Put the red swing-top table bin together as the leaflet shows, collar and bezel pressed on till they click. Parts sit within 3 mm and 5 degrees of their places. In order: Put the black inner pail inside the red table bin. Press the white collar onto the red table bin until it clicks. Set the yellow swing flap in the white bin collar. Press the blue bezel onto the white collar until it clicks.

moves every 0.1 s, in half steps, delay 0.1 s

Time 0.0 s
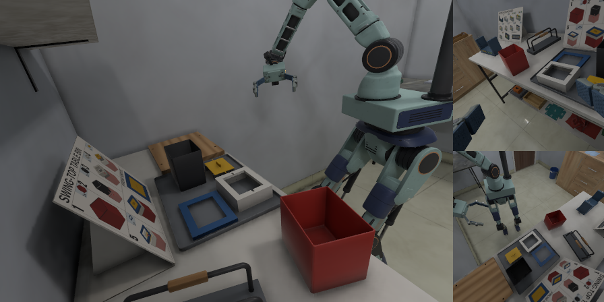C525 R544549478482539410403506522138e598454501

hold
B501498501
B505494505
B509489511
B514484516
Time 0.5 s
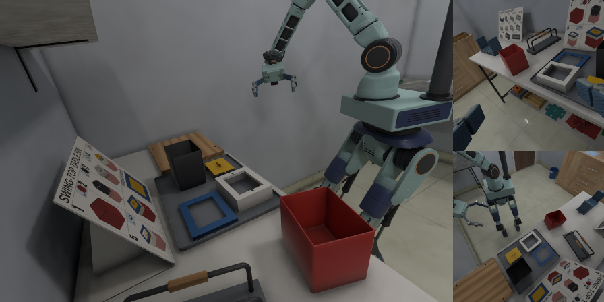C525 R542548478483539409402506521138e595454503

B518478521
B522474525
B525470528
B528468530
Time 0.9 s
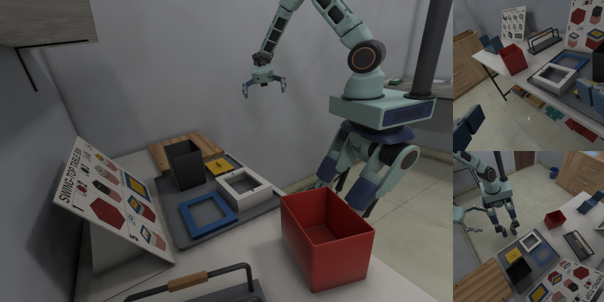C525 R530548480490539409401506514138e582454508

B530466533
B530465534
B530464534
B529466533
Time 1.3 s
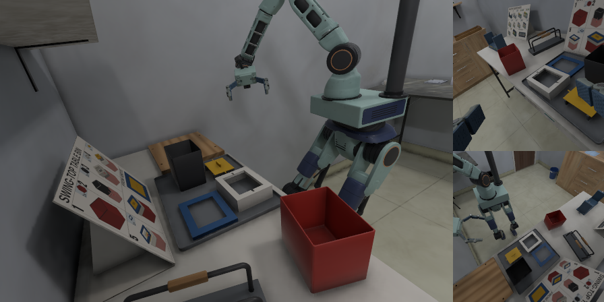C525 R514549481499539408400506504138e562454514

B528468532
B526470529
B523473525
B519477522
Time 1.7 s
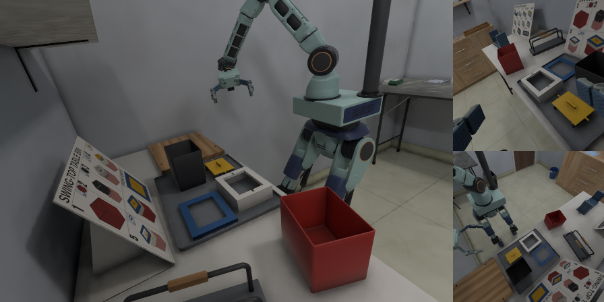C525 R499549481507539408400506495138e545454518

B515482518
B511487512
B506492507
hold
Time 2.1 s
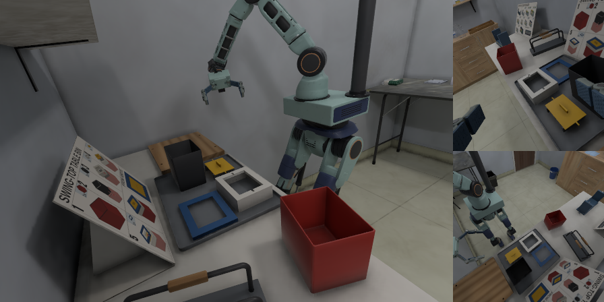C525 R493549480511539409401506491138e536454519

hold
hold
hold
hold
hold
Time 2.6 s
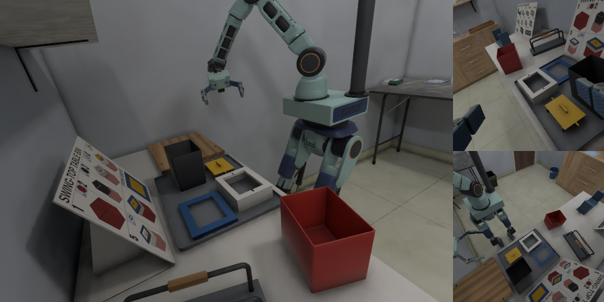C525 R493548480511539409401506491138e537454519

R482508481508496502500
R462516461518490504500
R447522445525486506500
R440524439529486507500
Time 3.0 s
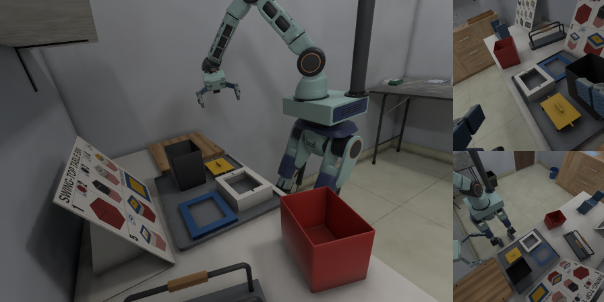C525 R486551473516549414401505485138e534455514

R438526437529486509500
R436528436528486511500
R438528439528486511500
R438526439528486511500
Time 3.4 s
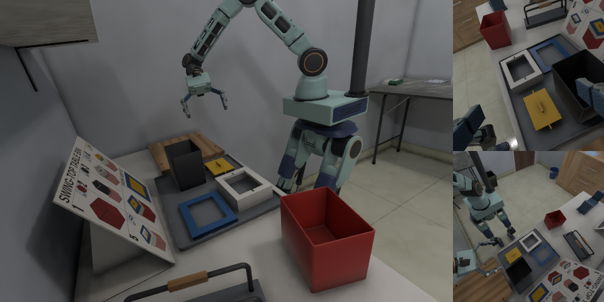C525 R472557460522567429403504474138e527458503

R436526436528486512500
R438526437527486514500
R438526439527486514500
R439524441527486514500
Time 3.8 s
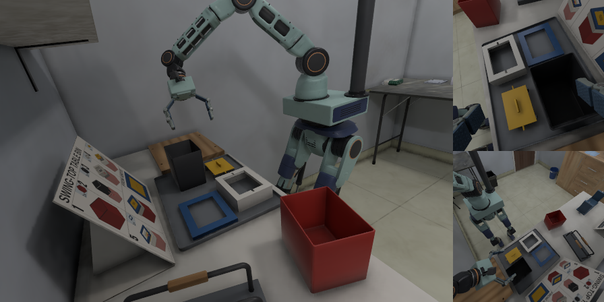C525 R458563446522582447407502464138e520464490

R446522449522488513500
R458518460516490512500
R476510480510496508500
hold
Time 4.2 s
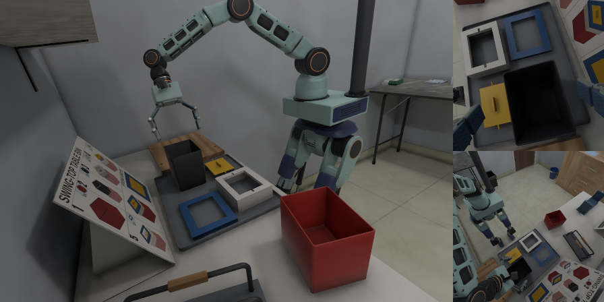C525 R449566438520590460410501457138e515471481

hold
hold
R498522502500500500489
R495540503
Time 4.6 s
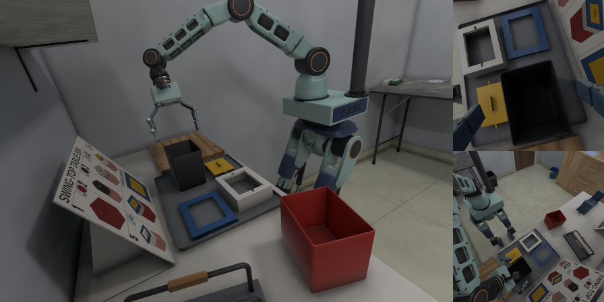C525 R449568438519590460410500457137e515471481

R495550505500502500500
R497544503
R500538502
R500532500
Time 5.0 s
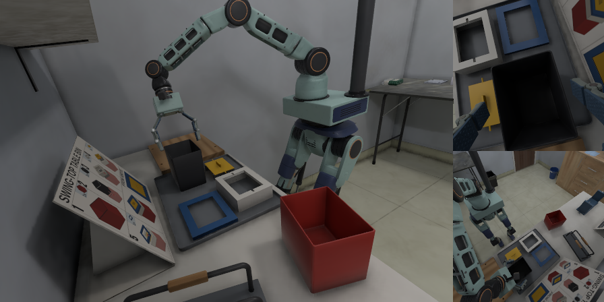C525 R448577439519590460409500458127e512475481

R500518500
hold
R500500500
R500500500500500500467
hold
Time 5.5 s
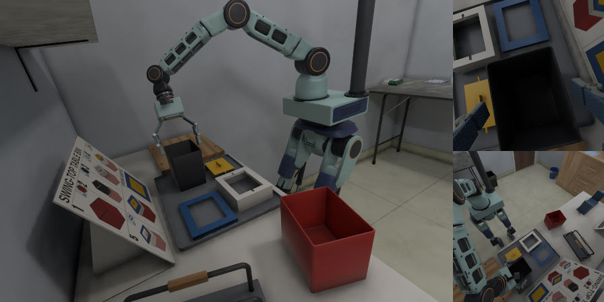C525 R448580439519590460409500458127e512476481

hold
hold
hold
hold
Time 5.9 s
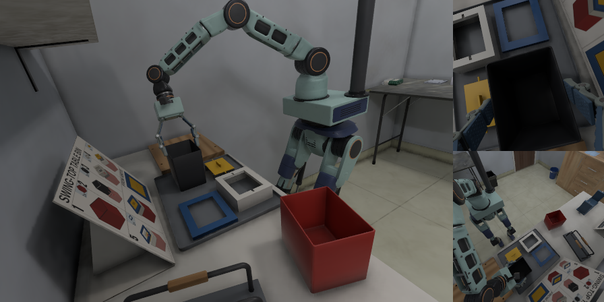C525 R448580439519590460409500458108e512476481

hold
hold
R500474500
R500446500
R500426500
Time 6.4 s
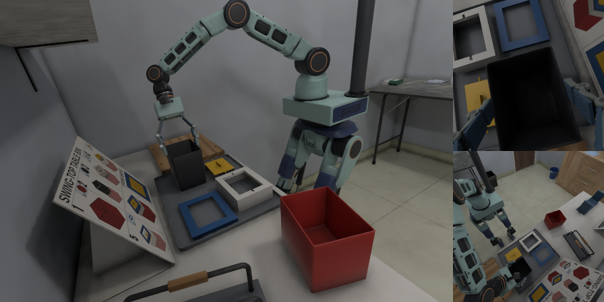C525 R448576439519590460409500458108e513474481

R500430500
R500454500
R500484500
hold
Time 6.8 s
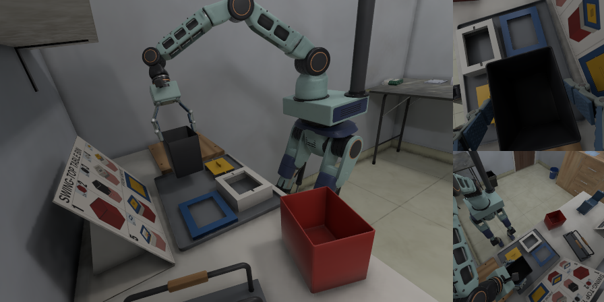C525 R448565439519590460409500458108e516470481

hold
R524482477
R549466454
R566462437
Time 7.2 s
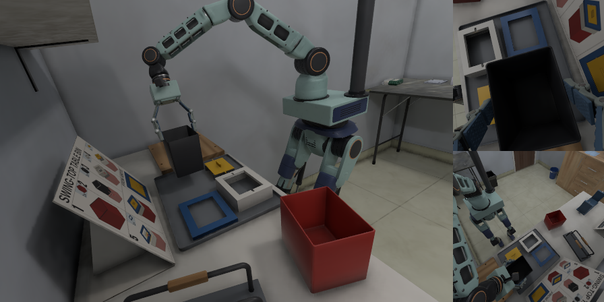C525 R451563435519590460409500458108e520466479

R571468432
R571472430
R574472428
R572474428
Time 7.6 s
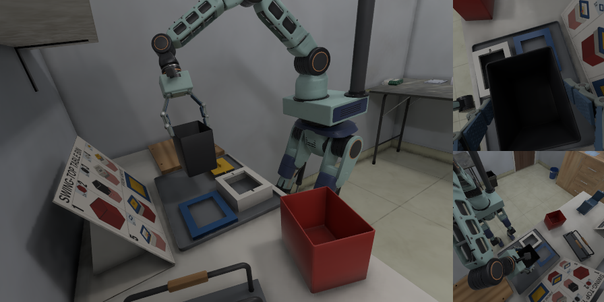C525 R466556420518590460409500458108e531457474

R572476428
R572476428
R572476426498502500500
R572478426498506498500
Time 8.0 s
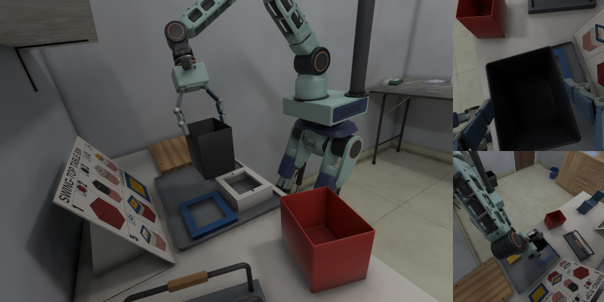C525 R482551404518590460409500458108e541451470

R568480427500508498500
R568480425500508500500
R571480424500508500500
R568480425498508500500
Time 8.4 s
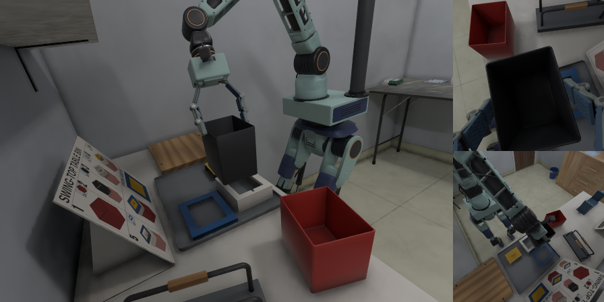C525 R497547388516590459407500464108e549448466

R566482425498508500500
R567484423500510500500
R567484423500510500500
R567486423500508500500
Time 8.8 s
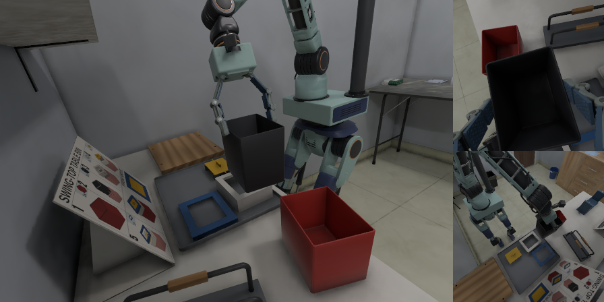C525 R511543371513590458404500471108e556447461

R565488422498508500500
R567490421498508500500
R567492421498508500500
R565496422500508500500
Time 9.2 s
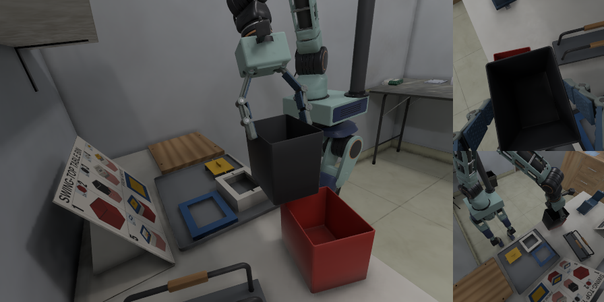C525 R525541354510590457403500477108e561449454

R560504425500508500500
R543512444498506502500
R528518465498504502500
R513510487
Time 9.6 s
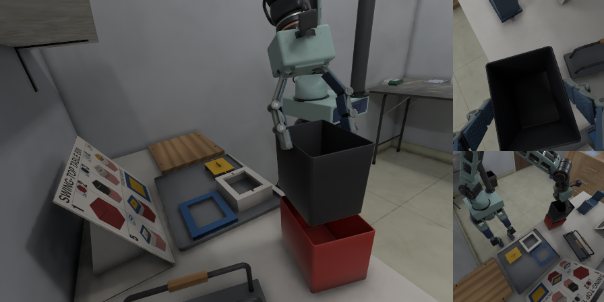C525 R537543340507590457402499482108e565453446

R503502495
hold
hold
hold
hold
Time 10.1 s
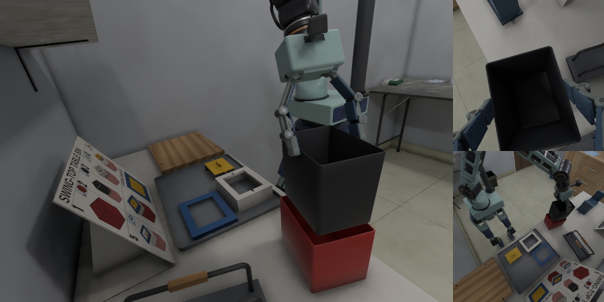C525 R538544338507590457402499482108e565453445

hold
R499508504500502500500
R498518508
R501524506500502500500
R499526504
R502536502
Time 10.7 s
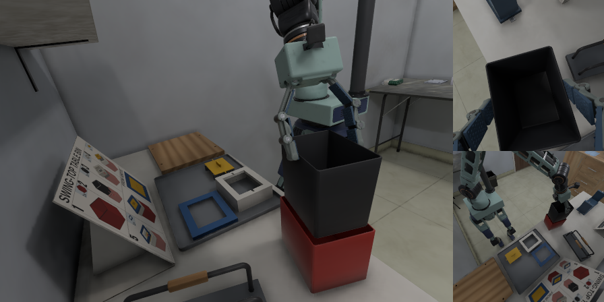C525 R537548339507590457401499484108e564453445

R500546500
R500558500
R498564500
R500570502
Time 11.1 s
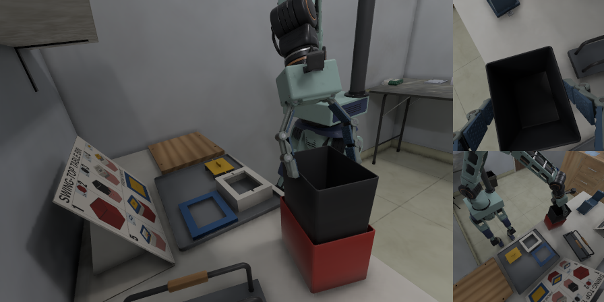C525 R538559339507590457401499484108e562457441

R500570502
R500558502
R500548502
R500534502
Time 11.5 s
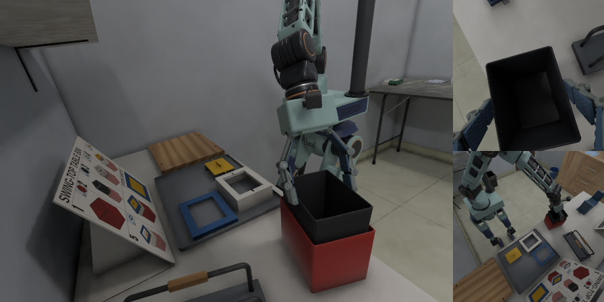C525 R537573339507590457401499484108e559462437

R500524500
R500510500
hold
R500502500
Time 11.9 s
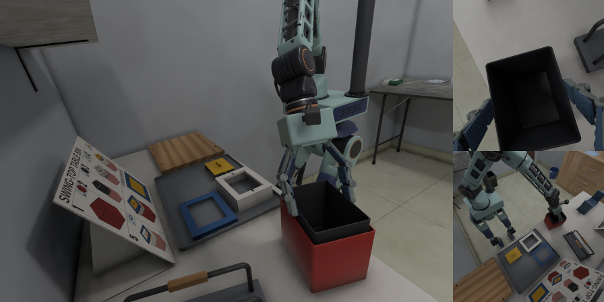C525 R537578340507590456401500484108e558463436

hold
R500502500500502500519
hold
hold
hold
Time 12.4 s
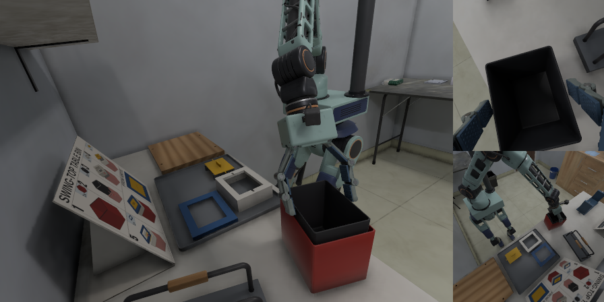C525 R537578339506590456401500485127e558463436

hold
hold
R500474500
R497452505500498500511e503478521
R482454533500494500500e490472537
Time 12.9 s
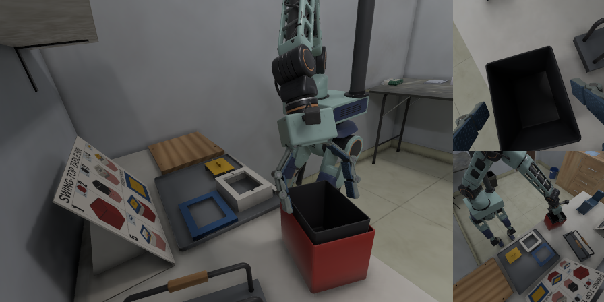C525 R537574339506590456401499484127e559460438

R465472562502492500500e477472548
R456494578502490500500e466478552
R453510582500488500500e460484548
R450522583500488498500
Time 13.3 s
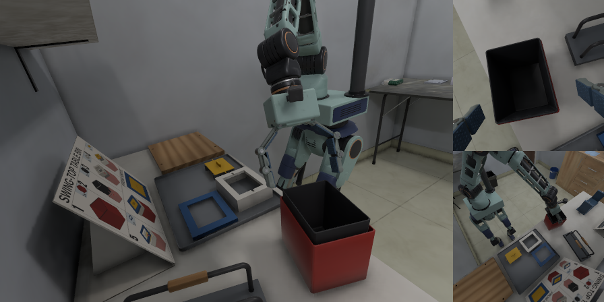C525 R530570353508590457402499478138e552455449

R450526583502490498500
R450528583502490498500
R453528582502490500500
R453532582500490500500
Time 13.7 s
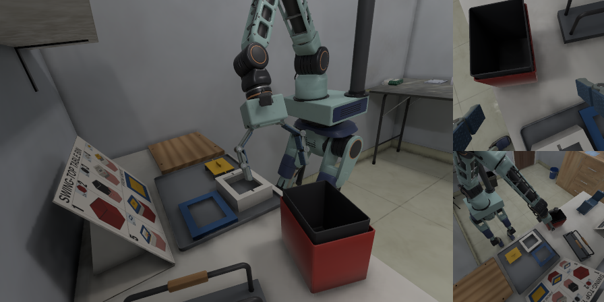C525 R519575371512590459405499470138e544454458

R453534582500490500500
R453538582502488498500
R455540582502488498500
R456542578502490500500
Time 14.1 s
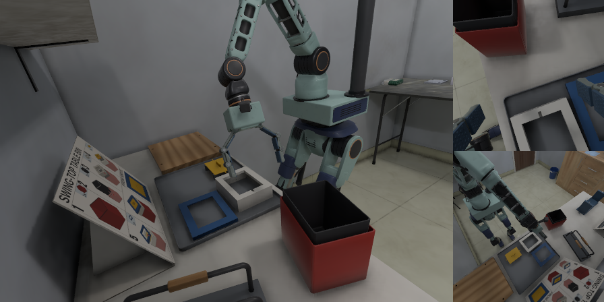C525 R509583389516590460408500462138e535457466

R457542574502490500500
R464540560502492500500
R474538543502494500500
R487522522
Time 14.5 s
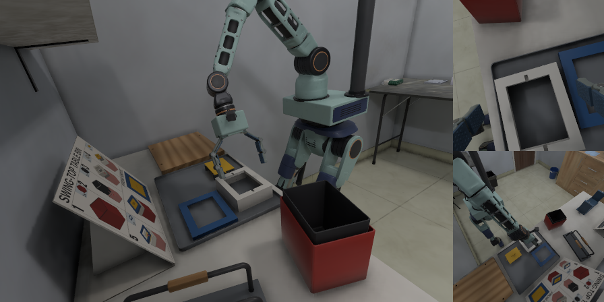C525 R501592404519590462410500456138e526462472

hold
R500500500
hold
R500504500
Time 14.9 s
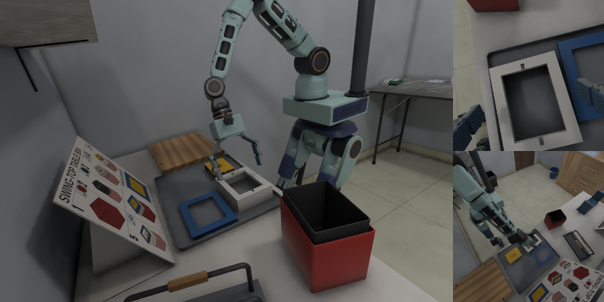C525 R500594405519591462411500455138e526462472

R502520500
R500540500
R500548502
R500546502
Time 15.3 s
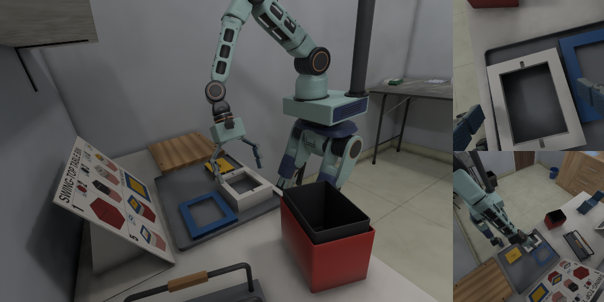C525 R500600405519591462411500455138e522467471

R500538500
R500532500
R500518500
hold
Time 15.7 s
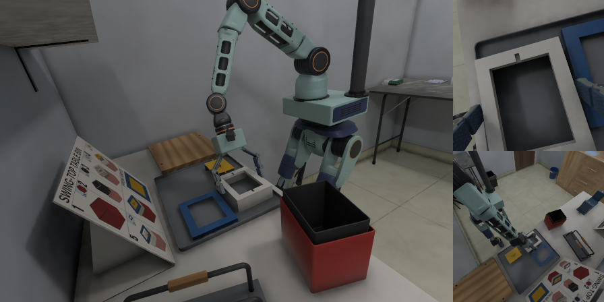C525 R500607406519591462411500455138e518471470

R500500500
R500500500500498500475
Re496502507
hold
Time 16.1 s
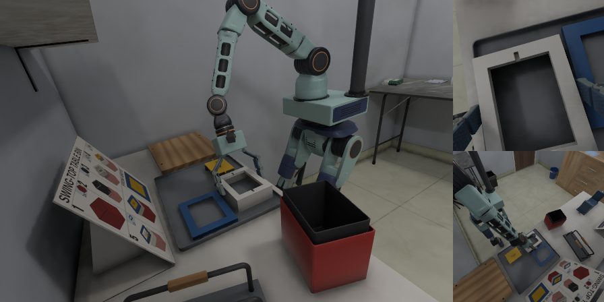C525 R500608406519591462411500454133e518471470

hold
hold
hold
hold
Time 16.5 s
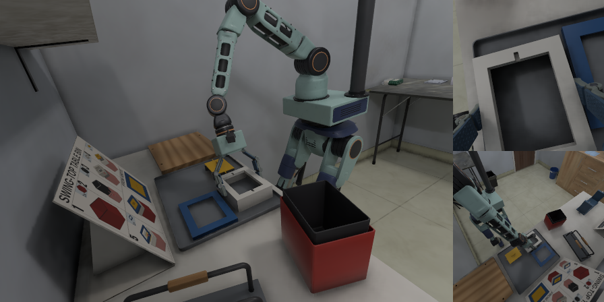C525 R500607406519591462411500454127e518471471

hold
R500480500
R500456500
R500440500
R502442500500500500500
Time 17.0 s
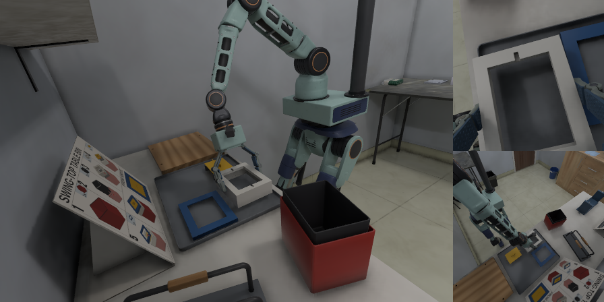C525 R500600406519591462411500454127e522466472

R500464500
R500486500
hold
hold
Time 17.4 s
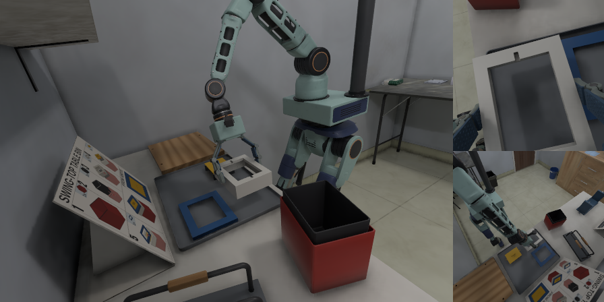C525 R500595406519591462411500455127e525463472

R504464493500504500500
R508426483500510500500
R517412469500512500500
R527418453500512500500
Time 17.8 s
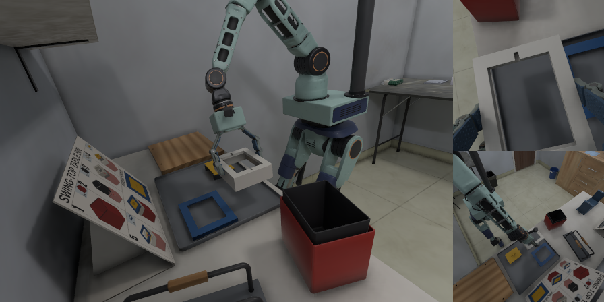C525 R502583402516591461408499460127e534456472

R535430436500514498500
R543442428500514498500
R544454422500512500500
R545462418500512500500
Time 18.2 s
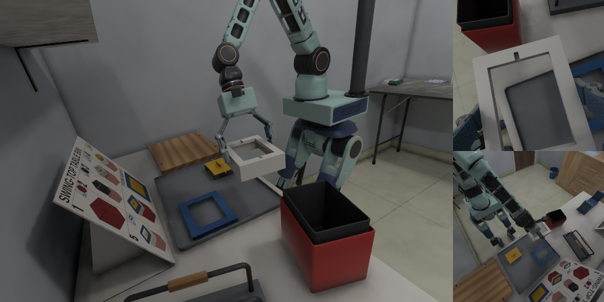C525 R511570387513591460405500470127e545450467

R548470414498512500500
R548476413498512500500
R550482413498514500500
R551488411498514500500
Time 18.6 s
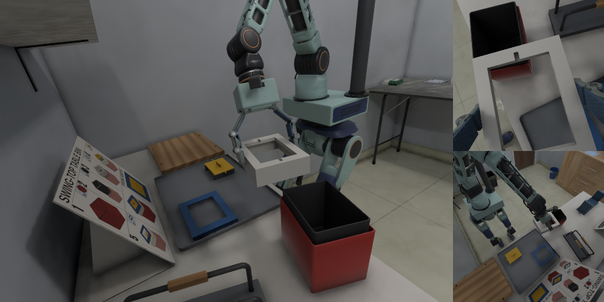C525 R521564368509591459402501479127e552450458

R551494411500508502500
R551498411
R550504413
R548510416
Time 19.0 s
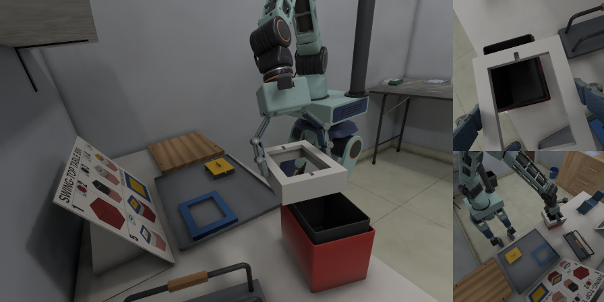C525 R532564349507591459401500483127e557455446

R537516435
R524518458
R511510480
hold
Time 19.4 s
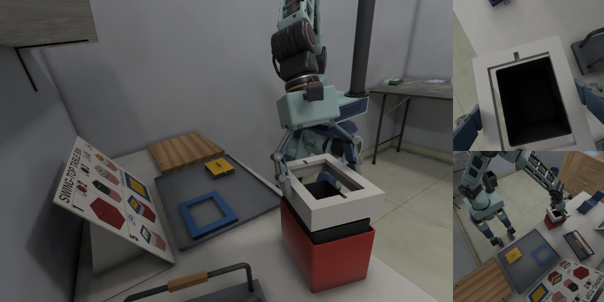C525 R538568338507591459401500483127e559460438

hold
hold
R500508500
R500520498498502500500e488508497
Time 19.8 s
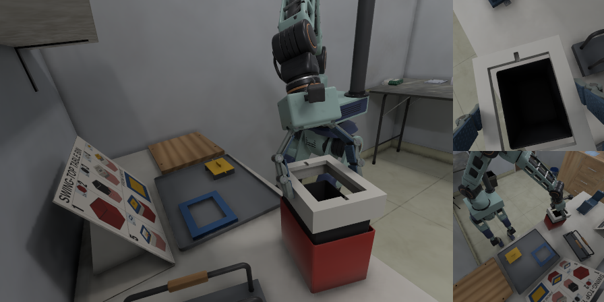C525 R538568338507591458401500483127e559460438

R500526498
R500524502
R502524502
R500524500
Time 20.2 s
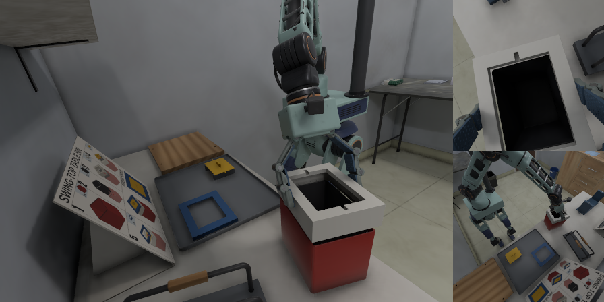C525 R538574338507590458401500484127e557462437

R500524500
R500522500
R500520500
R500518500
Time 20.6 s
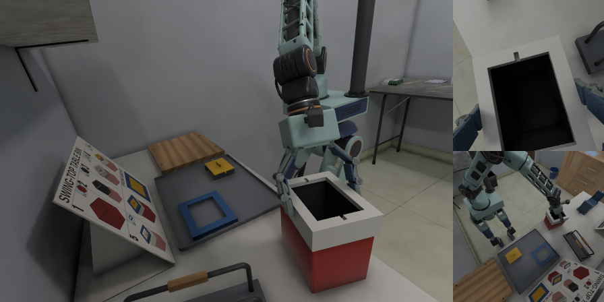C525 R538578338507590458401500484127e556464435

R500522500
R500530502
hold
R500526502
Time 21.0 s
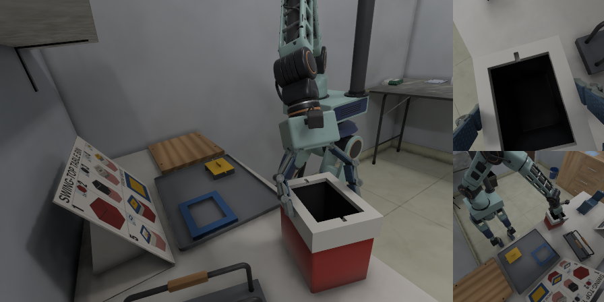C525 R538579338507590456401500484127e555465435

R500516502504500499500
R500502500
R500496500
R500490500
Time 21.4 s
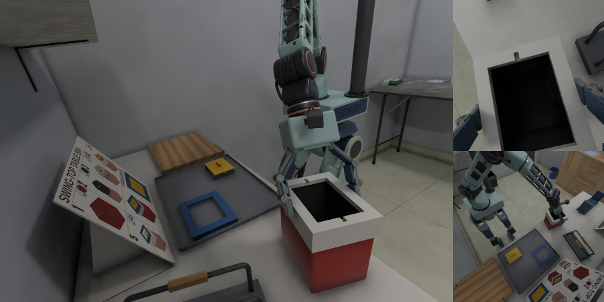C525 R538579338507590457401500484127e556464436

R500488500
hold
hold
hold
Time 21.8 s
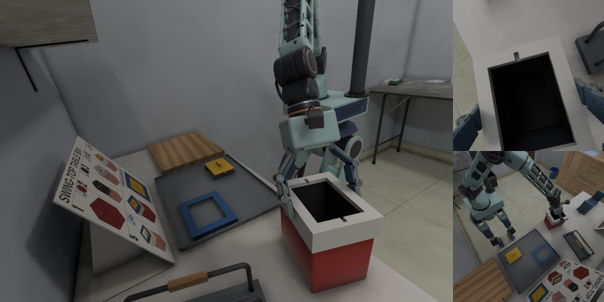C525 R538578338507590458401500484127e556464436

R500490502500500498511
hold
hold
hold
R500506502502500500500
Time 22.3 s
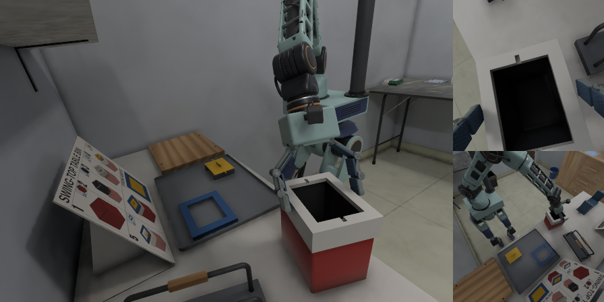C525 R538577338507590457401500484138e556464436

hold
hold
hold
R500474500
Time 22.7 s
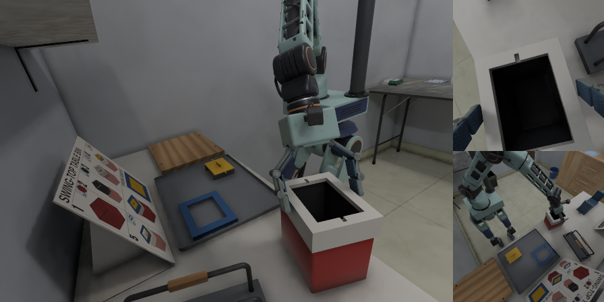C525 R538577338507590458401500484138e556464436

R499448504500500500460
R488440524500498500460
R475452548500496500460
R459470571500494500460
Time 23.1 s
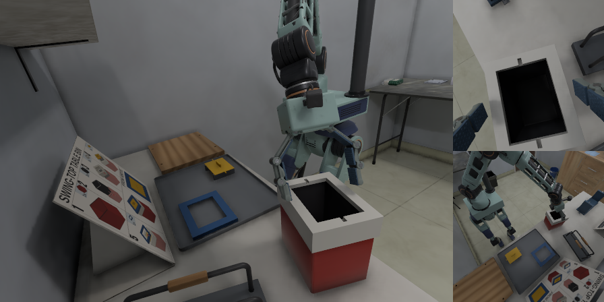C525 R536567341507590458401500483120e558458443

R452490586500494500460
R449502591500494498460
R446506592502492498461
R449510591502492500500
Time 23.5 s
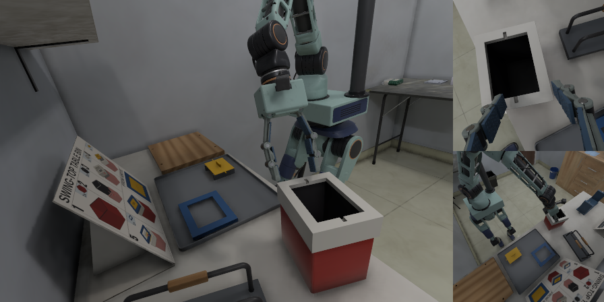C525 R526565360509590458402500479063e552452455

R448512593502494500500e470488553
R450514593500494498500e468490550
R446516594500494498500e471494547
R449518591502492500500e474498541
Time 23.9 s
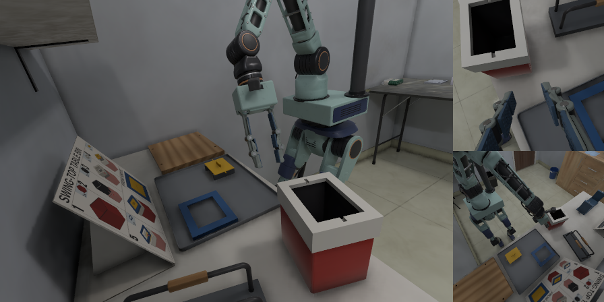C525 R515568380511590458404500474046e546450466

R451518591502494500500
R449518591502494500500
R449520591500494500500
R449522591500494500500
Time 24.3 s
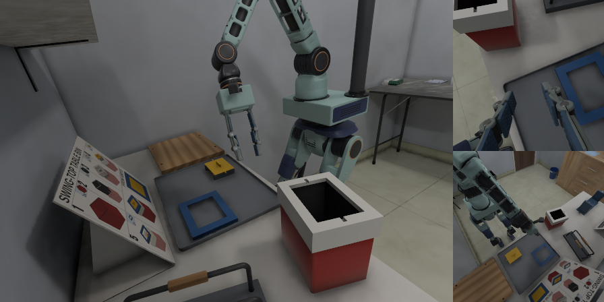C525 R504572400513590459405500469046e541450475

R451522591502494500500
R451524589502492500500
R449526589502492500500
R449530591502494500500
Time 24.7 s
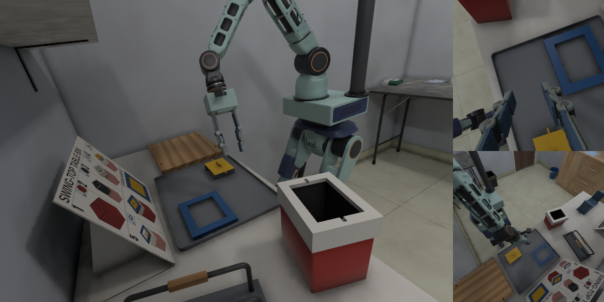C525 R493576420515590460407499464046e535452483

R449532589500494500500
R450536587500494500500
R455540582502494500500
R465542564502496500500
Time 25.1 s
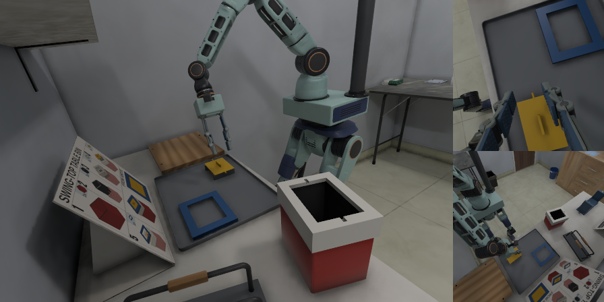C525 R482584439517590461409500460046e526458490

R476538542502496500500
R489524522
hold
R500500500
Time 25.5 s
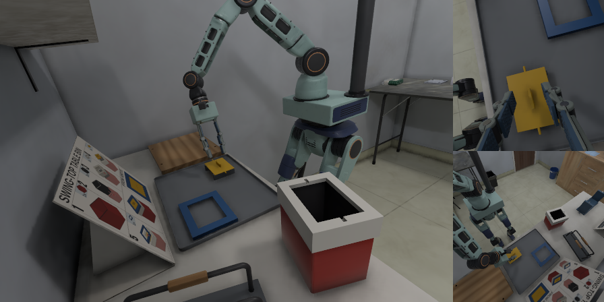C525 R478590447518591462410500457046e522462492

hold
R500502500500500500478
R500518500e490510510
R502534500
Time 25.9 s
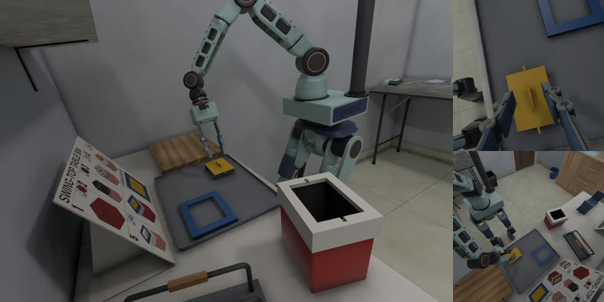C525 R478591447518591462410500457039e521463493

R502538500
R500532500
R500528500
R500522500
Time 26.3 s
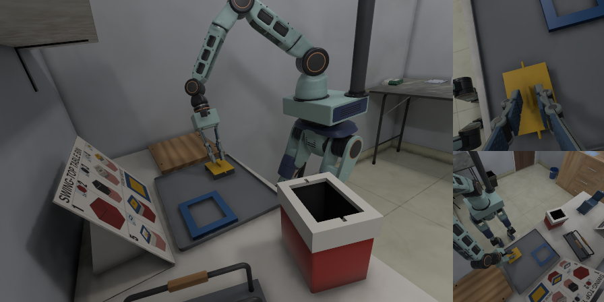C525 R479598447518591462410500457024e517467494

R500514500
hold
hold
R500500500500502500490
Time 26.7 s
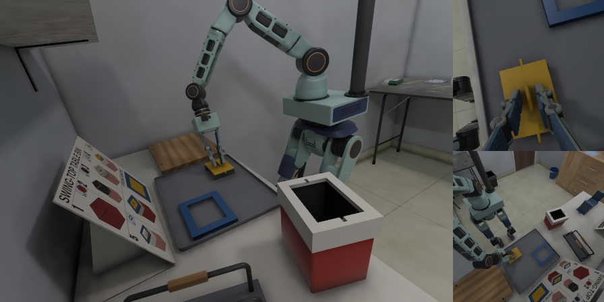C525 R478601448518591462410500457024e516468494

R502500500500502500476
hold
hold
hold
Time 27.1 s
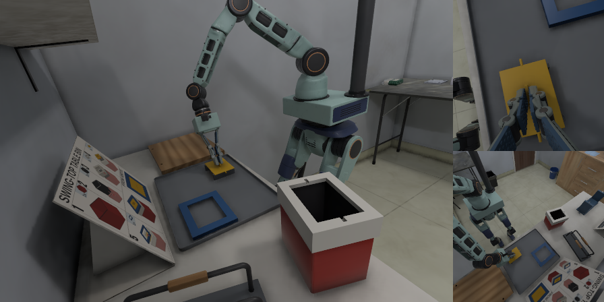C525 R479601448518591462409500458005e517468494

hold
hold
hold
R498484500
R498468500
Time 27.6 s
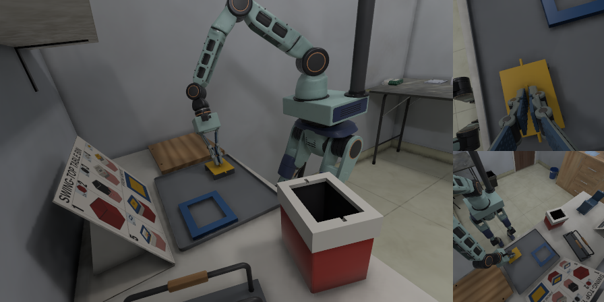C525 R478600448518591462409500458005e517467494

R500458500
R502460500
R502474500
hold
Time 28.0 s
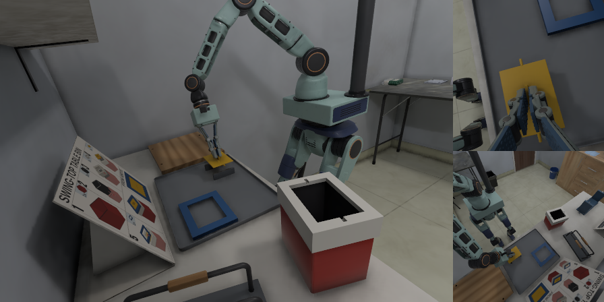C525 R479592448517591462409500458005e521463493

hold
hold
R511466480500502500500
R522436458500504500500
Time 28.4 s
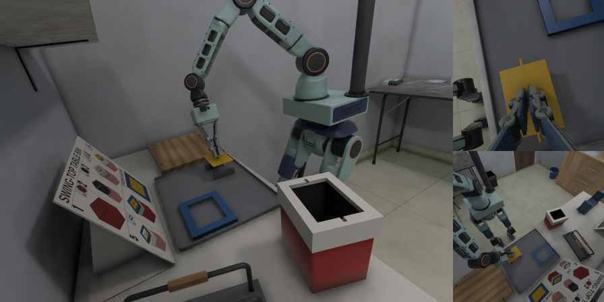C525 R479590446518591461409500459005e523461493

R535428436500504500500
R544438424500506500500
R546444416500506500500
R548450414500506500500
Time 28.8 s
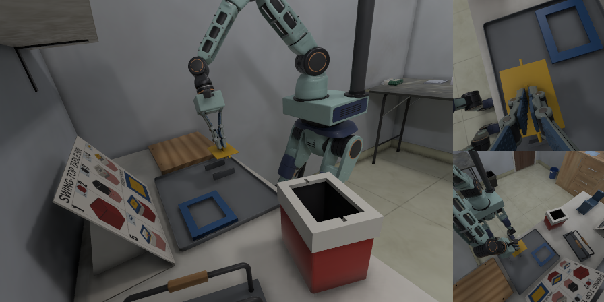C525 R488576430515591461407499462005e535452486

R549454411498506500500
R551458411498506500500
R551460409498508500500
R552464407500508498500
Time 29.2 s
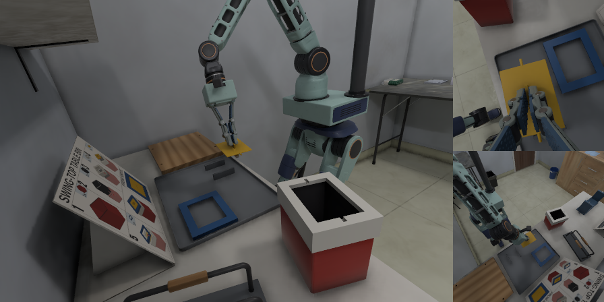C525 R499566411513591460405499467005e544447479

R552466407500506500500
R549468409498506500500
R552468407498506500500
R554470406498506500500
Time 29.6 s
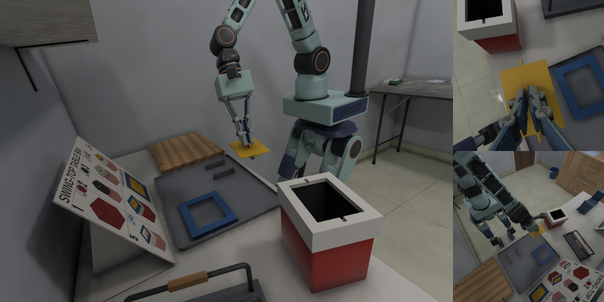C525 R510559391511591460404500472005e550446472

R552474407500506500500
R552476407500506500500
R552480405498506500500
R552482405498508502500e511512459
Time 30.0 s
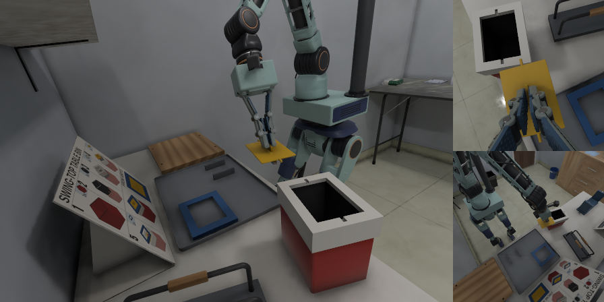C525 R521554370510591460403500477005e555447463

R554486406498508502500
R555490404498506500500
R554502406500506500500
R549514411500506500500
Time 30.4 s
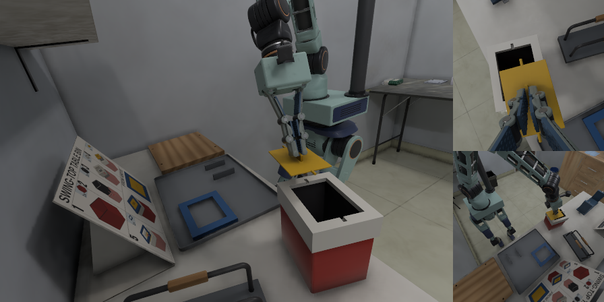C525 R532553349507591460402500482005e557452451

R535526434498506502500
R518532465
R507520487
hold
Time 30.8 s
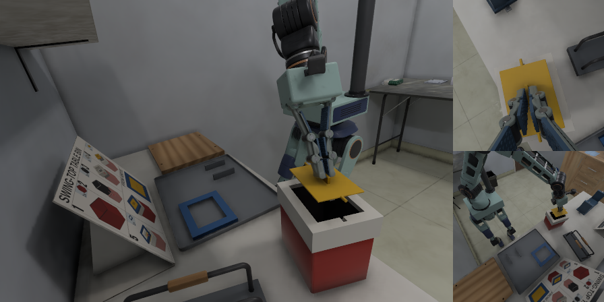C525 R537558339506591459401499484005e559456443

hold
hold
R500512500
R502524500
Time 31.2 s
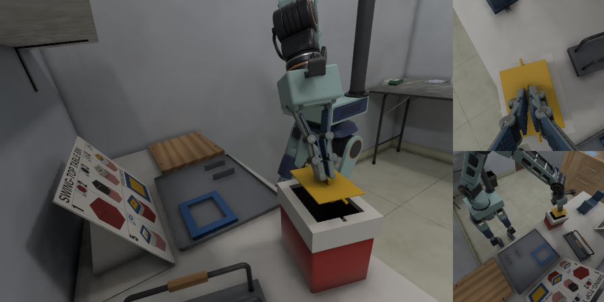C525 R538559339506591458401499484005e559457443

R502528500
R500528500
R500526502
R500522502
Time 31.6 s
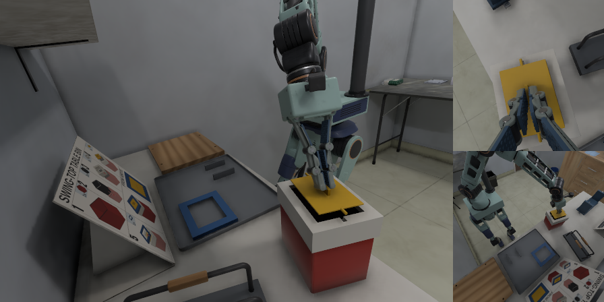C525 R538565339506591458401499484005e558458441

R500520502
R500518500
hold
hold
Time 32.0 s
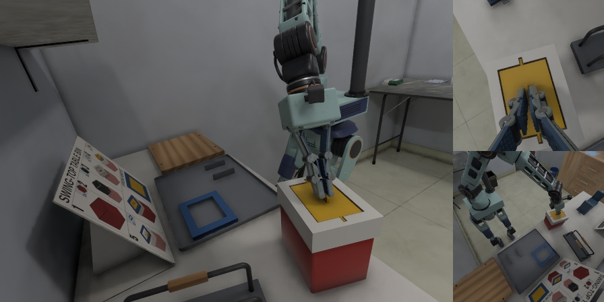C525 R538568339506591458401499484005e557460440

R500502500500500500518
hold
hold
hold
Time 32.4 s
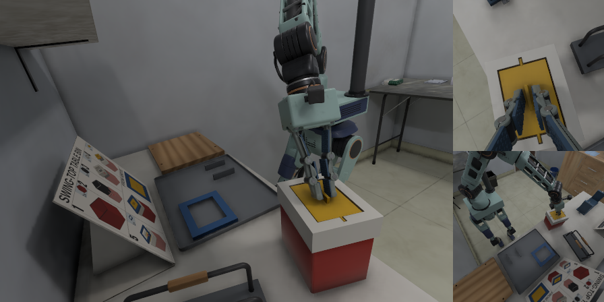C525 R538568339506591458401499484024e557460440

hold
hold
R497472503
R492448510500498500540
R471452537498496500540
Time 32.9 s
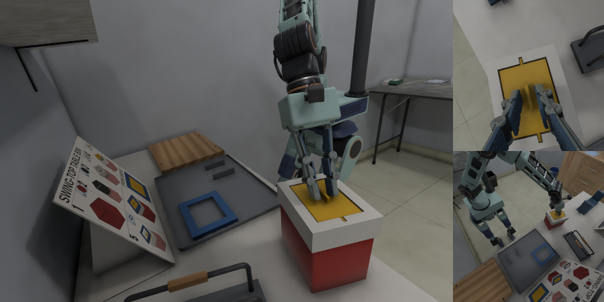C525 R537565340506591458401499484024e558457443

R451480565498492498540
R437506580500492498540
R435524578500492500540
R435536571500492500540
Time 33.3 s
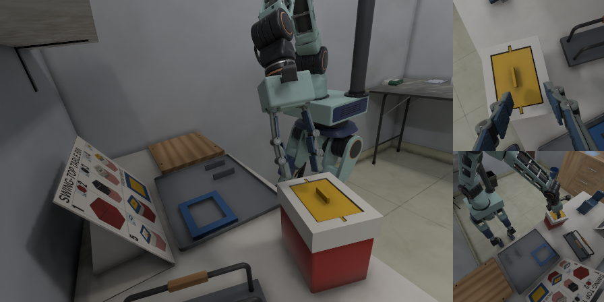C525 R527562354508590458402499479068e551453453

R430542566500492498540e442514532
R427546561500492498540
R422548554500492500535
R422550548500492500500
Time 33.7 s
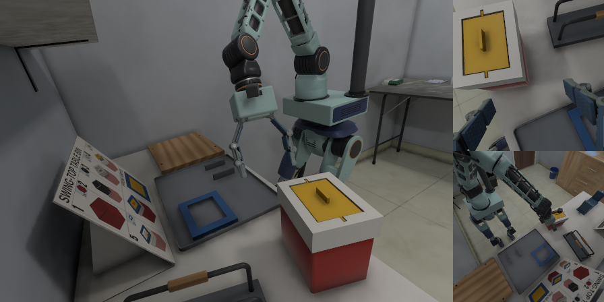C525 R511571368511590458404500473124e539457459

R420552544498492500500
R419556539498492500500
R417558532500492500500
R418558527500494500500
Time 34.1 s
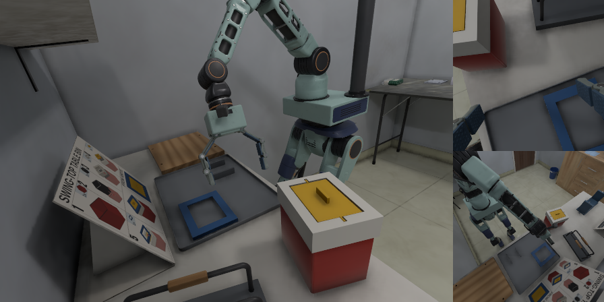C525 R494582377515590458406500467138e525468462

R419560525500494500500
R419564521500492500500
R425566516498492502500
R442562510498494502500
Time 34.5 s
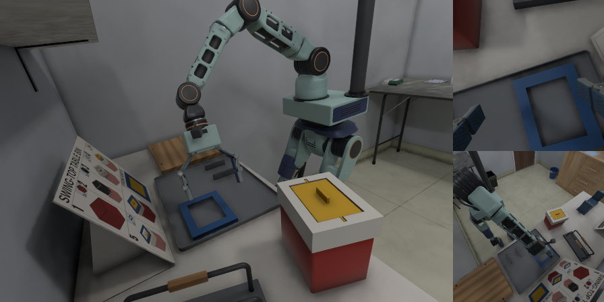C525 R477596382518590460408501461138e513484462

R462552506
R483530502
R494510501500500502500
hold
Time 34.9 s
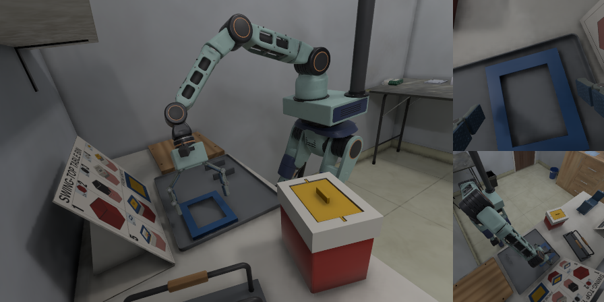C525 R470605384519589459409500459138e509492461

hold
hold
hold
R502514500
R502528500
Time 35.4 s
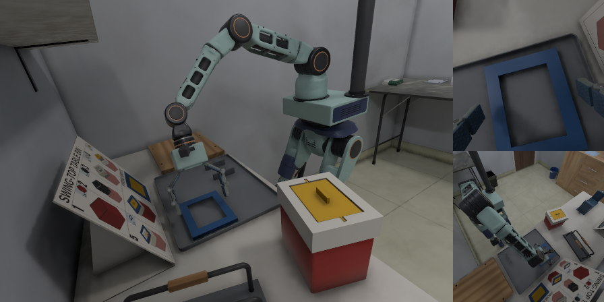C525 R469605383518589459409500459138e509492461

R502530500
R500522500
R500518500
R500516500
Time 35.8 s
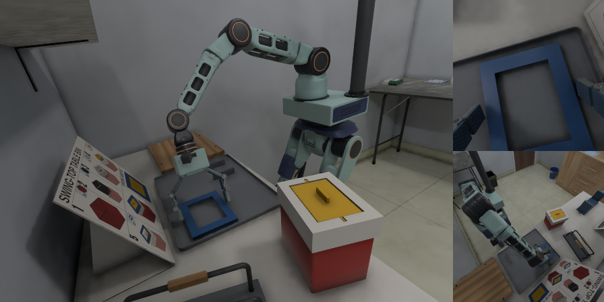C525 R470611384518589459409500459138e508496460

R500510500
hold
hold
R500500500500500500483
hold
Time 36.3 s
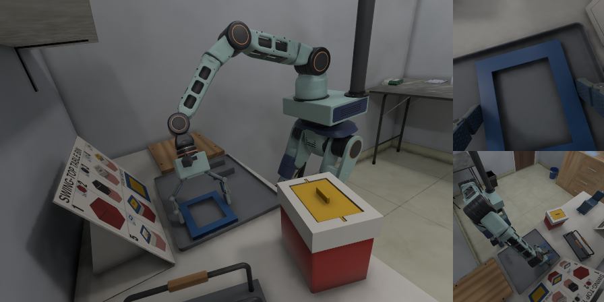C525 R470612383518589459409500459138e508496460

hold
hold
R500502500
hold
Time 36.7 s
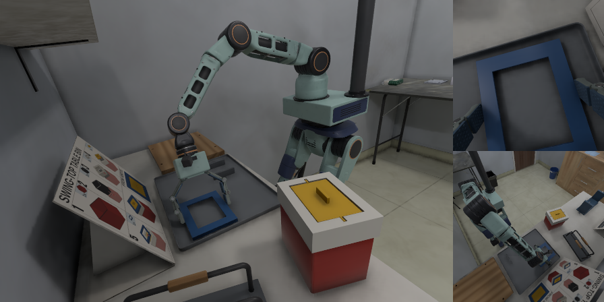C525 R470612384518589459409500459135e508496460

hold
hold
R500482500
R502462500e506474510
R500446500e510466510
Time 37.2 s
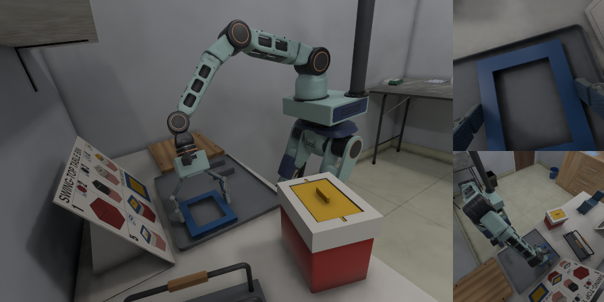C525 R470609384518589459409500459135e509494461

R500446500e510468508
R500466500
hold
hold
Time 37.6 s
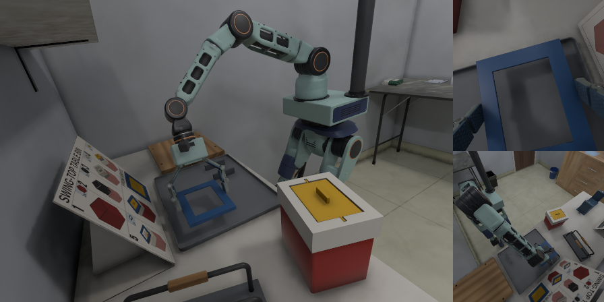C525 R470601384518589459409500459135e510489462

hold
R500498500
hold
R500498498
hold
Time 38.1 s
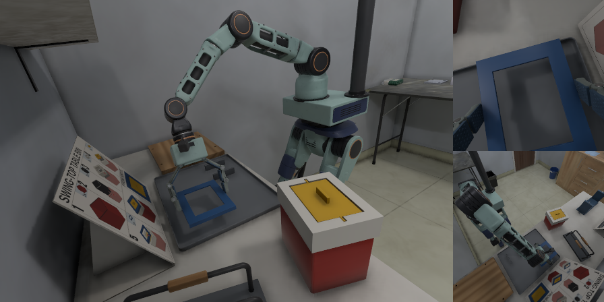C525 R470601384518589459409500459135e510489462

hold
hold
R502462498500504500500
R509424496500506500500
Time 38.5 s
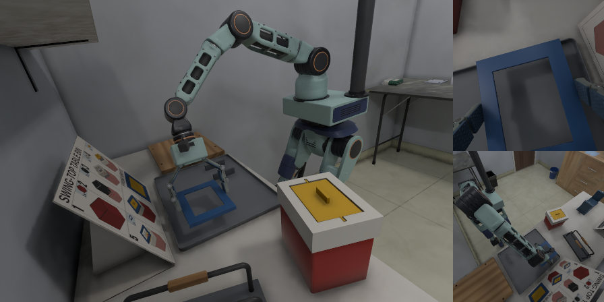C525 R470601383518589459409500459135e511487462

R521404488502506500500
R533408479500506498500
R544416469500508498500
R555424463500506500500
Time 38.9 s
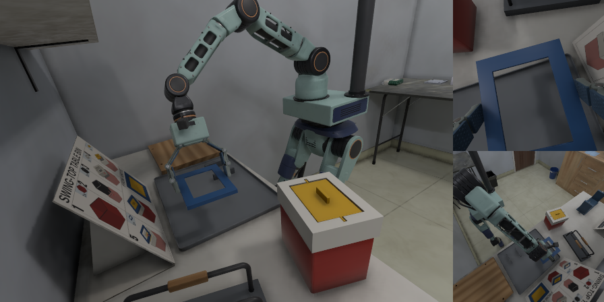C525 R475581380516589458407500464135e520473462

R565436455500506500500
R573444451500508500500
R577456450500506498500
R579466448500506498500
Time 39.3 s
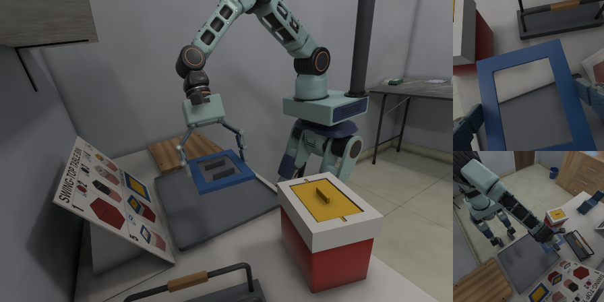C525 R490567370513590457405499470135e532463459

R582474445500506500500
R585478443500506500500e541480481
R584486445500506500500
R583492443498508500500
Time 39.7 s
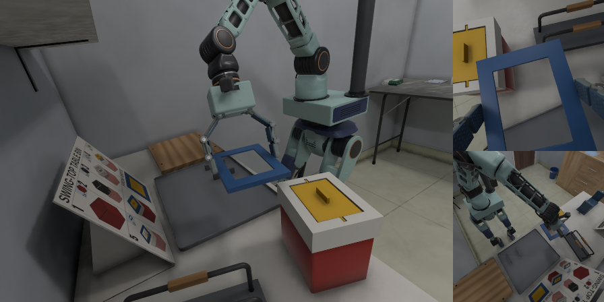C525 R508562358511590457403500474135e541458454

R587498444498508500500
R587500444500506500500
R584508445500506500500
R578514446500508500500
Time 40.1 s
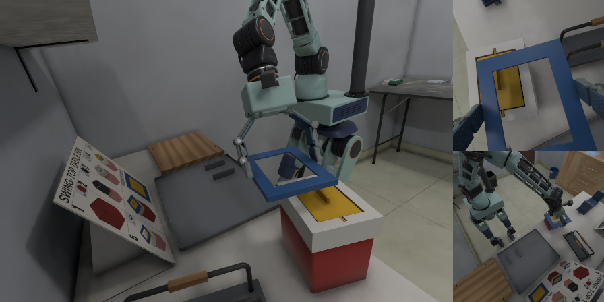C525 R526562346509589456402500480135e551458446

R561520458
R541520474498504500500
R519514490498502500500
R505504497
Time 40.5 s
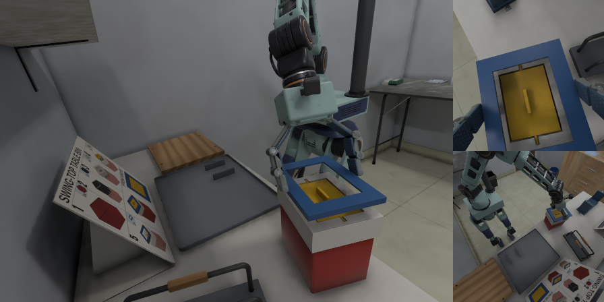C525 R538566338507589455401500484135e556459441

hold
hold
R500508500
R500518500
R500524500
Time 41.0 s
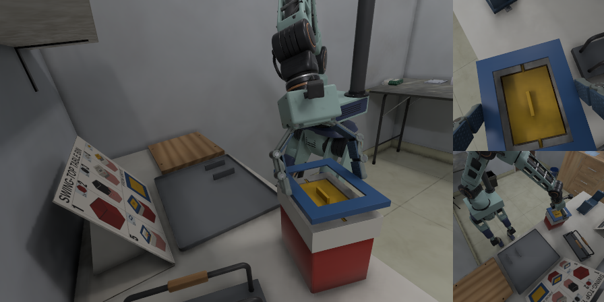C525 R538567337507589455401500484135e555460440

R500524500
R500522500
R500522500
R500520500
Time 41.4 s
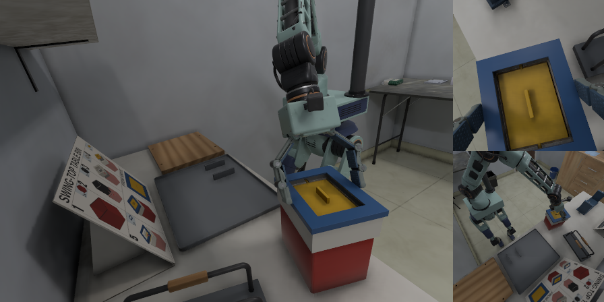C525 R538572337507589455401500484135e554462439

R500518502
R500524500
R500530500
R500530500
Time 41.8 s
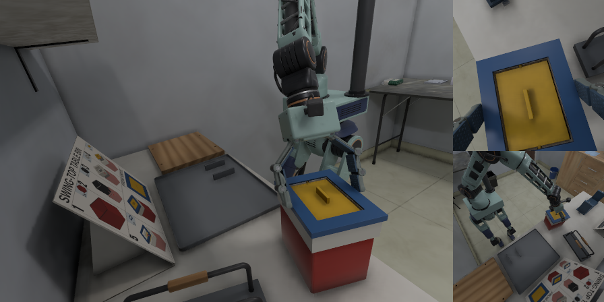C525 R538574337507589455401499484135e554463438

R500528500
R500516500
R500504500
R500496500
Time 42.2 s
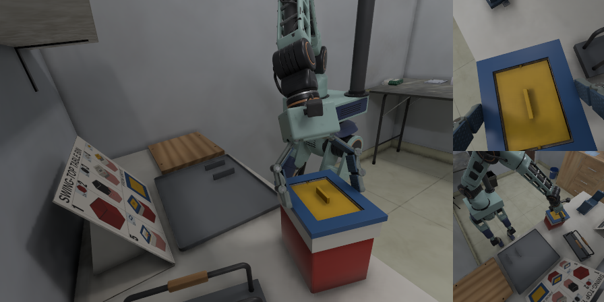C525 R538574337507589454401499484135e554462439

R500490500
hold
R500488500
hold
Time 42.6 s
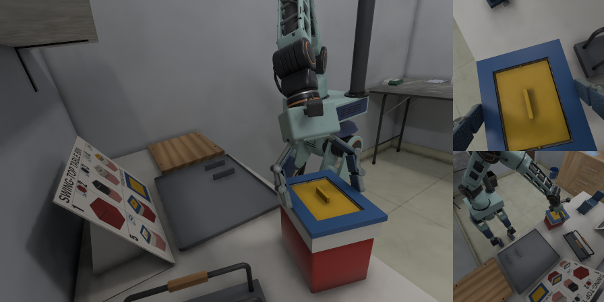C525 R538574337507589455401499484135e554462439

R500488500502500500500
hold
R500490502
R500490502500500500510
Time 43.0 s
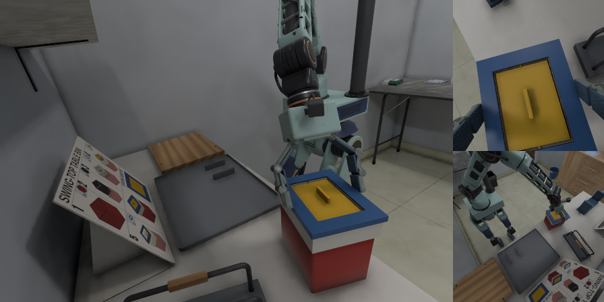C525 R538574337507589455401499484135e555462439

hold
R499490504
R499486504
R501470504
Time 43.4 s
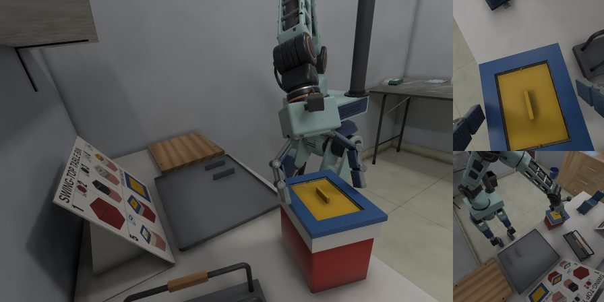C525 R538571337507589455401499484138e555461440

R505462513
R510464527
R517476553
R526486578e511456560
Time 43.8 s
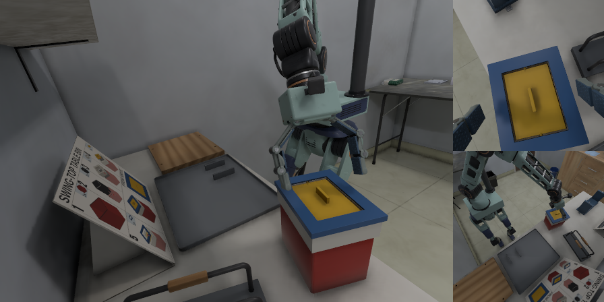C525 R539563341507589455401499484138e558455446

R529494589e512458564
R529496589e516460563
R530502587
R527506582
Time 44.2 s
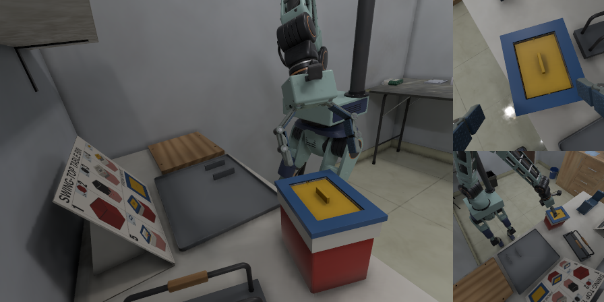C525 R546562360506589455401499484138e562446460

R522510566
R516510547
R507508522
hold
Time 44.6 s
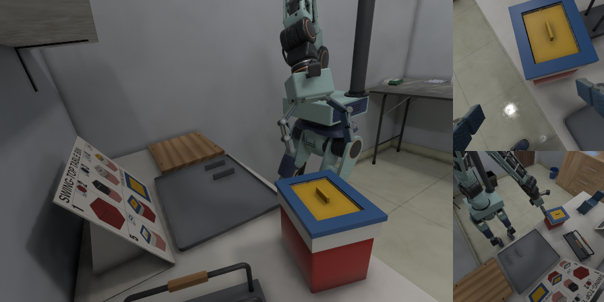C525 R550564373507589455401499484138e564443467

hold
hold
hold
hold
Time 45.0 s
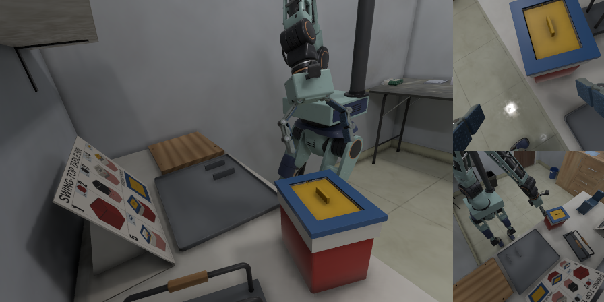C525 R550564373507589455401499484138e564443467

hold
hold
hold
hold
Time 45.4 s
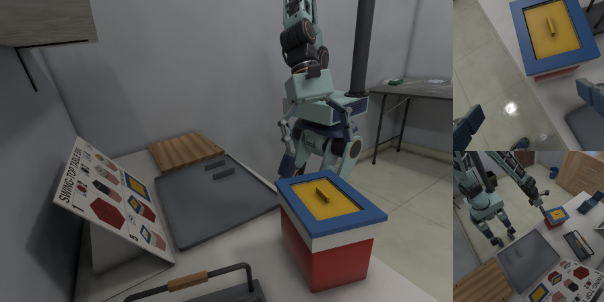C525 R550564373507589455401499484138e564443467

hold
hold
hold
hold
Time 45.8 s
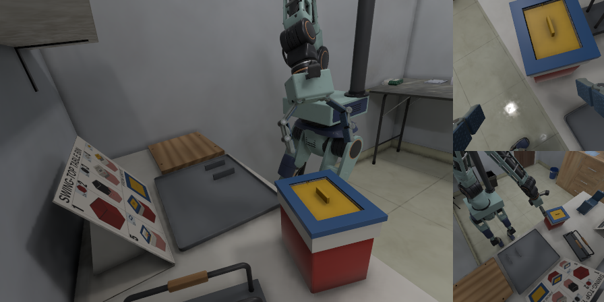C525 R550564373507589455401499484138e564443467

done
